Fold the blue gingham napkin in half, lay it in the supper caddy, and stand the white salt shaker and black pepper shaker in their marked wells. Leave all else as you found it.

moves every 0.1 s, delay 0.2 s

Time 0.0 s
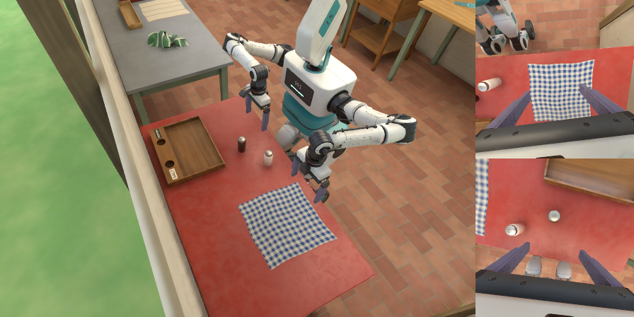C552 R524740491500600500451500587128e497682560 L567734394500600500549500413128e639674414

hold
B500500502
B500500508
B500500516
B500500525
L501500500 B500500532
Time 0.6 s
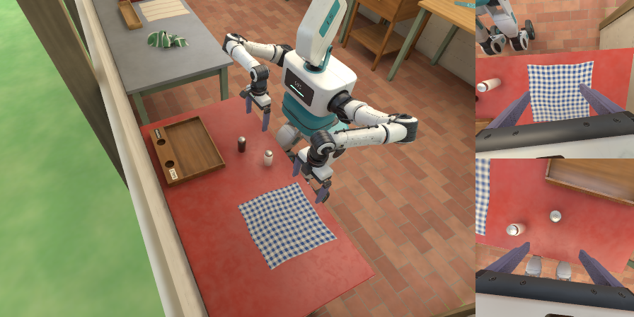C552 R525740490500600500449500586128e497682559 L569734394500600500551500414128e640673414

B500500540
B500500547
R501500499 L501500499 B500500553
B500500559
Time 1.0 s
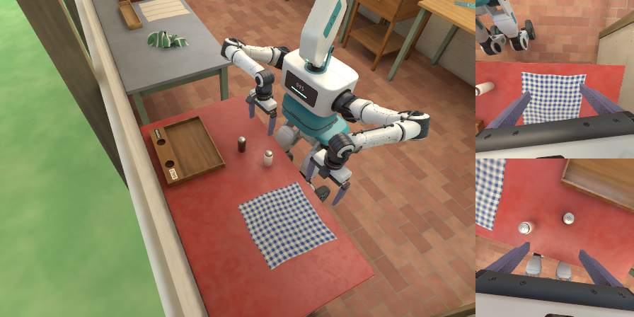C552 R530740482500600500440500580128e495682549 L585734391500600500560500420128e652674418

B500500564
B500500569
B500500573
L501500501 B500500577
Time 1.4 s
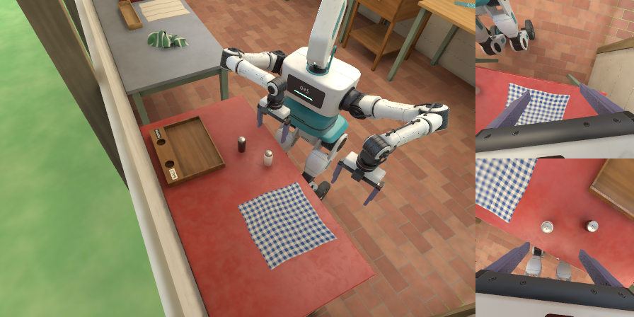C552 R542740468500600500427500568128e495682529 L612734389500600500573500432128e673674428

B500500579
B500500581
B500500582
B500500582
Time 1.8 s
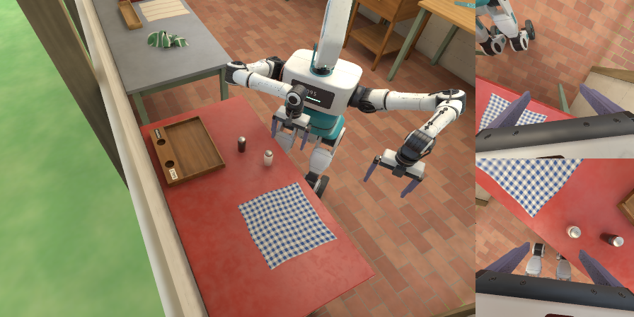C552 R560740456500600500413500549128e500682504 L647734396500600500587500451128e696674447

B500500581
B500500580
B500500578
B500500574
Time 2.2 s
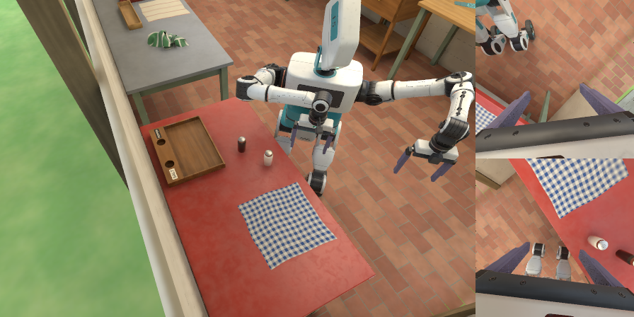C552 R584740446500600500403500522128e515682473 L685734413500600500597500478128e720674479

B500500570
B500500566
L500500499 B500500561
B500500555
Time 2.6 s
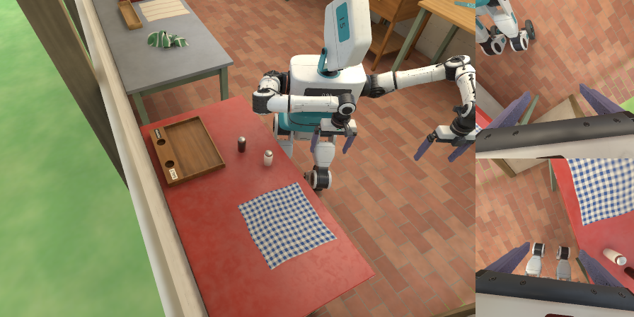C552 R602740444500600500400500503128e527682459 L707734431500600500600500497128e728674499

B500500548
L499500500 B500500541
B500500534
B500500527
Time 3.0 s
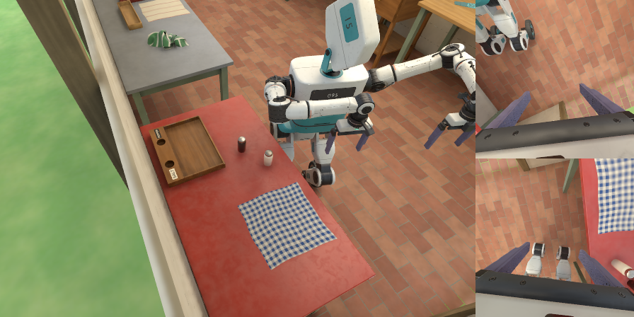C552 R619740445500600500401500486128e544682445 L724734450500600500599500514128e733674525

B500500519
R499500500 L499500499 B500500511
B502500503
B512500500
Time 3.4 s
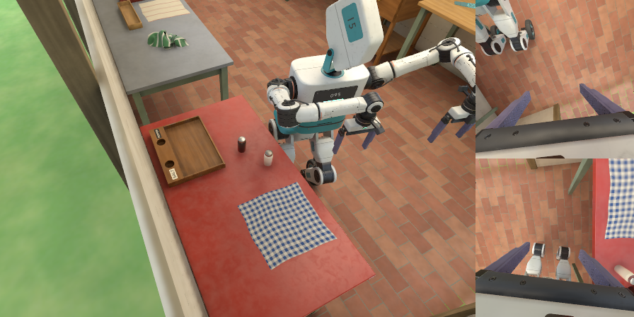C552 R624740446500600500402500480128e550682441 L729734457500600500598500520128e733674532

R500500499 B526500499
B540500500
B551500500
B557500500
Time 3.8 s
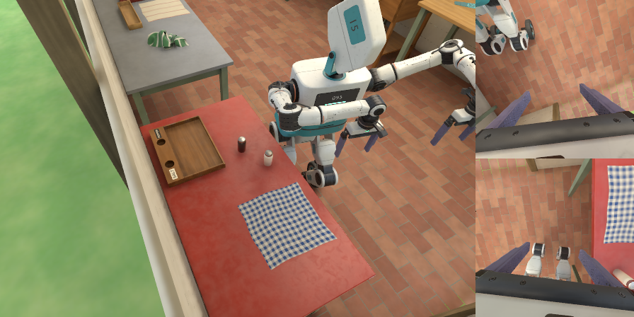C552 R626740436500600500402500480128e552682432 L731734447500600500598500520128e735674522

B558500500
B554500500
B545500500
B533500500
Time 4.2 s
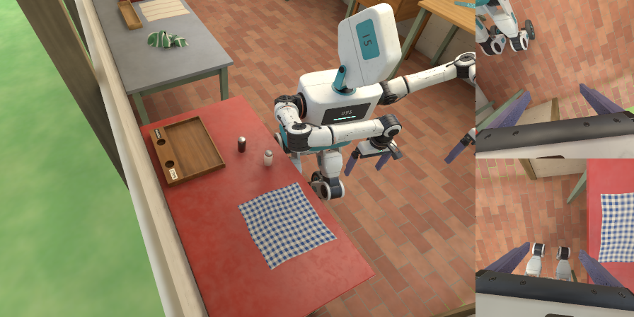C552 R631740412500600500402500480128e557682407 L736734423500600500598500520128e740674498

B518500500
B505500498
B499500492
B498500484
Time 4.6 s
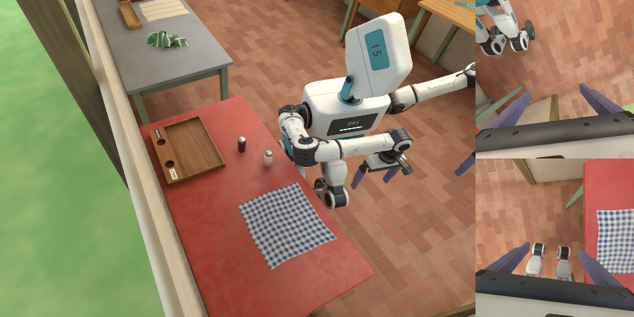C552 R633740402500600501402500480128e559682398 L738734413500600500598500520128e742673488

B500500475
R499500499 L500500499 B501500467
L499500499 B501500458
L499500499 B500500450
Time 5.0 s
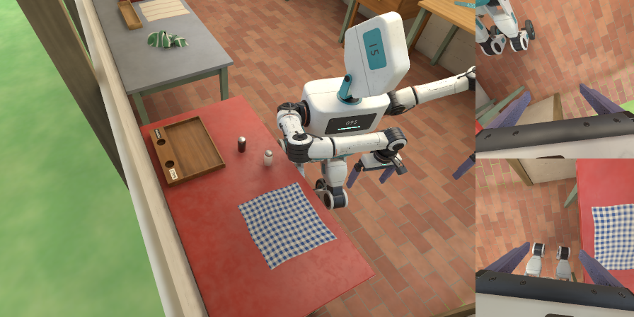C552 R626740402500600500401500487128e552682403 L732734405500600500599500513128e741673479

B500500444
B500500438
B500500432
R499501500 L499500499 B500500428
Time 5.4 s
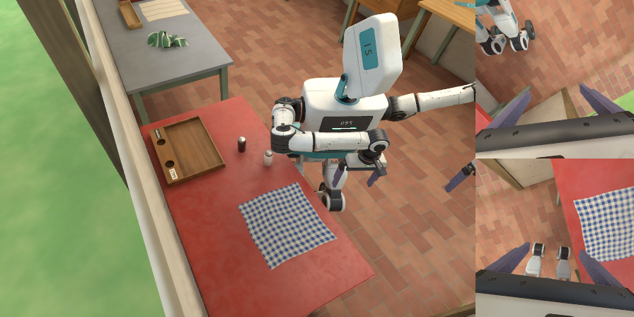C552 R610740401500600500400500504128e537682414 L715734386500600500600500496128e737673458

B500500424
B500500421
B500500420
B500500419
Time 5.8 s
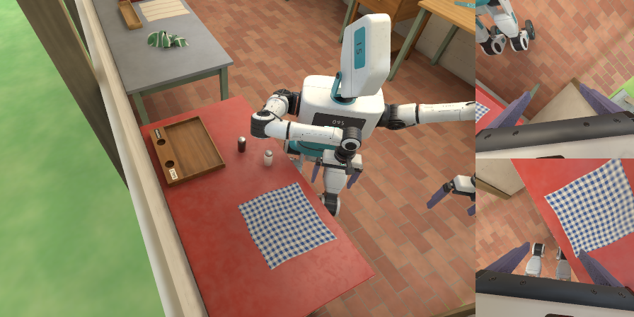C552 R589740404500600500404500527128e521683434 L687734366500600500596500473128e725673430

B500500419
B500500421
B500500423
B500500426
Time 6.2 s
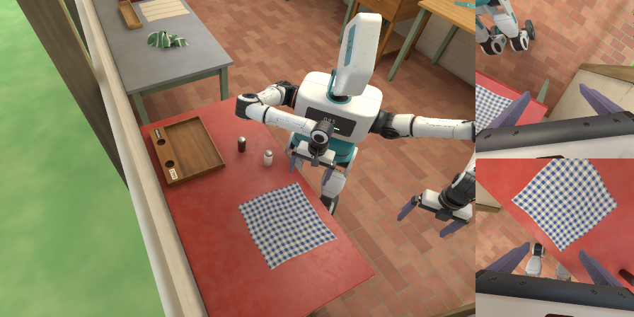C552 R568740413500600500413500549128e509683459 L654734352500600500587500451128e706673405

B500500430
B500500436
B500500442
L501500500 B500500448
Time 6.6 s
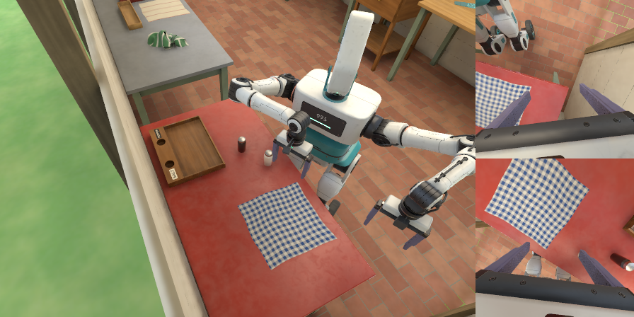C552 R551740425500600500426500567128e504683482 L622734346500600500574500433128e685673388

B500500455
L501500500 B500500463
B500500472
R501500499 B500500481
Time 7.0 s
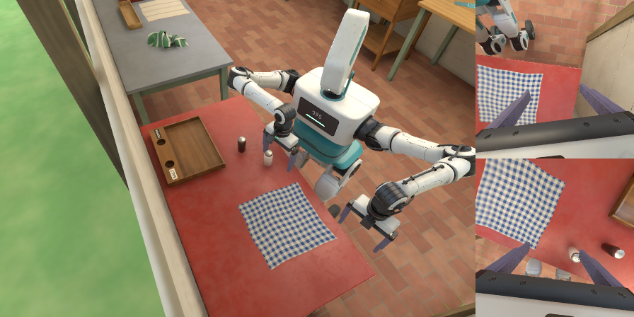C552 R542740434500600500436500577128e503683498 L602734347500600500564500423128e669673379

L501500500 B500500489
hold
L501500500
hold
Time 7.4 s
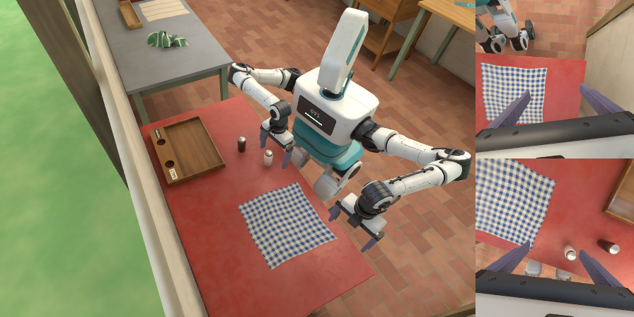C552 R540740437500600500439500579128e503683502 L596734347500600500561500421128e665673377

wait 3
L501500499
L503499499
L506499498
L508499497e507500503
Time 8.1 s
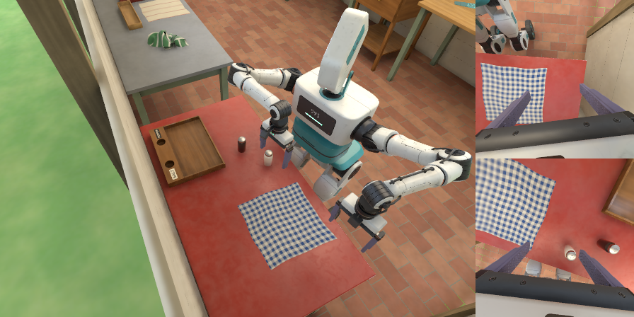C552 R540740437500600500439500579128e503683501 L597734347500600500561500421128e665674377

L510499496500501501500e509500504
L512498496e511501504
L514499496500501501500e512502504
L515499495500501501500e514503505
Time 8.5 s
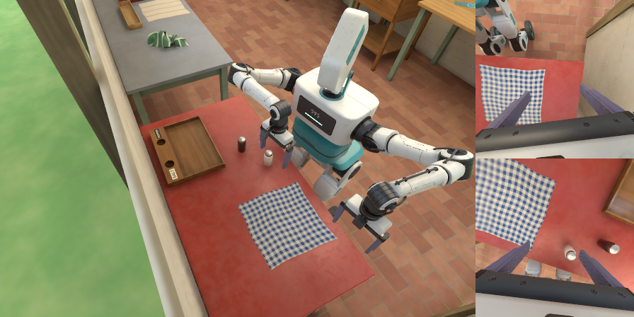C552 R540740437500600500439500579128e503683502 L600734346499600500561500421128e668674378

L517500495500501501500e515505505
L518501496500502502500e516506505
L519502497501503502500e517508505
L519503497501503502500e516509505
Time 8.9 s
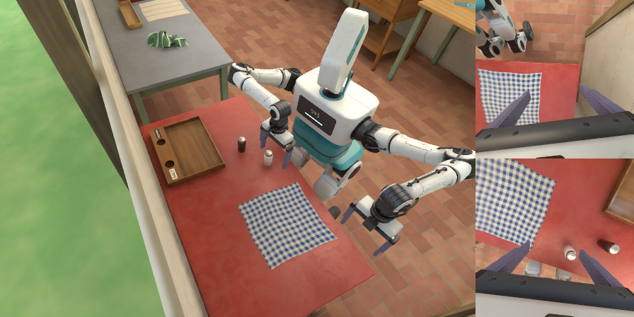C552 R540740437500600500439500579128e503682502 L608733344497600500559502420128e676677380

L518506498501503502500e516510505
L517507500502504503500e516512505
L516508501502506503500e515514504
L514510502503507503500e514515503
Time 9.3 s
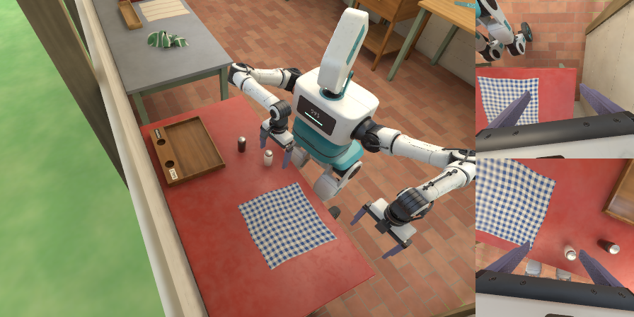C552 R540740437500600500439500579128e503683502 L616735343492600502555506417128e684682382

L512512504503507503500e513515503
L509513505503508504500e512518502
L505514507503510505500e510521500
L502515508503511505500e508522499
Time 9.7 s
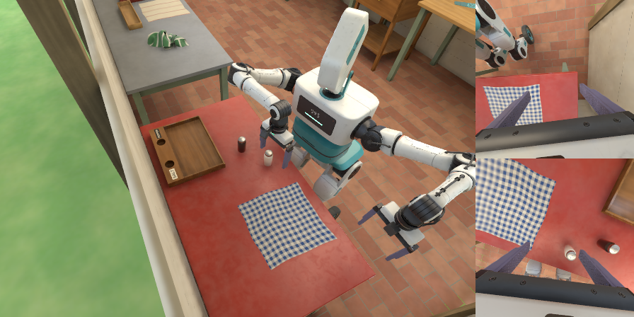C552 R540740437500600500439500579128e503682502 L621739344487599507547512412128e689687383

L499515509502512504500e505522497
L495514510502514504500e502523495
L491513511502515505500e499521494
L488513511502516505500e498520494
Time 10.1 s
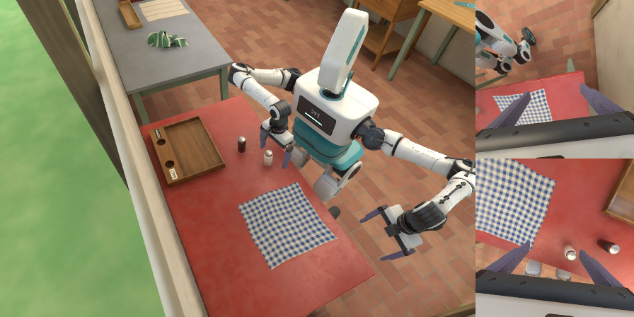C552 R540740437500600500439500579128e503682502 L622746348481597514528519406128e693699383

L486511512501517505500e495519492
L484509513500517505500e493517491
L483508513499518505500e491514490
L482506512498519504500e489512489
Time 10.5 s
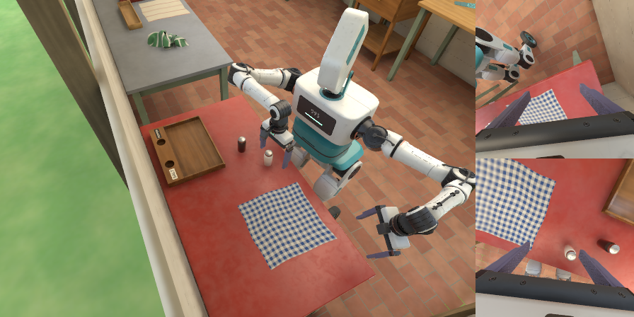C552 R540740437500600500439500579128e503683502 L616752353478595521502522402128e691707379

L481504511498519503500e487510489
L482502511497519503500
L483500511496519503500
Re501500500 L484498510496519502500e486501491
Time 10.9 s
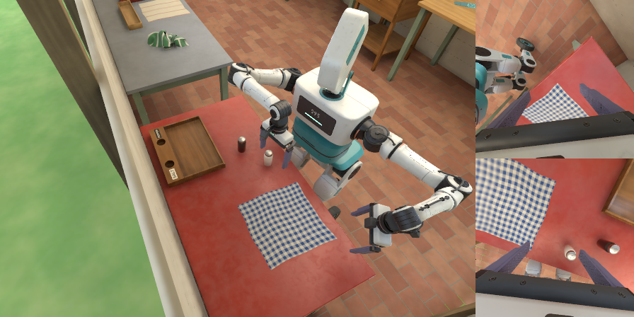C552 R540740437500600500439500579128e503683502 L608754358479595525473519406128e685712375

L485497509496519502500e484498491
Re500500500 L484495509494520501500e484494491
L487495507493518500500e486493493
L491494505494516500500e487492495
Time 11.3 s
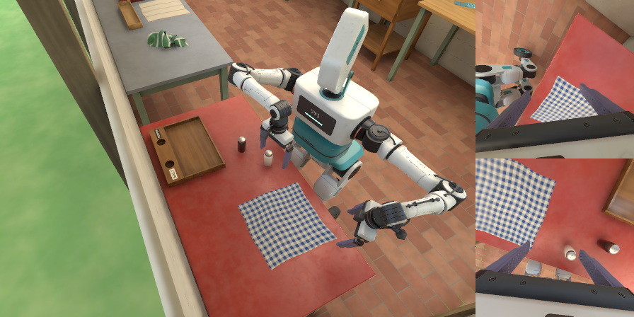C552 R540740437500600500439500579128e503682501 L601753362483596524446511417128e679711371

L492494504494516499500e489489496
L493493503494515499500e490489496
L495493502494513499500e491490497
L497494501494512499500e492489498
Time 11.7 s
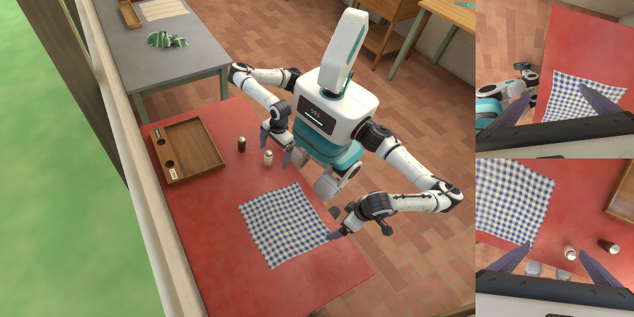C552 R540740437500600500439500579128e503683501 L597750364489598518427504432128e673707368

L497493500494511498500e494487499
L498493499494509498500e494489499
L499493499495508498500e496489500
L500494498495508498500e496490500
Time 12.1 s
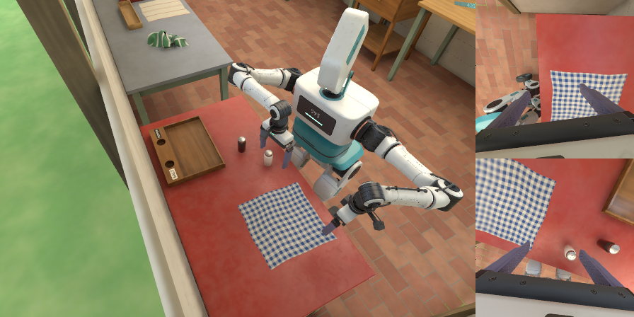C552 R540740437500600500439500579128e504683502 L596747365494599510416501446128e670702368

L500494498495507498500e497492500
L501495498496505498500e498491501
L501496499497504499500e499494501
L501497499498504499500e499495501
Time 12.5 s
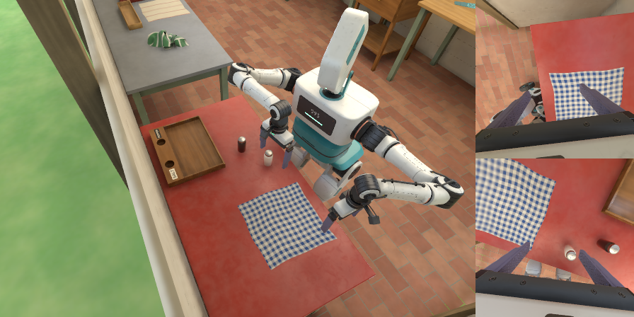C552 R540740437500600500439500579128e503682501 L596745364498600503411500455128e669698368

L501498499
L500498499499501499500
hold
hold
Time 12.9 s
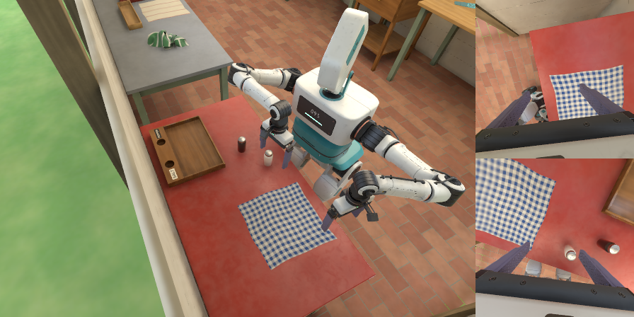C552 R540740437500600500439500579128e503683501 L596744363500600501409500459128e669696368

hold
R503501499500504500496 L500501500
R506503498500509500490 L500502500500500500494
R508504496500513500500 L500504500
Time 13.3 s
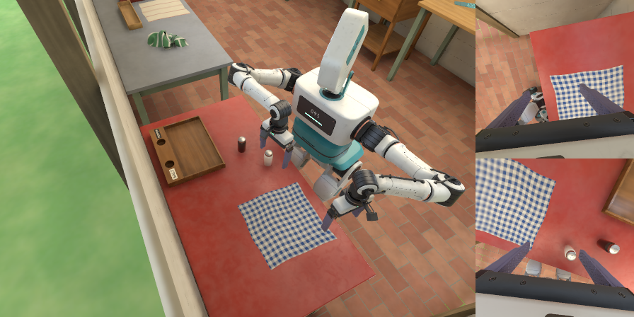C552 R540740437500600500439500579128e504682501 L596743363500600500409500460128e668696368

R509504496500516500488 L500504500500500500489
R510505496500517500500 L500505500
R510505496500517500494 L500505500500500500484
R510504495500518500500 L501506500
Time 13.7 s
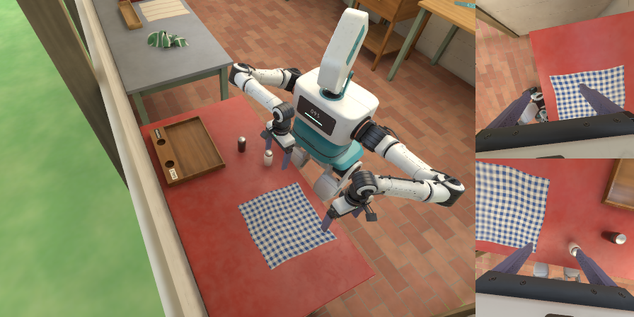C552 R544742435500600500457500590112e506681499 L596745363500600500409500460118e668697368

R510504495500518500495 L501507500500500501492
R510505496500517500500 L500507500
R510505496500517500494 L499507500500500500493
R509504496499518500500 L500508500
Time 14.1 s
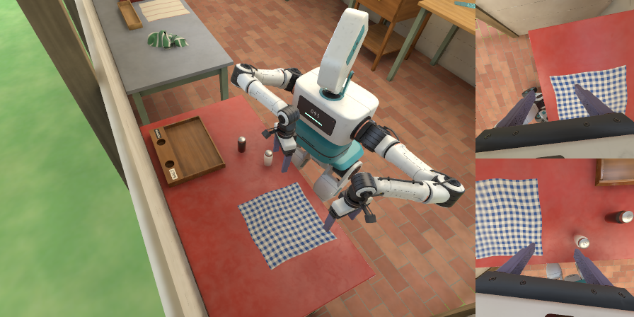C552 R548743433500600500480500598101e508680496 L596747363500600500409500460103e669698368

R509504496499518500495e506493497 L500509500500500500492
R509504496500517500500e507493496 L500509500
R509504496500517499494 L500508500500500500492
R509504496500517499500 L500508500
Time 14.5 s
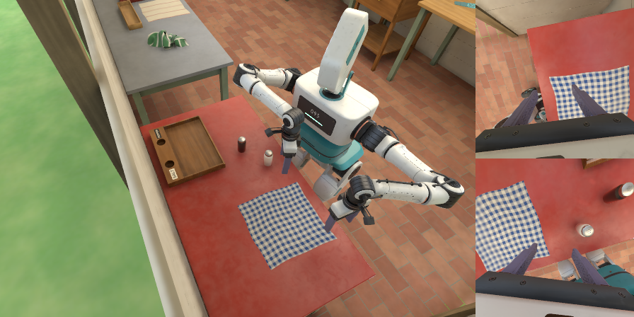C552 R552746432499600500507500600090e510678494 L596751363500600500409500460088e670699368

R509504496500517500495 L500508500500500500493
R509504496500518500500 L500508500
R509504496500518500494 L500508500500500500492
R509504496499517500500 L500508500
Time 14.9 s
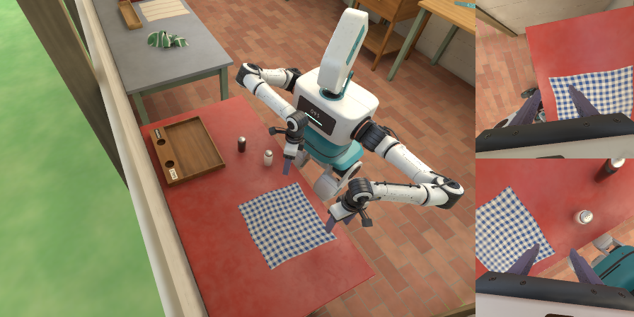C552 R556748430500600500536500593079e514676491 L596755363500600500409500460073e670700368

R510505496499517500494 L500508500500500500493
R510505496500517500500 L500508500
R509505496500518500494 L500507500500500501495
R509506496500518500500 L500506500
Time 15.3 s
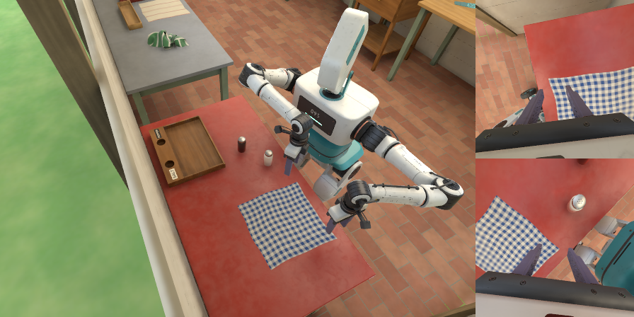C552 R561750428500600500560500580067e517675488 L596759363500600500409500460058e670701368

R510506496500517500494 L500506500500500500496
R510507496500517500500e511494494 L500506500
R510509495500517500492 L500505500500500500497
R510514495499517500500 L500504500
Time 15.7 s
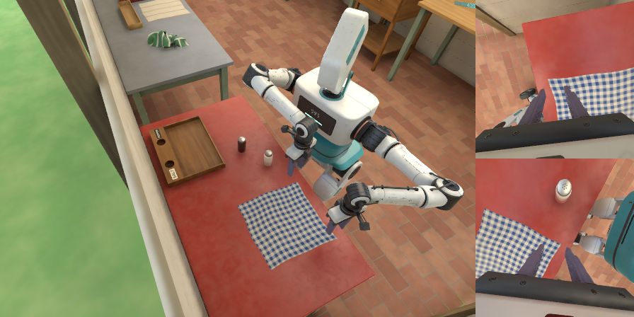C552 R565752426500600500579500561055e522673486 L596761363500600500409500460049e671702368

R509519496499515500497 L500503500
R506521498500509500500 L500502500
R502520500 L500502500
R500513500
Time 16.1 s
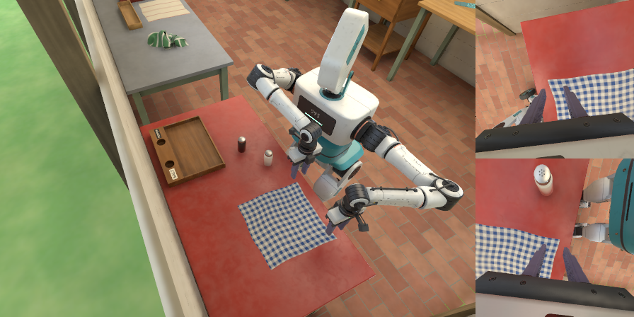C552 R569759425499600500591501541044e525674482 L596763363499600500409500460046e671703368

hold
hold
hold
R501511499 L502511500
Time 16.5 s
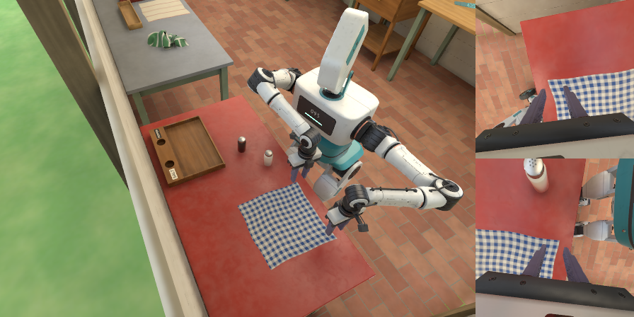C552 R569764425499600500592500540044e525675481 L596763363499600500409500460046e671703368

R502524498500499500500 L504523499
R502530498 L504530498500499500500
R501528498500499500500 L503529499
R500522499 L503522500e502502501
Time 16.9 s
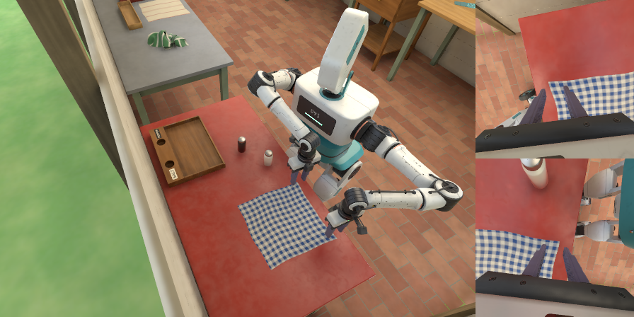C552 R570770424499600500591500541044e525677479 L597770363500600500409500459046e672704368

R500515499499500500478 L501514500500500500476
R499507499499500500500 L498506499
R497507498500499499460 L497506498501500500460
R497506498501499498461 L497506498501500499462
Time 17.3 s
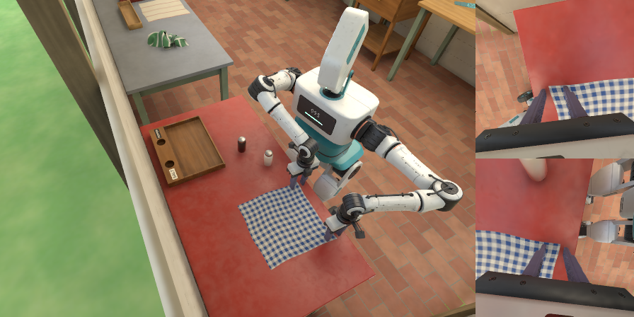C552 R570777424499600499591501541044e525681477 L598777363499600499409499459045e673706368

R502507501 L501506500
R501507501 L499506500
R499507500 L498506499
R498507499 L497506498
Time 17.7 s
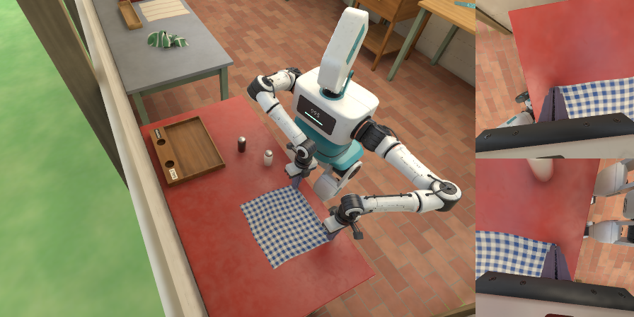C552 R567777422499600499591502542002e524682477 L595777362499600499409498459002e671705368

R497507499 L496506498
hold
R497507499 L497507498
hold
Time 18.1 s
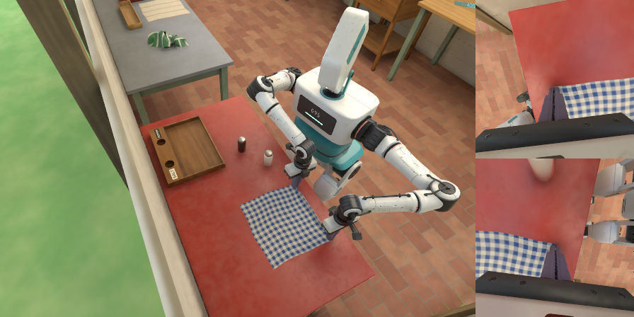C552 R567777422500600500591500542002e524682477 L595777362500600500409500459002e670704367

hold
R490497496 L490496495
R483486492 L483485492
R477471489 L477472490
R473463488 L472463488
R468463486 L468463486500499500500e467475497
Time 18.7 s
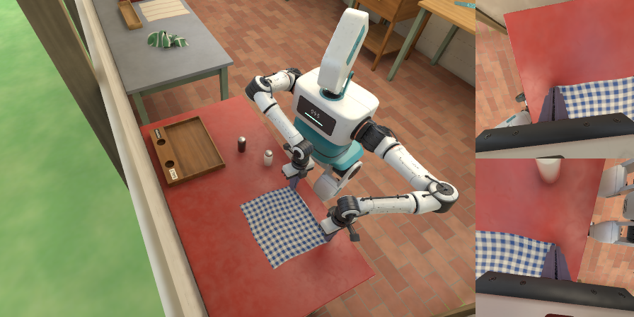C552 R563775420500600500591500542002e522682479 L591775360500600500409500459002e666703366

R464467484 L465466484
R461473483 L461472483
R459482482499500500500 L458482482
R457498481498500500500 L457499481
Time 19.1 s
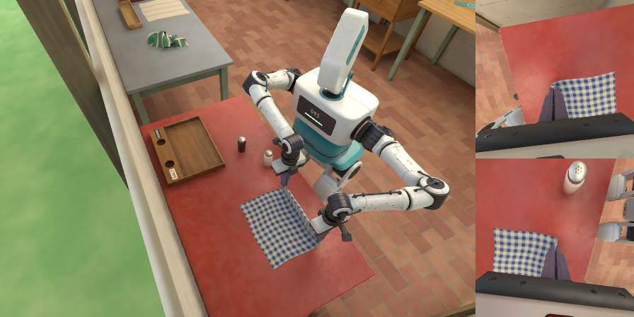C552 R548757413500600500591500542002e519680482 L576757353500600501409500458002e647692364

R457512481497500500500e494515497 L457513480e454500503
R460522482496500499500e493517497 L461523482
R465524484496500499500e493520496 L465525484498500500500
R470523486496500499500 L470524486497500500500
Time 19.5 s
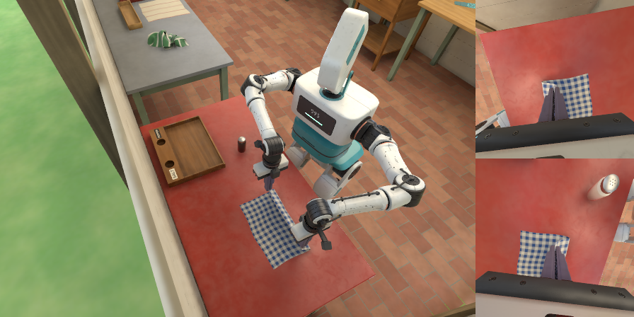C552 R529758405502600497591500542002e517686481 L557758345500600501409501458002e627691366

R473521488496500499500 L473522487497500500500
R476517489496500499500 L477518489496500500500
R480515491496500499500 L480516490496500499500
R483513492 L483513492497500499500
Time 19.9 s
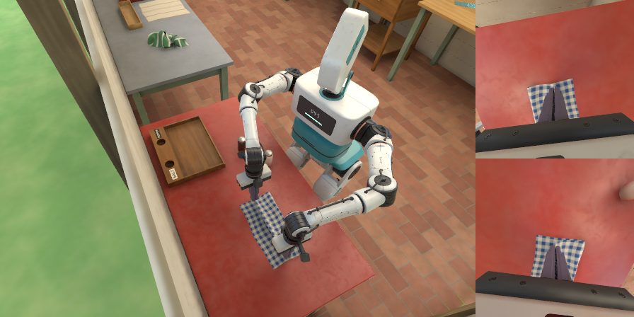C552 R516768399504600492591500542002e515695480 L544768339501600498409500458002e612697369

R485511493498500500500 L486512493497500499500
R492506496498500500500 L492507495
hold
hold
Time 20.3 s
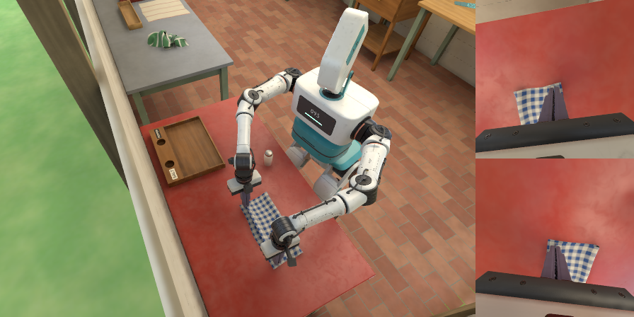C552 R509773396506599488591500542002e514699479 L537773336503600494409500458002e603701372

R500500500
hold
hold
R500500500500500499540 L500500500500500500540
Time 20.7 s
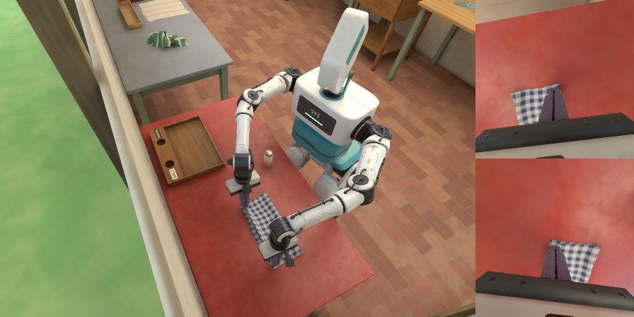C552 R509773396505599487591501542002e514699479 L537773335503600494409500458002e603701372

R500500500500500499540 L500500500500500500540
R500500500500500500540 L500500500500500500540
R500500500500500500540 L500500500500500500540
R500500500500500500531 L500500500500500500540
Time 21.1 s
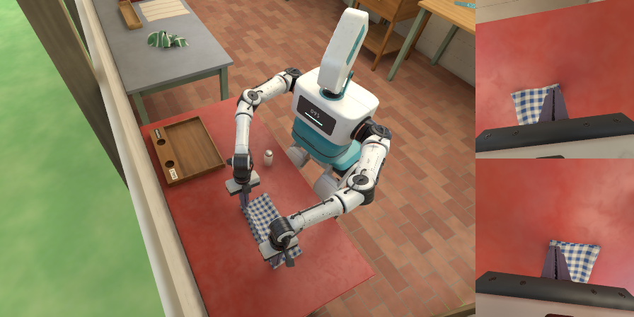C552 R509773396506599487591500542013e514700479 L537773335502600494409500458002e603701372

L500500500500500500521
hold
hold
R501493500 L500493500
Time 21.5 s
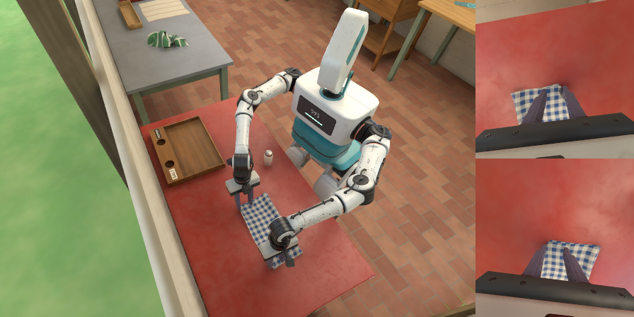C552 R509773396506599487591500542044e514700479 L537773335502600494409500458042e603701372

R502481501 L501481501
R512477506502500501500 L512477506501500500500
R529483514505500502500 L530483513502500501500e541481485
R542491518506500503503 L543492518503500502500e556483481
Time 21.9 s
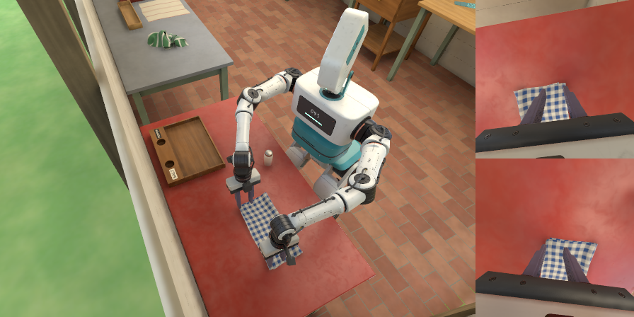C552 R511767397505599488591500542044e514696480 L539767337502600494409500458045e606697371

R547497521507500503500 L548497521504500501500
R542501520506500502500 L543500520504500501500
R532502515505500502500 L533501515
R520500509 L521501510502500500500
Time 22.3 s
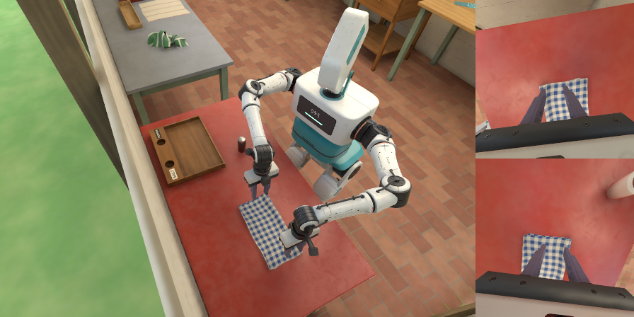C552 R530765405501600497591501542047e516688481 L558764345499600498409499458045e631693364

R509500504502500500500 L509500505
hold
L500501500
hold
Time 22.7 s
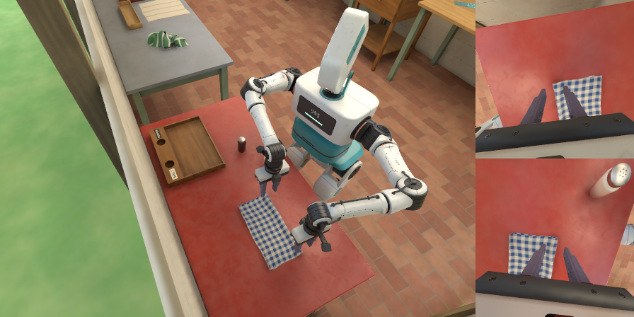C552 R535765408499600500591501542047e518686480 L563764347499600499409499458045e637694364

hold
R498511502499500501500 L498510500500500501500
R496521505499500502500e496502503 L496521501499500502500e501505499
R495526505499500502500 L496527501499500503500e502507498
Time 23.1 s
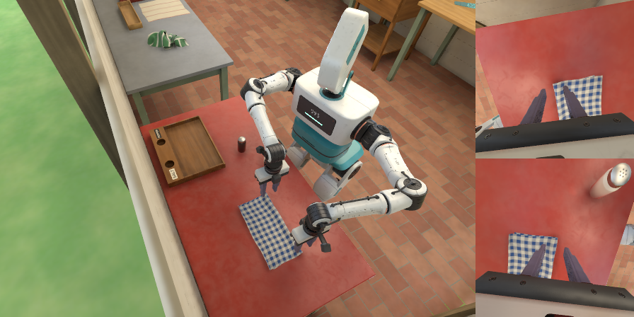C552 R535767408499600499591501542047e517687480 L563766347499600499409499458045e637694363

R495524504499501502500 L497525501e501508498
R497520502 L498520500
R499514501500500501476 L499513499499500501479
R498506499 L498507499
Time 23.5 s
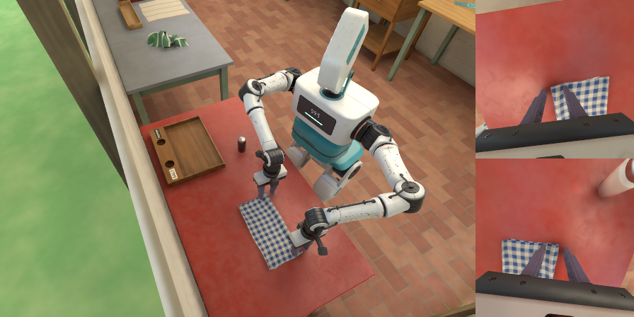C552 R533777410496600499591504541047e516689481 L561777348496600499409496458045e637697363

R496506498500500500460 L496506498500500500460
R494506497500500500460 L494506497501500500460
R489506495499500501460 L492506496500500501474
R493506497500499500490 L494506495500500500500
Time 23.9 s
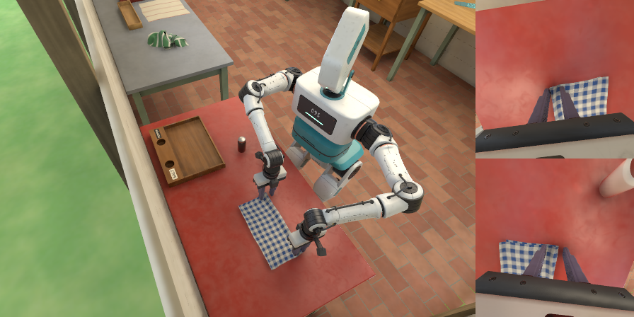C552 R532777409496600498591504541020e516690480 L560777347496600498409495458007e635698363

R489507495500500501495 L492506495
R489507496 L492506495
R491508495 L493506495
hold
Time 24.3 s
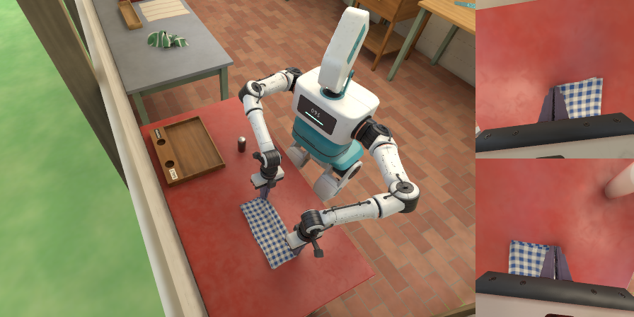C552 R529777408496600498591504542002e515691480 L558777347496600499409496458003e633698363

L497506496
hold
hold
hold
L498506497
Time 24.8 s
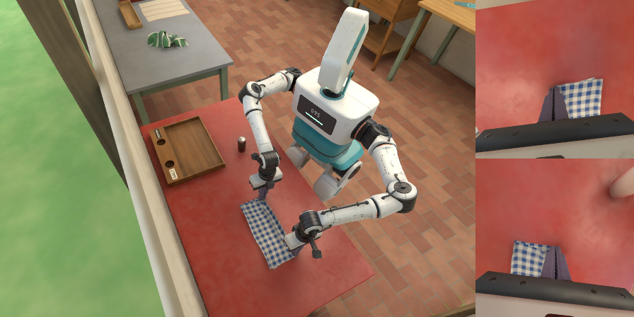C552 R529777408496600498591505542002e515691480 L557777346496600499409496458002e632698363

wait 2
R497494499501500499500 L497494496500500499500
R495482498502500498500 L495481496
R493468498 L494468496500500499500e492486504
R492460498500500501500 L493460496e491483506
R488455496499500503500 L489455494498500502500e493482506
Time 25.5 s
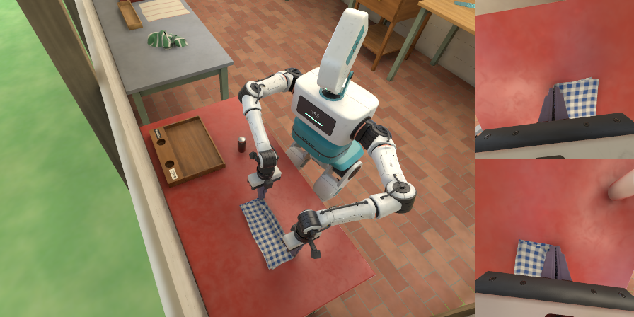C552 R527770407498600499591502542002e516689481 L555770345497600499409497458002e630695364

R485452494498500505500 L486452493497500505500e497482506
R484449493497500507500 L485449492496500507500e498482506
R484448494496500510500 L484448492496500509500e500483506
R485451494495500513500 L485450492494500512500
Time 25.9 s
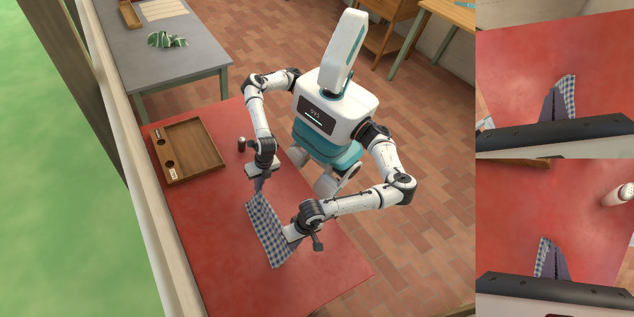C552 R521749404491599495590510542002e519680482 L550749342490599496410489459002e628688367

R487456494494500514500 L487456493493500514500
R490467496495500512500 L491468494494500512500
R493479498496500509500 L494479496496500509500
R496491499498500505500 L497490498498500505500
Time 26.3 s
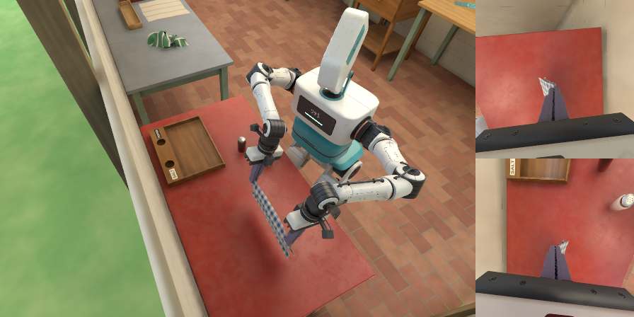C552 R516730402473595487587530540002e525670485 L544730340473595488413470461002e633683368

hold
hold
hold
hold
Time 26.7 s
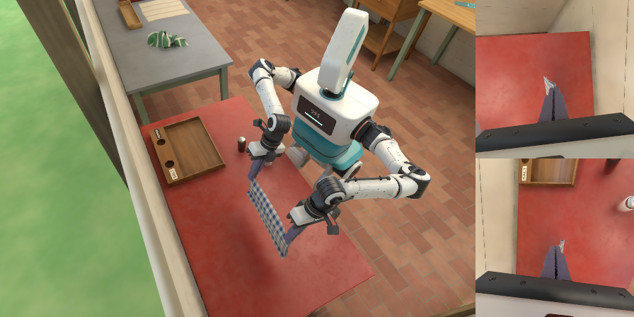C552 R515727401469594485585534539002e526668486 L543727339468594486415466461002e635683368

B500500498
B500500488
B500500473
R499500502500501500500 L499501500 B500500457
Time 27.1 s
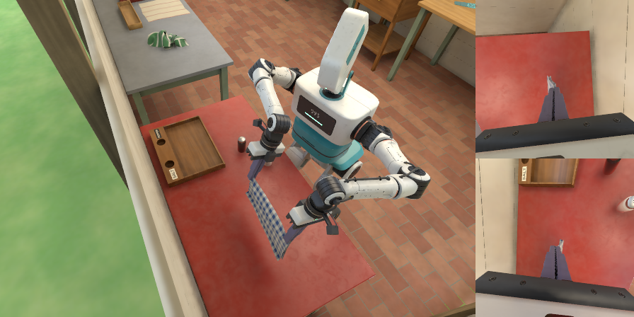C552 R514727403469594486586535538002e526668487 L541727340468594487414465462002e633683367

R498500502 B500500445
L499500500 B500500437
B500500432
B500500432
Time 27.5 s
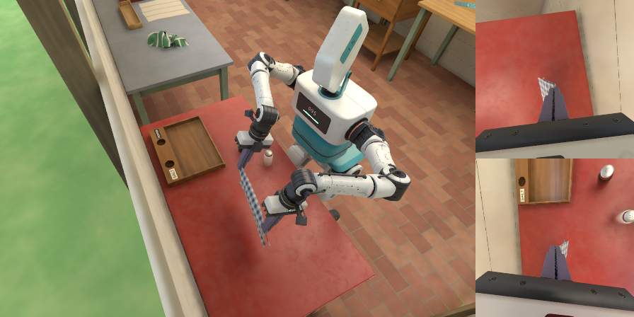C552 R500727420467594491591535524002e526668501 L518727354467594492409466476002e612683366

B500500436
B500500443
B500500454
B500500469
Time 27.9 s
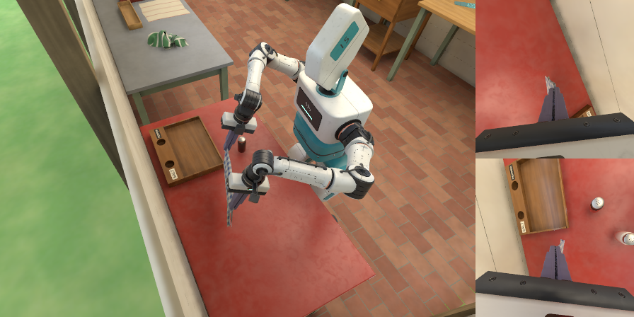C552 R489727441466594497594535507002e528668515 L494727373466594498406466492002e593683368

L501501498 B500500485
R501500499501500500500 L502501497
hold
hold
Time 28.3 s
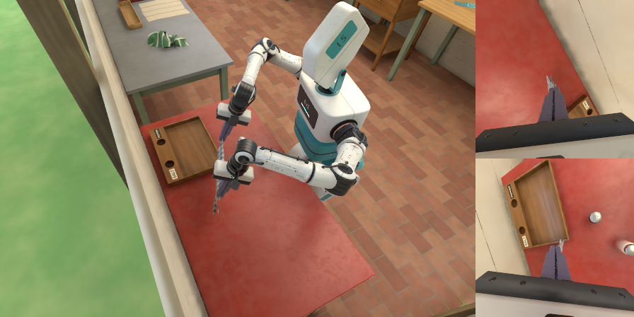C552 R485727451466594499594534500002e530668523 L485727383466594501406466500002e580683370

hold
R500500500 L500500500500500500500
hold
R496500503500499500500 L497500502
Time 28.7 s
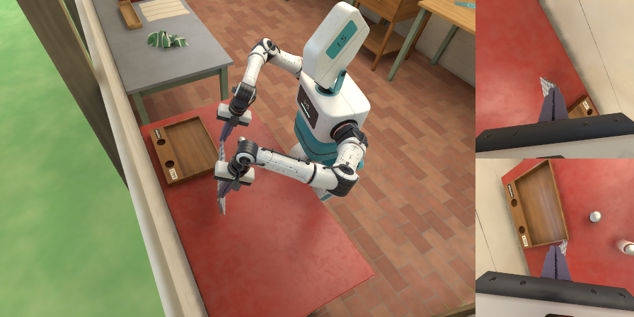C552 R485727451466594500594534500002e530668523 L486727382466594501406466500002e581683370

R486500509500498499500 L491500508499498499500
R475500517500497499500 L483501516499496499500
R465501523500496499500 L476501522499495499500
R458500526500495499500 L472501525499494500500
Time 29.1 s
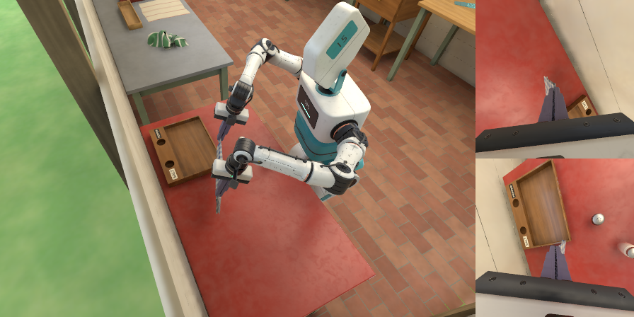C552 R480727454466594499594534503002e528670525 L482727386467594500406467497002e576682373

R456500527500494501500 L471501526499494501500
R456500527500494503500 L471500527499494502500e476495527
R455500527500494504500 L471499528499493504500e478495528
R454500528500494505500 L470500528499493505500e480497528
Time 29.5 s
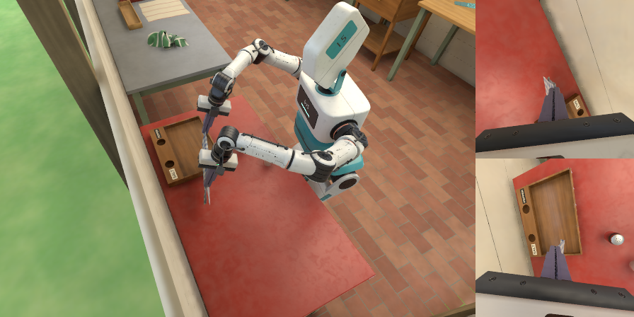C552 R461727465466594495593534511002e523674532 L469727398466594496407466489002e564680385

R454500527499494506500 L469501528499494505500
R455499527499494507500 L469500528498494506500
R455500527498494508500 L469500529497494508500
R454501527498494510500 L469501529497494510500
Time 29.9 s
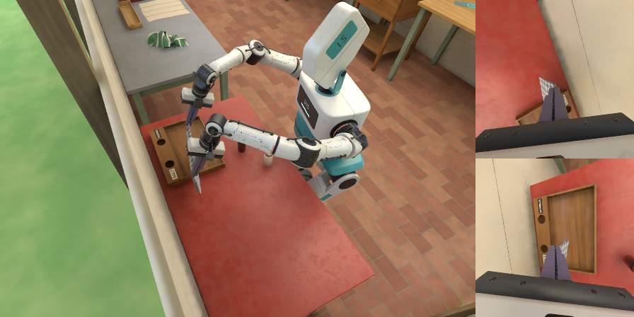C552 R442728477460591491589541519002e519679537 L456728410461592491411460481002e554680398

R453502527497494512500 L469502529496493513500
R453502526496494514500 L469503529495493515500
R454501526495494516500 L469503529495494515500e491501526
R456502525494494517500 L470503528495494515500e491502529
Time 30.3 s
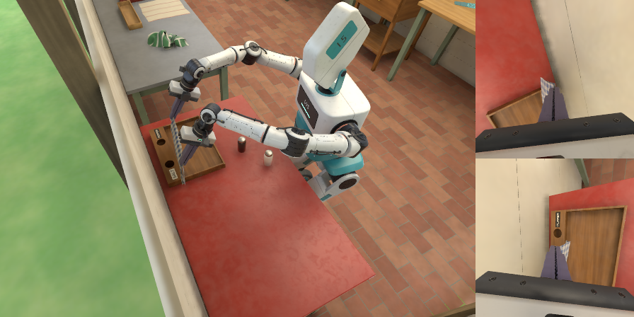C552 R422729488447583482579555525002e516685546 L442728423447583482421444475002e548682409

R457502525494494516500 L471502527494494516500e490506532
R462501522495495514500 L475502524495495514500e491509531
R471500516497497511500 L481502518496496511500
R482499510498498507500 L488500510498498507500
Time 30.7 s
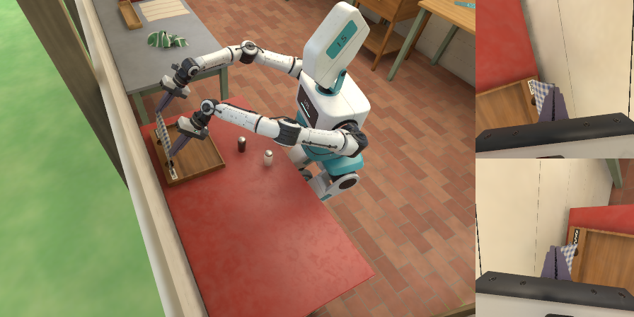C552 R404730499433568471563573526002e513692557 L430730436433568471437427474002e544685423

R492499505 L495499503499499503500
hold
R499498500500501501500
hold
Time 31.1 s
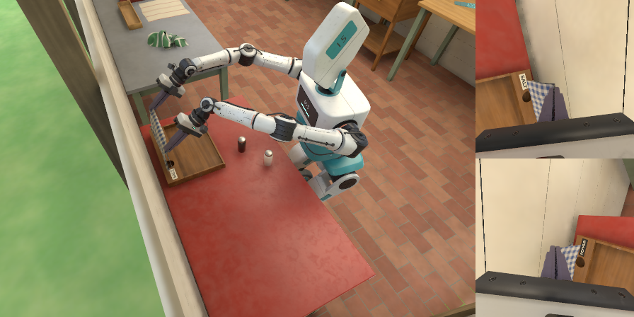C552 R399730501430564468558577526002e513695558 L427730439429563469442423474002e543687428

R500499500
hold
hold
hold
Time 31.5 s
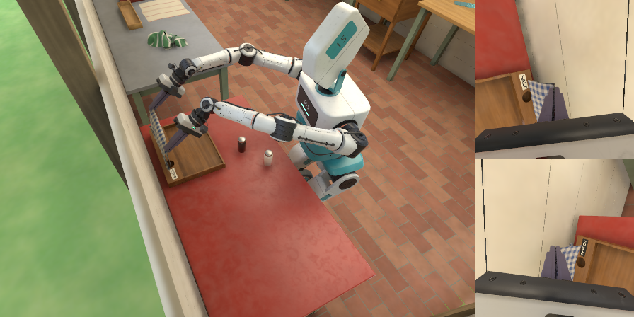C552 R399730501429563469558578526002e513695558 L427730439429563469442423474002e543687428

hold
hold
hold
hold
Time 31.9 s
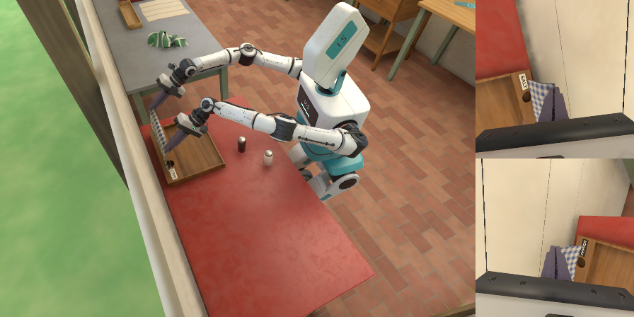C552 R399730501429563469558578526002e513694558 L427730439429563469442423474002e543687428

hold
hold
hold
hold
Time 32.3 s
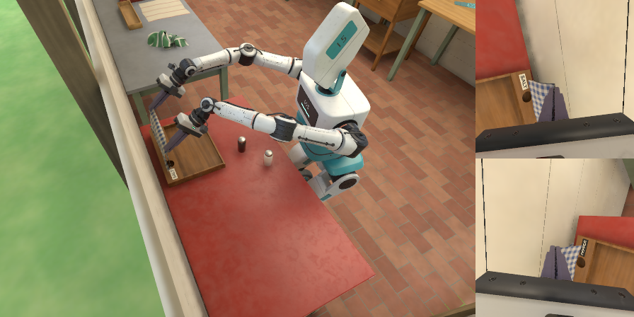C552 R399730501429563469558578526002e513694558 L427730439429563469442423474002e543687428

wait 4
R510505498500500499500 L510505496500500499500
R521511497501500497500 L521512495501500497500
R530522503503500493500e506490520 L530522501503500493500
R535532511505500489500 L535533509504499489500
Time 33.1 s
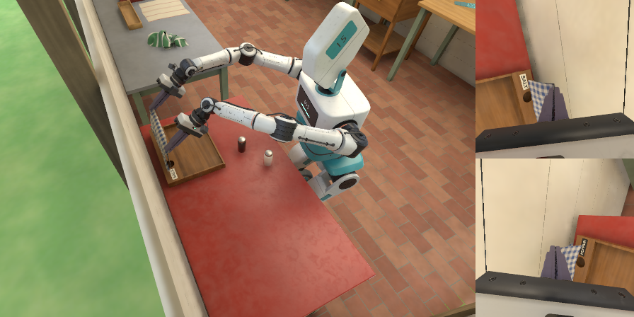C552 R402732501430564469558577526002e514693562 L430731438429564469441423474002e544684423

R536537516505500488500 L536536513505499487500
R535536516505500487500 L536535514505499487500e502500492
R534533515505500488500 L535533513505500488500e502499493
R532531514505500488500 L533531512504500489500
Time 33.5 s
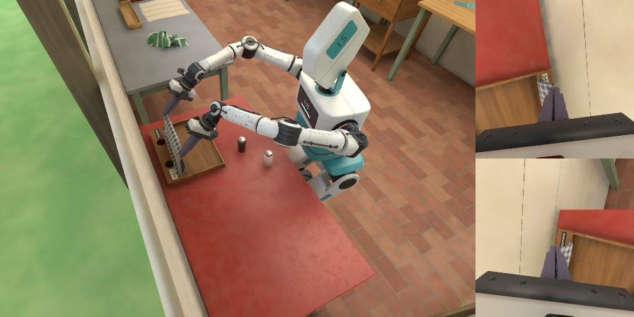C552 R416745505440575473569566530002e516691571 L444745443440576474431434469002e546683417

R529529513505500489500 L530528511504499489500
R527527512505501490500 L527527510504499490500
R525525512504501492500 L525525509503500491500
R523524511503500493500 L524524508503500492500
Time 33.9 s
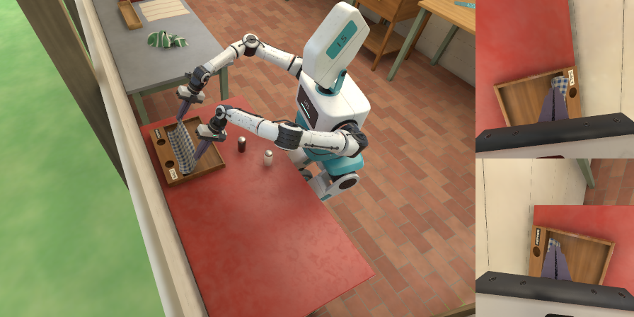C552 R430757511452585479578552535002e517692576 L457757448452585479422448465002e546685415

R521523510503500493500 L522522508503500493500
R520522509503500493500 L520522507502500494500
R518519508503500494500 L519520506502500494500e498504500
R515516507502500495500 L516516505502499495500
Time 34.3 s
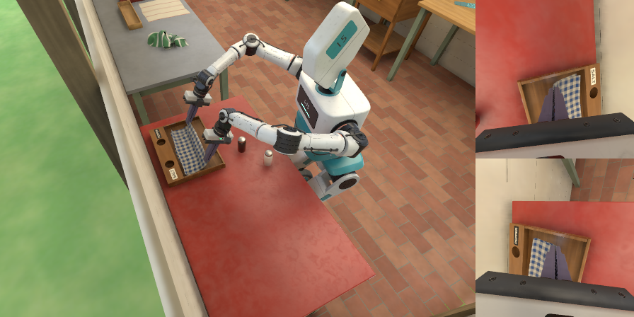C552 R439767515461590483583543536002e518694579 L467767453461591484417458464002e545688413

R509510505502500497500 L510509503501499497500
L504504500500500498500
hold
hold
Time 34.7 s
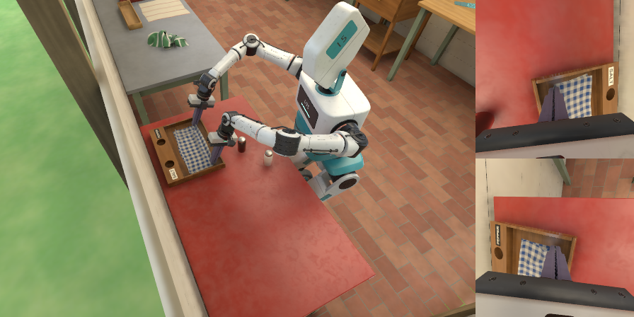C552 R444773517466593485585537538002e518695580 L472773455466593485415463462002e545689412

R500500501500500500522 L501501499499500499522
hold
hold
L501500500500500500500
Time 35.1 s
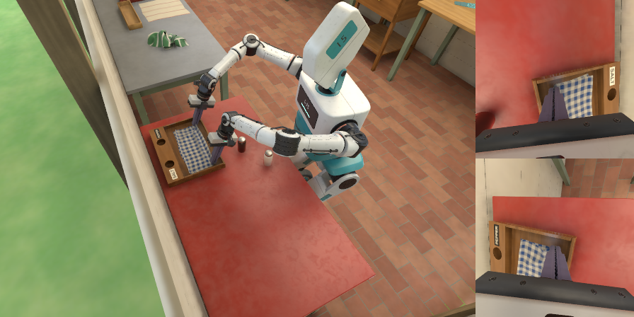C552 R444773517466593485585537538002e519695580 L472773455466593485415463462002e545689413

L502501501
hold
R501500499 L502501501
R501493499 L502493501
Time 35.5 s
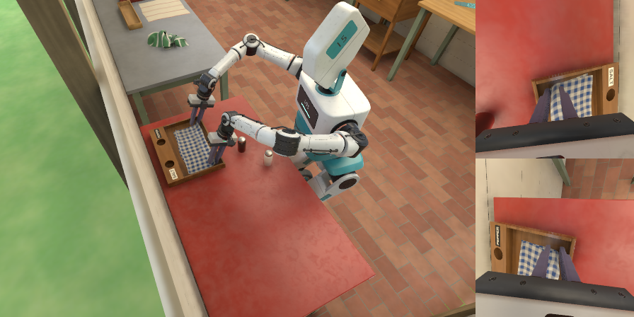C552 R444772518466593485585537538024e519695580 L472772454466593485415463462024e545689413

R501482499 L501483501
R500469499 L500470501
R500463499e504484498 L500462500
R500461499e505482497 L500461500
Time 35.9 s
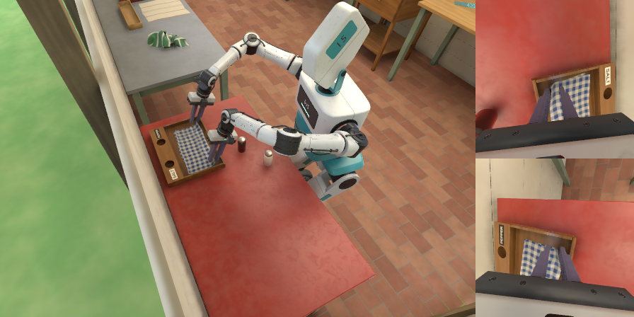C552 R444765518466593485585537538024e519692581 L472765455466593485415463463024e546686412

R501463500 L500463500
R500471500 L500472500e506487503
R500481500 L499481499
R500491500 L499491500
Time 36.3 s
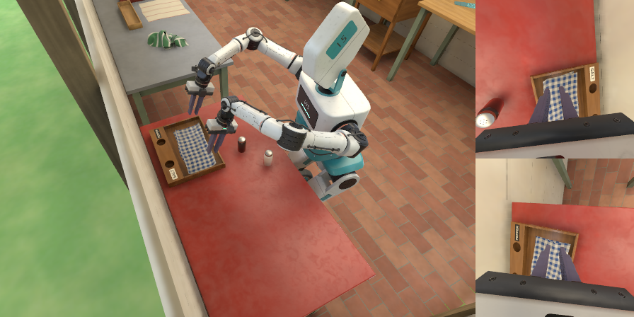C552 R444750517466593485585537538024e521686580 L472750454466593485415463462024e549679413

hold
hold
L500500500 B500500501
B500500508
B500500521
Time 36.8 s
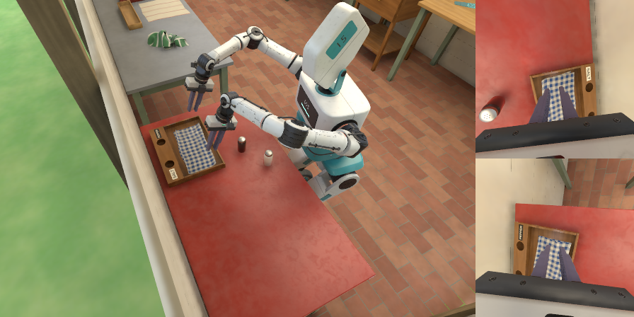C552 R444747517466593485585537538024e521685579 L472747454467593485415463462024e549678413

R500500498 L500500499 B500500535
B500500548
L501500499 B500500559
R500500499 L501500499 B500500567
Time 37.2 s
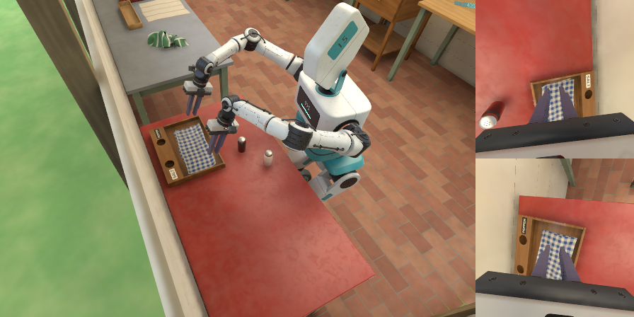C552 R443747507467593483583537543024e517685574 L475747446467593483417463458024e554678410

B500500571
R500500499 L500500499 B500500572
B500500570
B500500565
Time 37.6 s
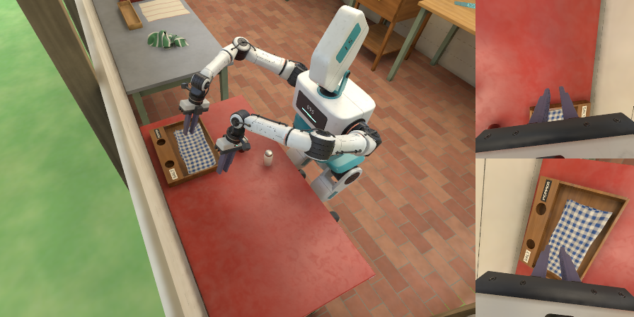C552 R445747468472593476571537560024e500685546 L489747416472593476429463440024e577678397

B500500557
R500500501 B500500547
L500500501 B500500534
R499500502 L499500501 B500500520
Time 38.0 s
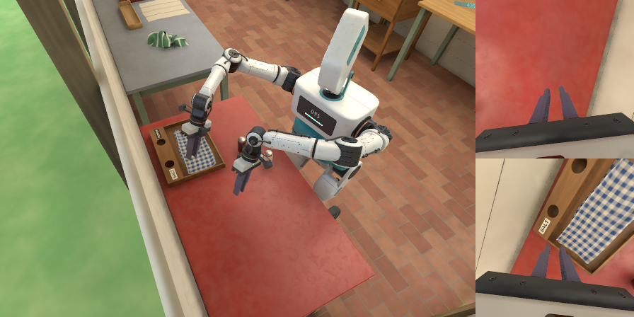C552 R452747437477593472558537572024e492685525 L506747394477593472441463428024e595678392

hold
R499500502 L499500502
hold
hold
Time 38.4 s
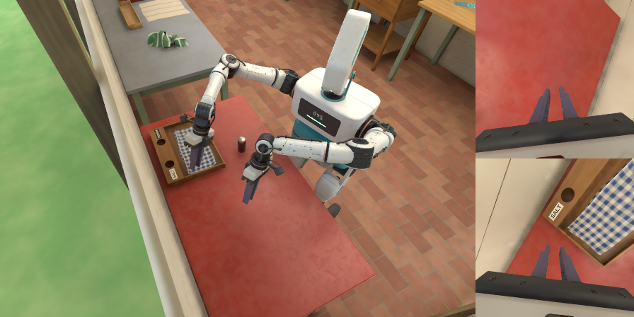C552 R455747429478593470555537575024e491685521 L511747388478593470445463425024e598678391

hold
R511500504502498501503 L512499497500500500503
R523500508504497502509 L526497493500500500509
R535498511506495503500 L539495488
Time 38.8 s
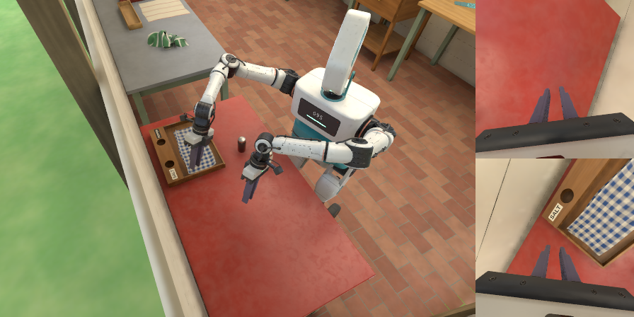C552 R456747430478593470554537575024e491685522 L511747389479593470445463425024e600678390

R543499514507493503514 L546495486500500500512e543489478
R546499515508493503500 L550494485e547490480
R547499516509493503506 L551494485501500499506e549494482
R548499516509492503500 L552495485e549498484
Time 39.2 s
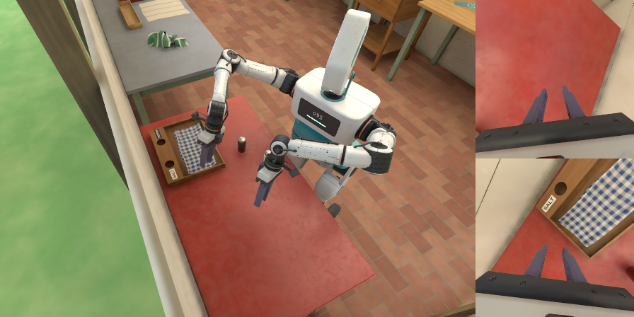C552 R472747435476594477546532583040e493680526 L529745384478593470445462425040e618673381

R548499516509492503506 L552495485500500499506e550501486
R548499516509493503500 L552494485e551504489
R548499515509493503506 L552495484500500499506e552507492
R547499515509493503500 L551495484
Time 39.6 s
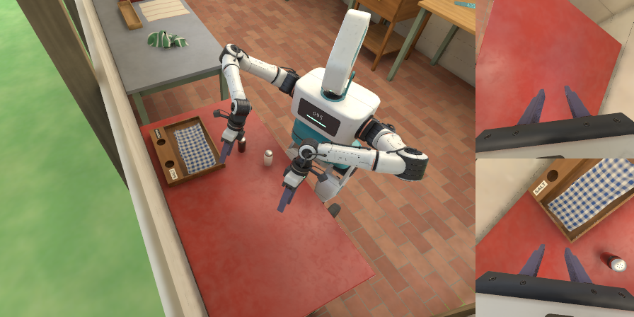C552 R492746442472595486534524591052e497674524 L551743377477593470445463425052e641674375

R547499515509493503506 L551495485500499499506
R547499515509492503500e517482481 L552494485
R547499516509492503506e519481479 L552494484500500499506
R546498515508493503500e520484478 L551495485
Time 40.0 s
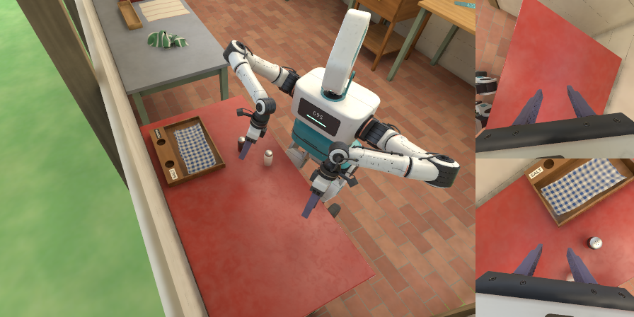C552 R513746449468595495523513596064e503666517 L574740371477593470446462425064e665681374

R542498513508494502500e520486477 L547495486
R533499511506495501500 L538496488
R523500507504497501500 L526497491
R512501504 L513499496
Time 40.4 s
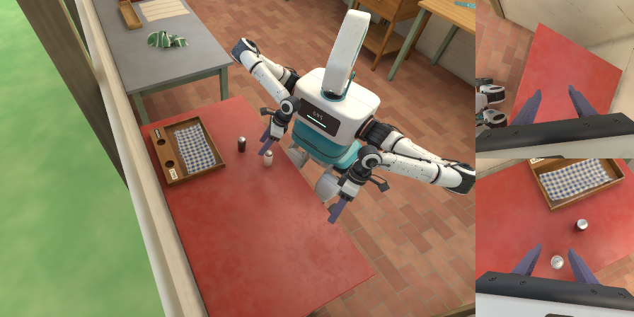C552 R530745455464593501513504599070e510661510 L593738366477593470445462425070e681691376

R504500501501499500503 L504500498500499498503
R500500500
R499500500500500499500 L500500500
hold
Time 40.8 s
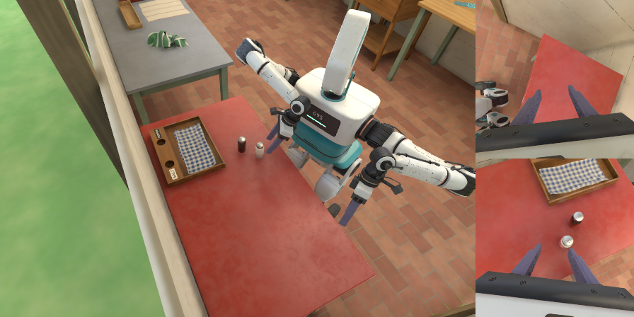C552 R537745457462592504510500600070e513659506 L600737363478593470445463425070e686696377

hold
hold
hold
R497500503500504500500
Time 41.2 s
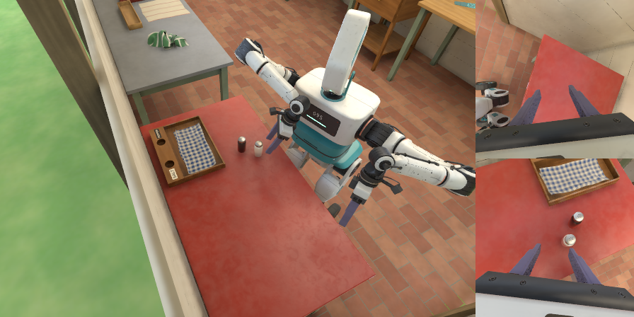C552 R536745457463593504510500600073e513659507 L600737363479593470445463425073e686696377

R494500508500509500500
R491500513500513500500
R489500516500516500500
R488500517500517500500
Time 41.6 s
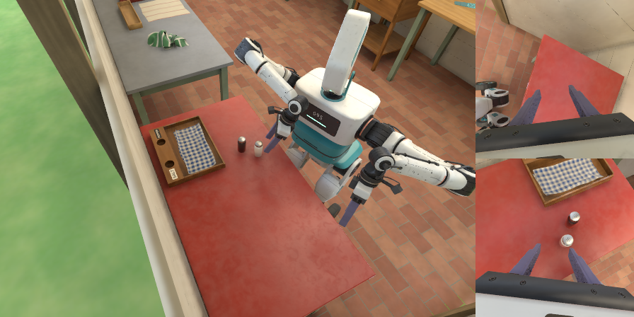C552 R535745459463593507519500598073e512659508 L600737363479593470445463425073e686696377

R488500518500517500500e498498513
R488500517500517500500
R489500516501516500500
R491500512501513500500
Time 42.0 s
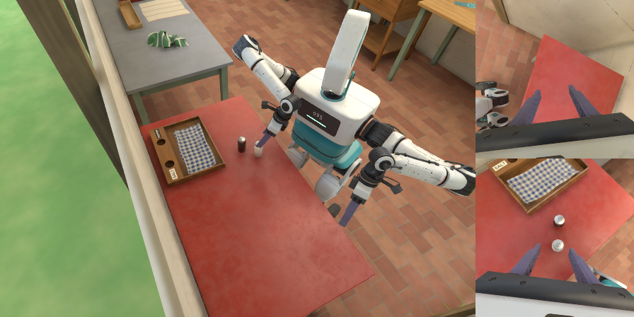C552 R529745468467593517546500589073e510659515 L600737363479593470445463425073e686696377

R494499508500509501500
hold
R500500502500501500500
hold
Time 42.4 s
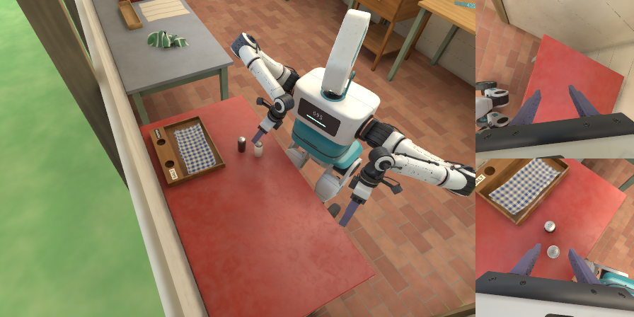C552 R526745471469593522558500581073e509659517 L600737363479593470445463425073e686696377

hold
R501512498
R501526498
R501537499e496510481
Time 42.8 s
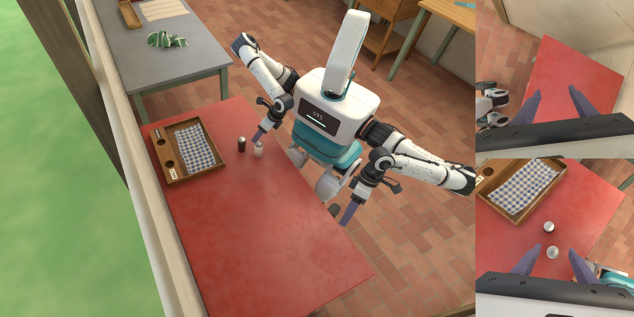C552 R526747471470593522558500581073e508660516 L600737364479593470445463425073e686696377

R501542499e496511479
R501535499e497511482
R500524499
R500512500
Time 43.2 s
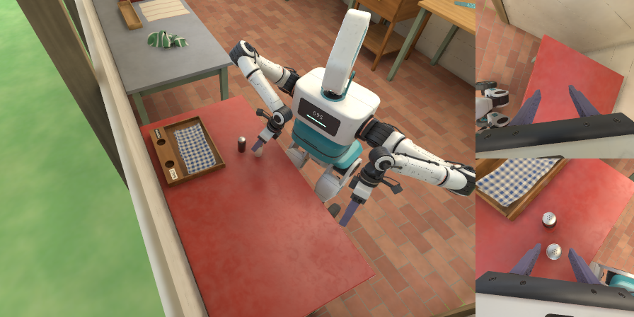C552 R527763471470593522558500581073e506665508 L600738363479593470445463425073e686696377

hold
hold
hold
R500500500500500500460
R500500500500500500460
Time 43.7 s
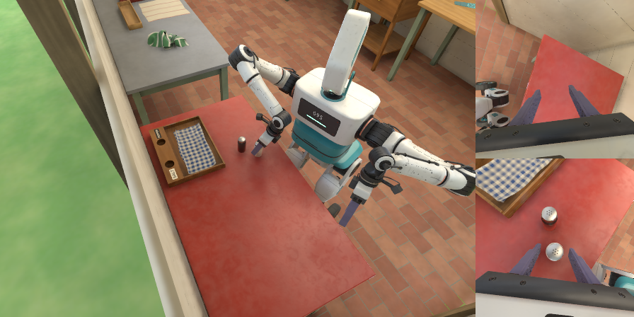C552 R527766471470593522558500581073e506666507 L600737363479593470445463425073e686696377

R500500500500500500460
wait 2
R500500500500500500460
R500500500500500500490
R500500500500500500490
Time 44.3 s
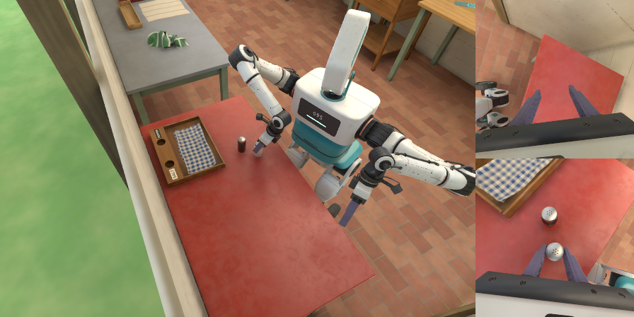C552 R527766471470593522558500581041e506666507 L600737363479593470445463425073e686696377

R500494500500500500490
R500482500
R498468499
R495457499
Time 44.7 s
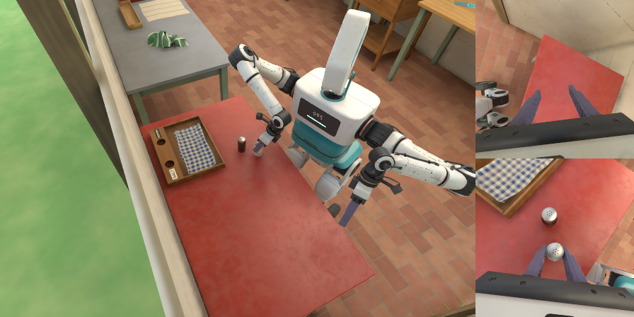C552 R527763471470593522558500581041e506665509 L600738363479593470445463425073e686696377

R484460497500497500500
R467474494501493500500e496500522
R455487491501490501500e491507518
R449495489500489501500e488512516
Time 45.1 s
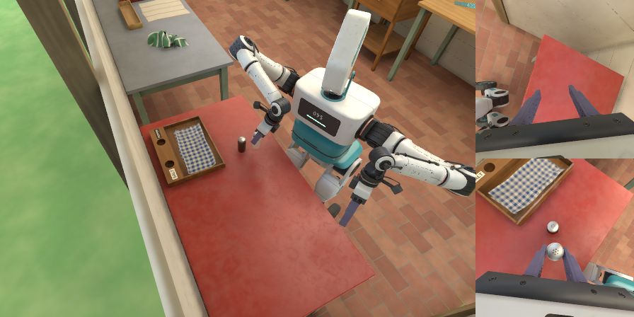C552 R521748470470593520555500583041e506662517 L600737363479593470445463425073e686696377

R448499489500489501500e487514514
R448500490500489501500e488514512
R448500489500489501500e490513510
R448500488500489501500e491513508
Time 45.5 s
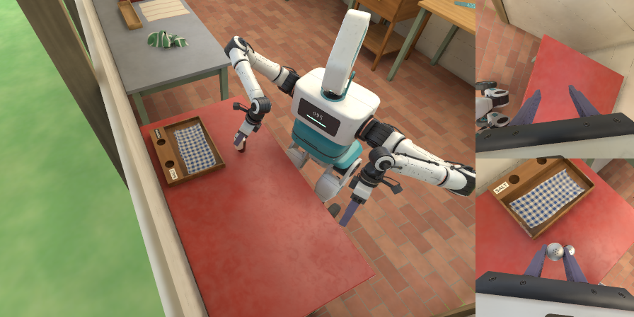C552 R497746465466593515540499592041e500668525 L600737363479593470445463425073e686696377

R448500488499489501500e492512506
R448500488499489501500e493511504
R448500488500488501500
R448500488500488501500
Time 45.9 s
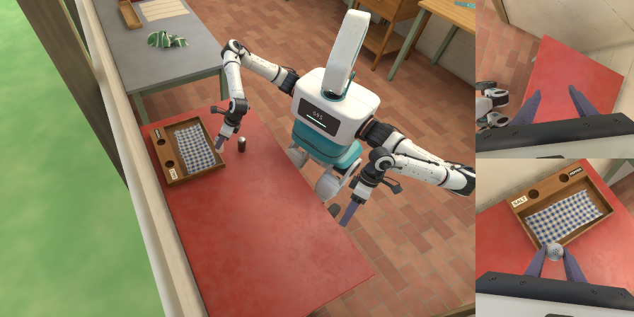C552 R474746460465593509524500597041e496674528 L600737363479593470445463425073e686696377

R448500488499489501500
R449499488499489502500
R449499488499488502500
R449499487500488501500
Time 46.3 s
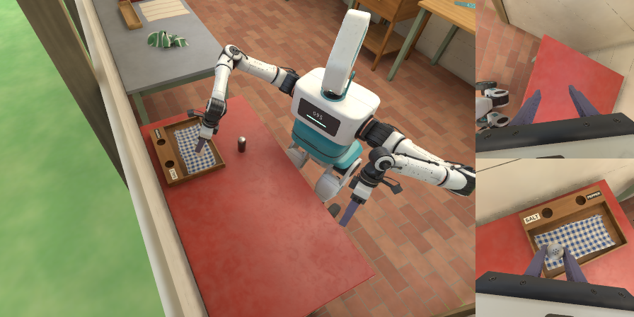C552 R452746455464593503507500600041e493679526 L600737363479593470445463425073e686696377

R449500488500489501500
R450500487499490502500
R457499489499491502500
R469499492500493501500
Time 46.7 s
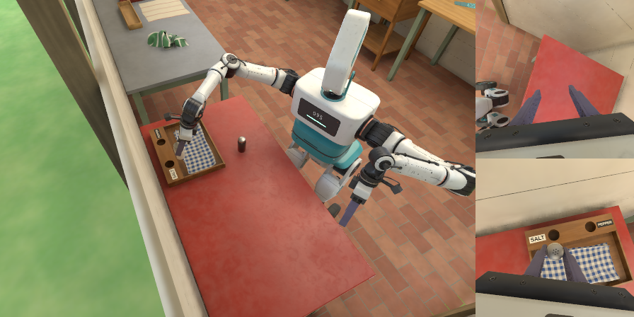C552 R430746450464593497491500600041e492686517 L600737363479593470445463425073e686696377

R482500494500496501500
R492500496
hold
R500499499499499501500
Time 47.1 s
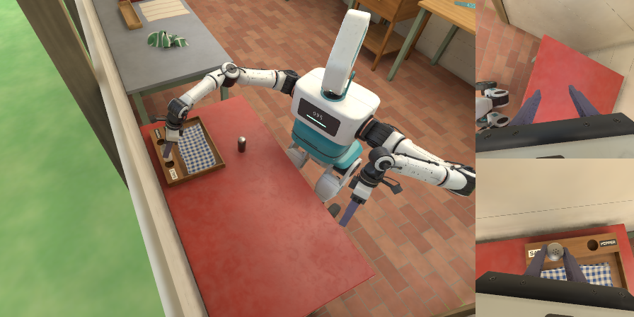C552 R421746448464593495484500599041e492689510 L600737363479593470445463425073e686696377

hold
R500499500500500500500
hold
R501500499
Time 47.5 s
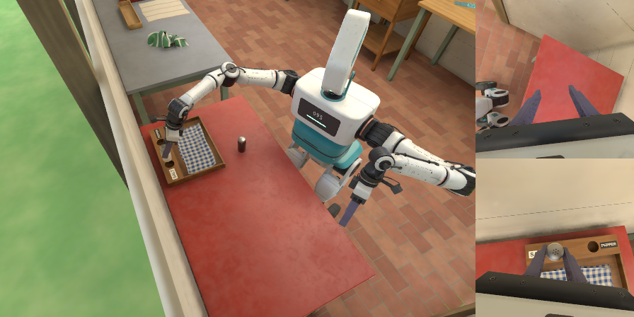C552 R420746448463593494484500599041e492689511 L600737363479593470445463425073e686696377

hold
R500501500
R500509501
R501518503
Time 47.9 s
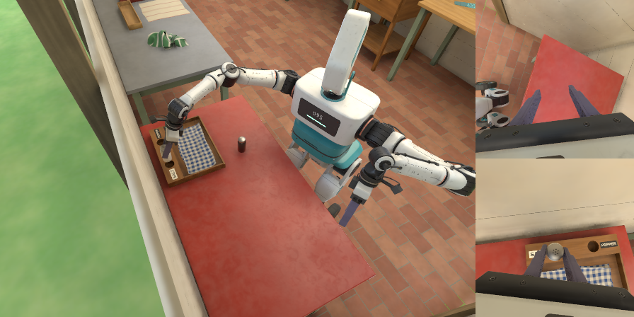C552 R421746448463593494484500599041e492689511 L600737363479593470445463425073e686696377

R501522504
R501520503e498503506
R501515501
R500510500
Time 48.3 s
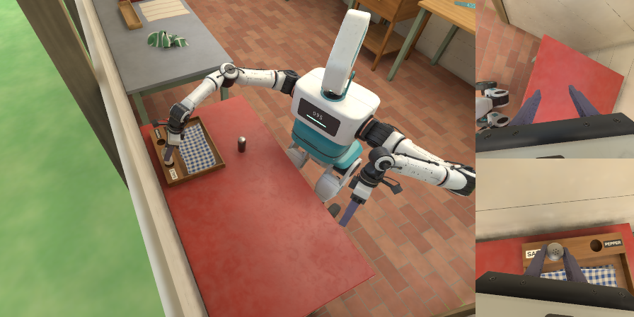C552 R421755449463593494484500599041e490691514 L600737363479593470445463425073e686696377

R500511500
R500512500
R500513500
R500512500
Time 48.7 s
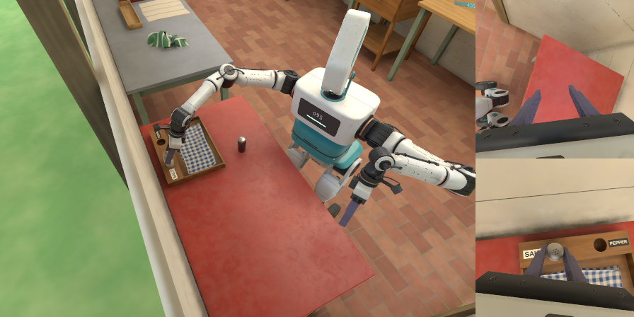C552 R421760449463593494484500599041e490693514 L600737363479593470445463425073e686696377

R500507500
hold
R500501500
hold
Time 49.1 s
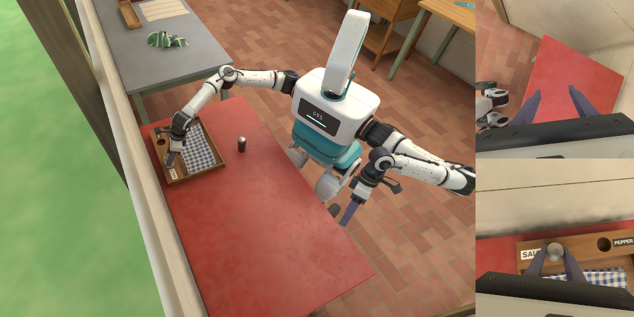C552 R421763449463593494484500599041e489695514 L600737363479593470445463425073e686696377

R500501500500500500528
hold
hold
hold
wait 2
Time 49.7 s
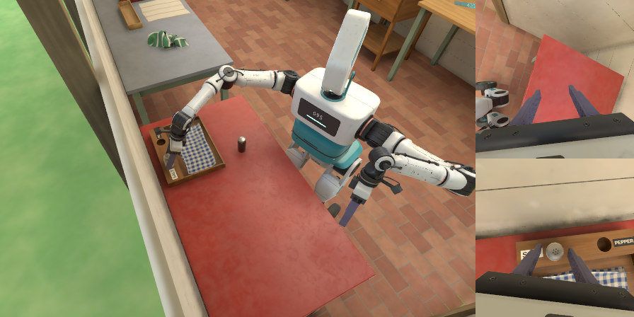C552 R421764449463593494484500599069e489695514 L600737363479593470445463425073e686696377

R500498500
R500488500
R501476501
R508465503500502500500
R518462506500505500500
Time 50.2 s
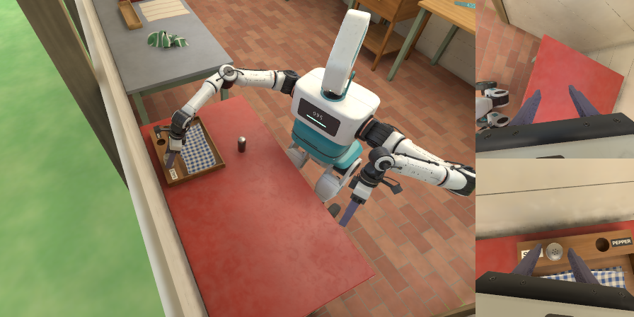C552 R421758449463593494484500599069e490693514 L600737363479593470445463425073e686696377

R532473510500508500500
R543488515500512500500
R548497518501513499500e505483524
R550499518501514499500e506484520
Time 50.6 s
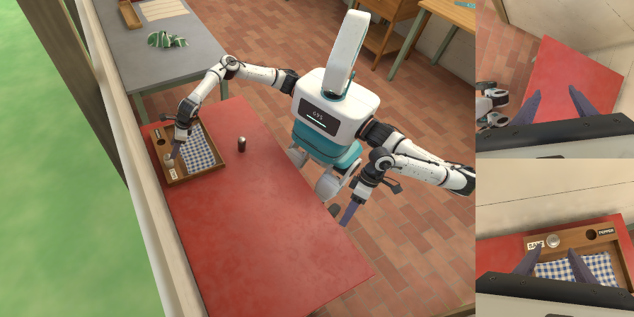C552 R434747453462592498496501600069e492684523 L600738363479593470445463425073e686696377

R550500518500514499500e506487517
R550500518500514499500
R550500518501514499500
R550499517501514499503
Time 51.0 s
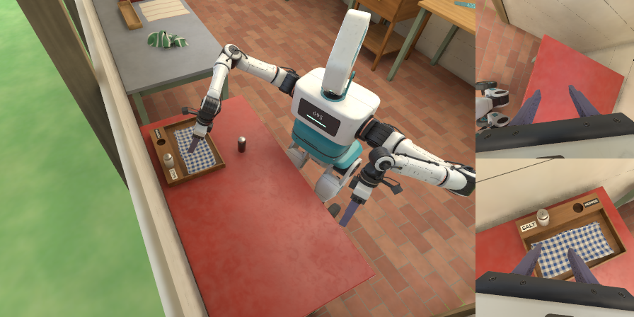C552 R455746461462592505516501599069e494678531 L600738363479593470445463425073e686696377

R551499517500514498500
R551499518500514498500
R551500518501514499500e507488501
R551500517501513499500e508486498
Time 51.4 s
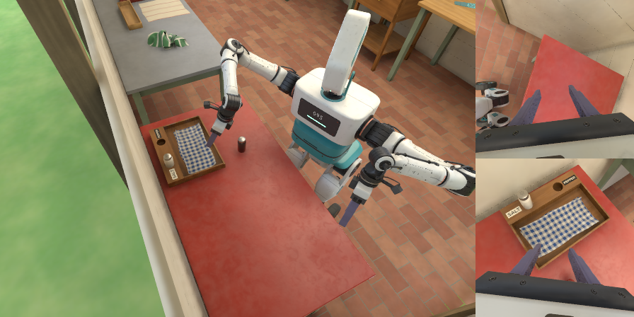C552 R477745469464593513536501593072e496674535 L600737363479593470445463425073e686696377

R550499516500513499500e508487497
R546499516500513499500e508488496
R537500512501510498500
R526500508501507498500
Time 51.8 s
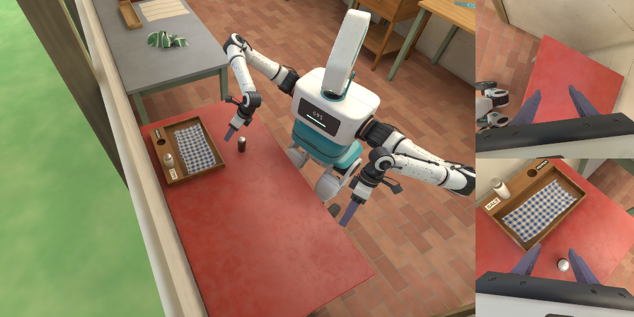C552 R498745476467592519553501585072e500668534 L600737363479593470445463425073e686696377

R514501504
hold
R501500500
hold
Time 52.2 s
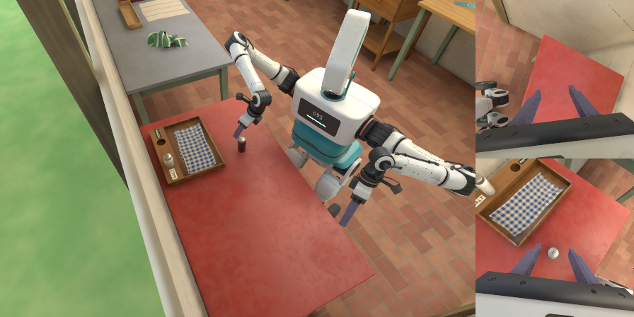C552 R505745479469593522558500581072e501667533 L600737363479593470445463425073e686696377

R500502500
R501512499
R502525498
R502537497
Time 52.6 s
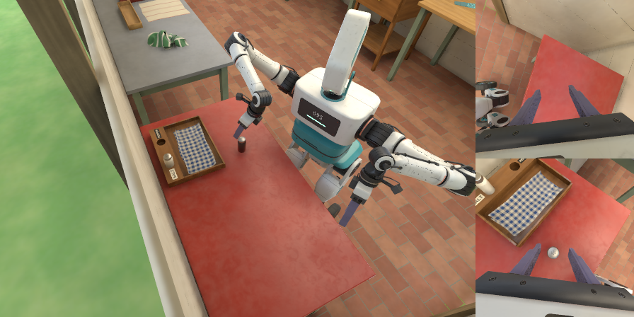C552 R506747479470593522558500581072e501668532 L600737363479593470445463425073e686696377

R502542498e493511484
R501535499e495509487
R501524500499500500500
R501512500
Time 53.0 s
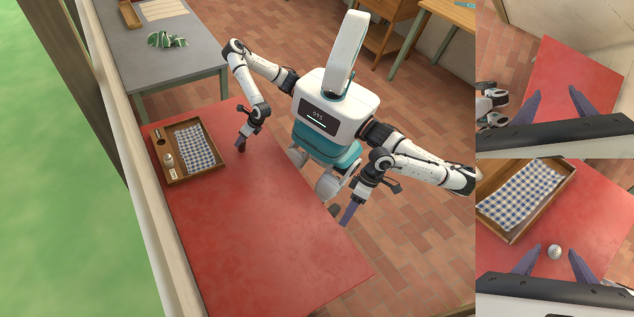C552 R506763478470593523558499581072e498672526 L600738363479593470445463425073e686696377

hold
hold
R500500500500500500460
R500500500500500500460
R500500500500500500460
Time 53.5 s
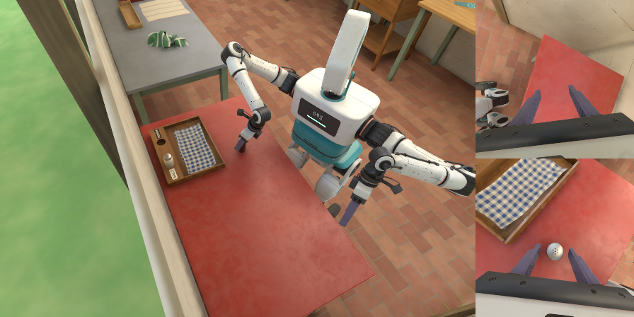C552 R506766478470593522558500581072e497673525 L600737363479593470445463425073e686696377

hold
hold
R500500500500500500460
R500500500500500500490
R500500500500500500490
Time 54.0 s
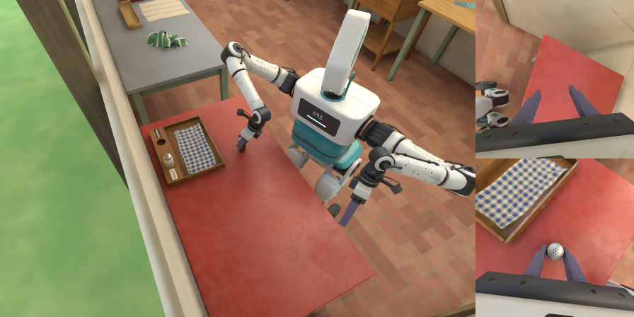C552 R506766478470593522558500581041e497673525 L600737363479593470445463425073e686696377

R500498500500500500490
R500488500
R498475500
R489466501500499500500
R478465501500497500500
R464476502500495500500e500501523
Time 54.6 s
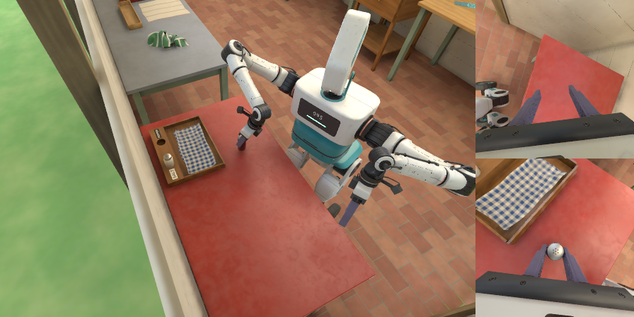C552 R506761478470593522558500581041e498672527 L600737363479593470445463425073e686696377

R453489503501493501500e497507521
R448496504501492501500e495512519
R447497503500492501500e495513517
R447497503500492501500e496512514
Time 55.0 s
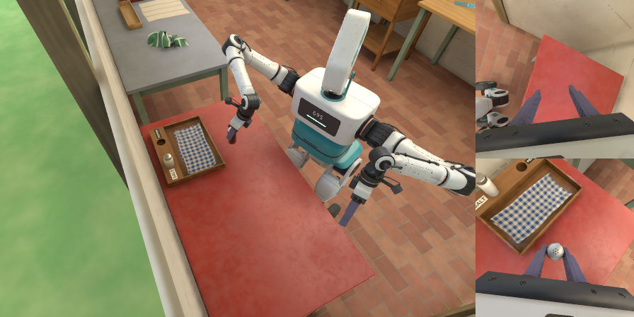C552 R489750479468593519551500586041e497674539 L600738363479593470445463425073e686696377

R448497503500492501500e494516511
R448497503500492501500e493519509
R447498503500492501500
R447498503500492501500
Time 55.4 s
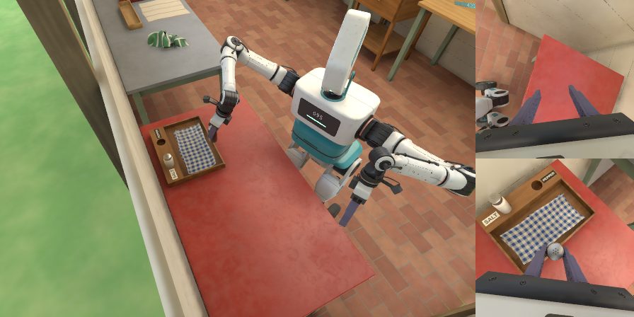C552 R466749480467593515540500591041e494681545 L600738363479593470445463425073e686696377

R447497502500492501500
R447497502500492502500
R448497502500492502500
R448497502500492501500
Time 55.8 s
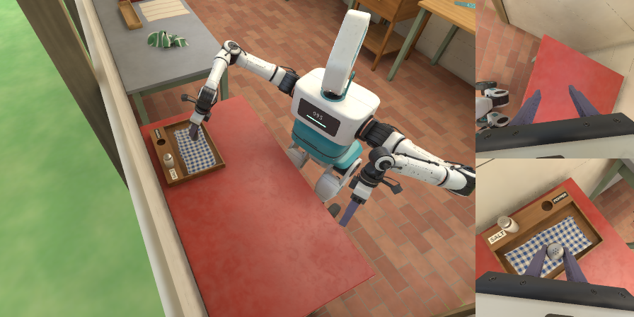C552 R443748481466593511530499596041e493685544 L600737363479593470445463425073e686696377

R448497502500492501500
R448497502499492502500
R452497501499492502500
R462497501500494502500
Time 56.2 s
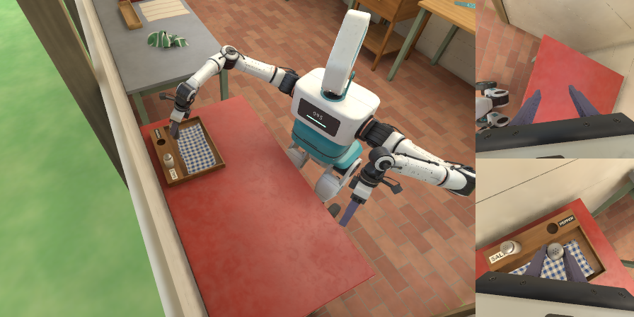C552 R421747483465593507518499598041e490688536 L600737363479593470445463425073e686696377

R473498500500496502500
R486499499
R495499498500499501500
hold
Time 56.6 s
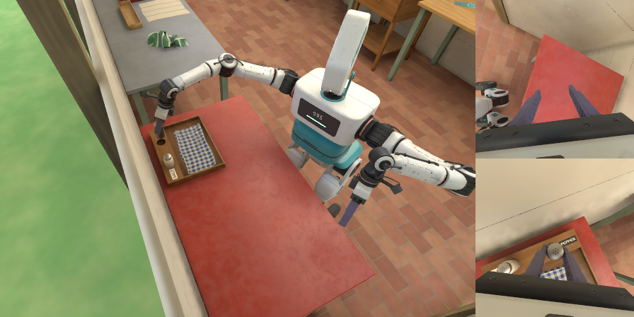C552 R407746484463593504511500599041e489690529 L600737363479593470445463425073e686696377

hold
R501510499
R501519499
R500522500
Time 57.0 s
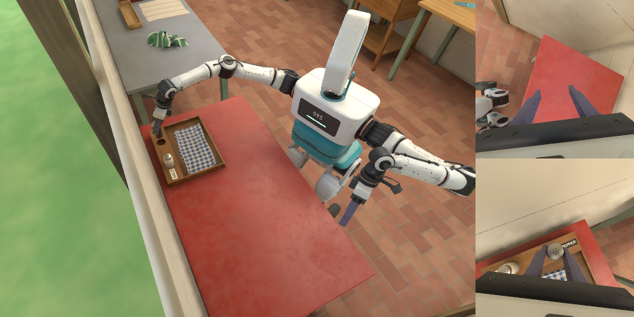C552 R405746483462593503510500599041e489691528 L600737363479593470445463425073e686696377

R500519500e498504502
R500516500e499502501
R500511500
R500511500
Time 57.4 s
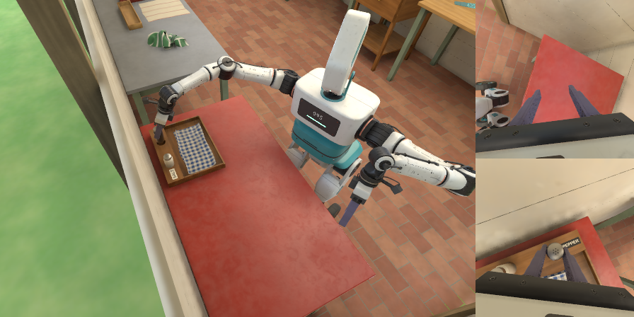C552 R406755483463593504510500599041e488693529 L600737363479593470445463425073e686696377

R500512500
R500513500
R501512500
R501507500
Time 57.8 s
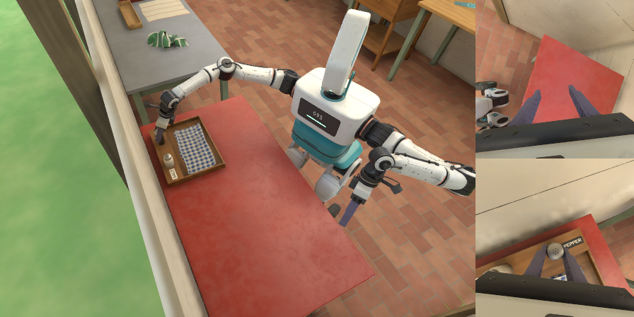C552 R405761483463593503510500599041e488695530 L600738363479593470445463425073e686696377

R500502500
hold
L500500500
R500501500500500500527
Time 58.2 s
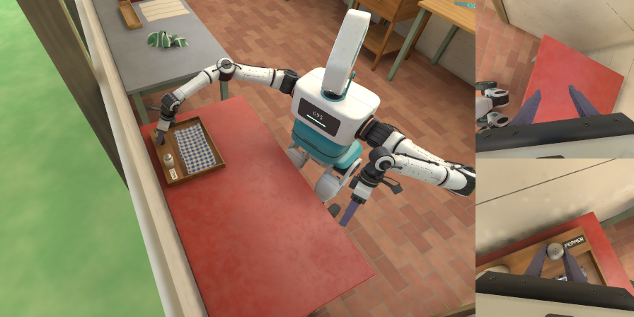C552 R406763483463593504510500599041e488696530 L600737363479593470445463425073e686696377

hold
hold
hold
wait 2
R499498500
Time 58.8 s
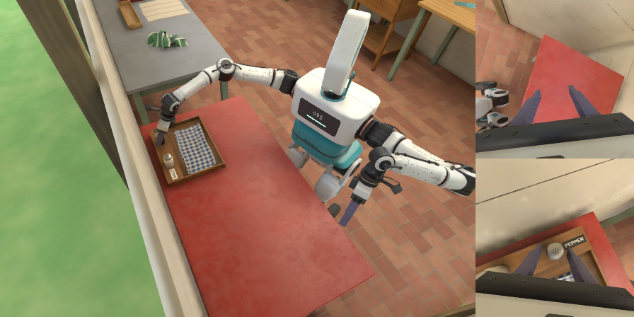C552 R406764483463593504510500599068e488696530 L600737363479593470445463425073e686696377

R499488500
R501475500
R507462501
R514457503
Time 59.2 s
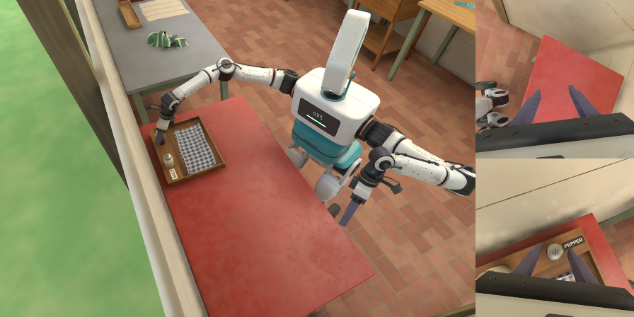C552 R406758483463593504510500599068e488694530 L600737363479593470445463425073e686696377

R527462506
R539471508
R544477509
R543481509
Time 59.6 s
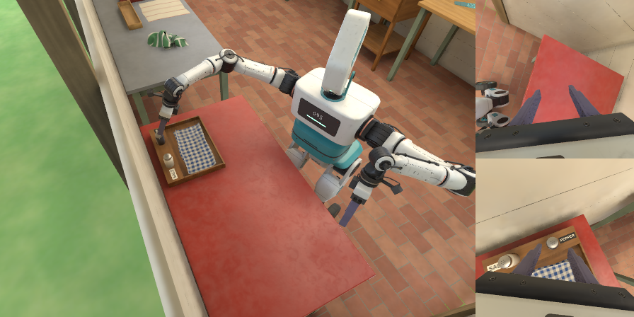C552 R417742485462592503510500600068e491687540 L600737363479593470445463425073e686696377

R534485507e508493521
R523490505e506494512
R512496503
R504500501
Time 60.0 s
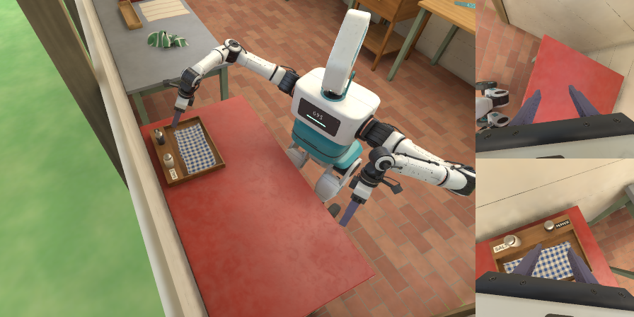C552 R431735489462592503510501600068e495684551 L600737363479593470445463425073e686696377

hold
hold
hold
R500500500
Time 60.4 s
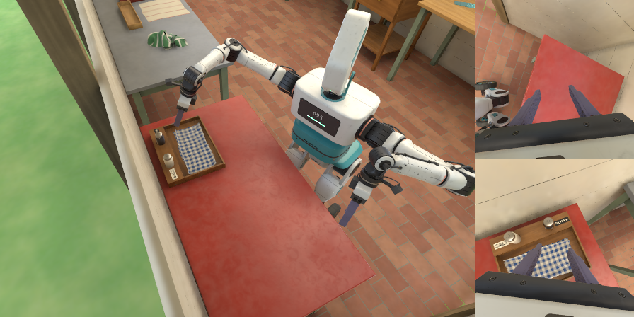C552 R432735489462593504510500599068e495684551 L600737363479593470445463425073e686696377

hold
hold
hold
hold
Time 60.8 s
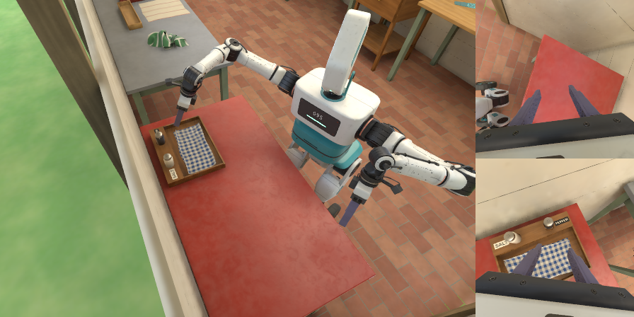C552 R432735489463593504510500599068e495684551 L600737363479593470445463425073e686696377

hold
hold
hold
hold
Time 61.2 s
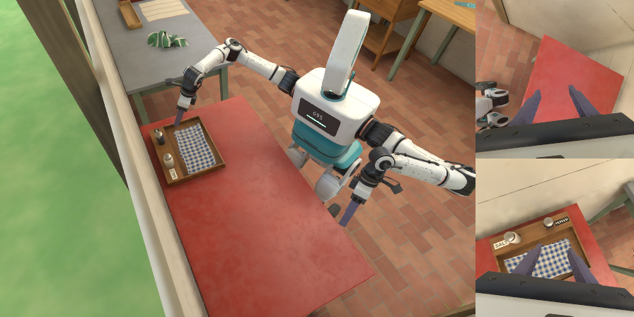C552 R432735489463593504510500599068e495684551 L600737363479593470445463425073e686696377

done
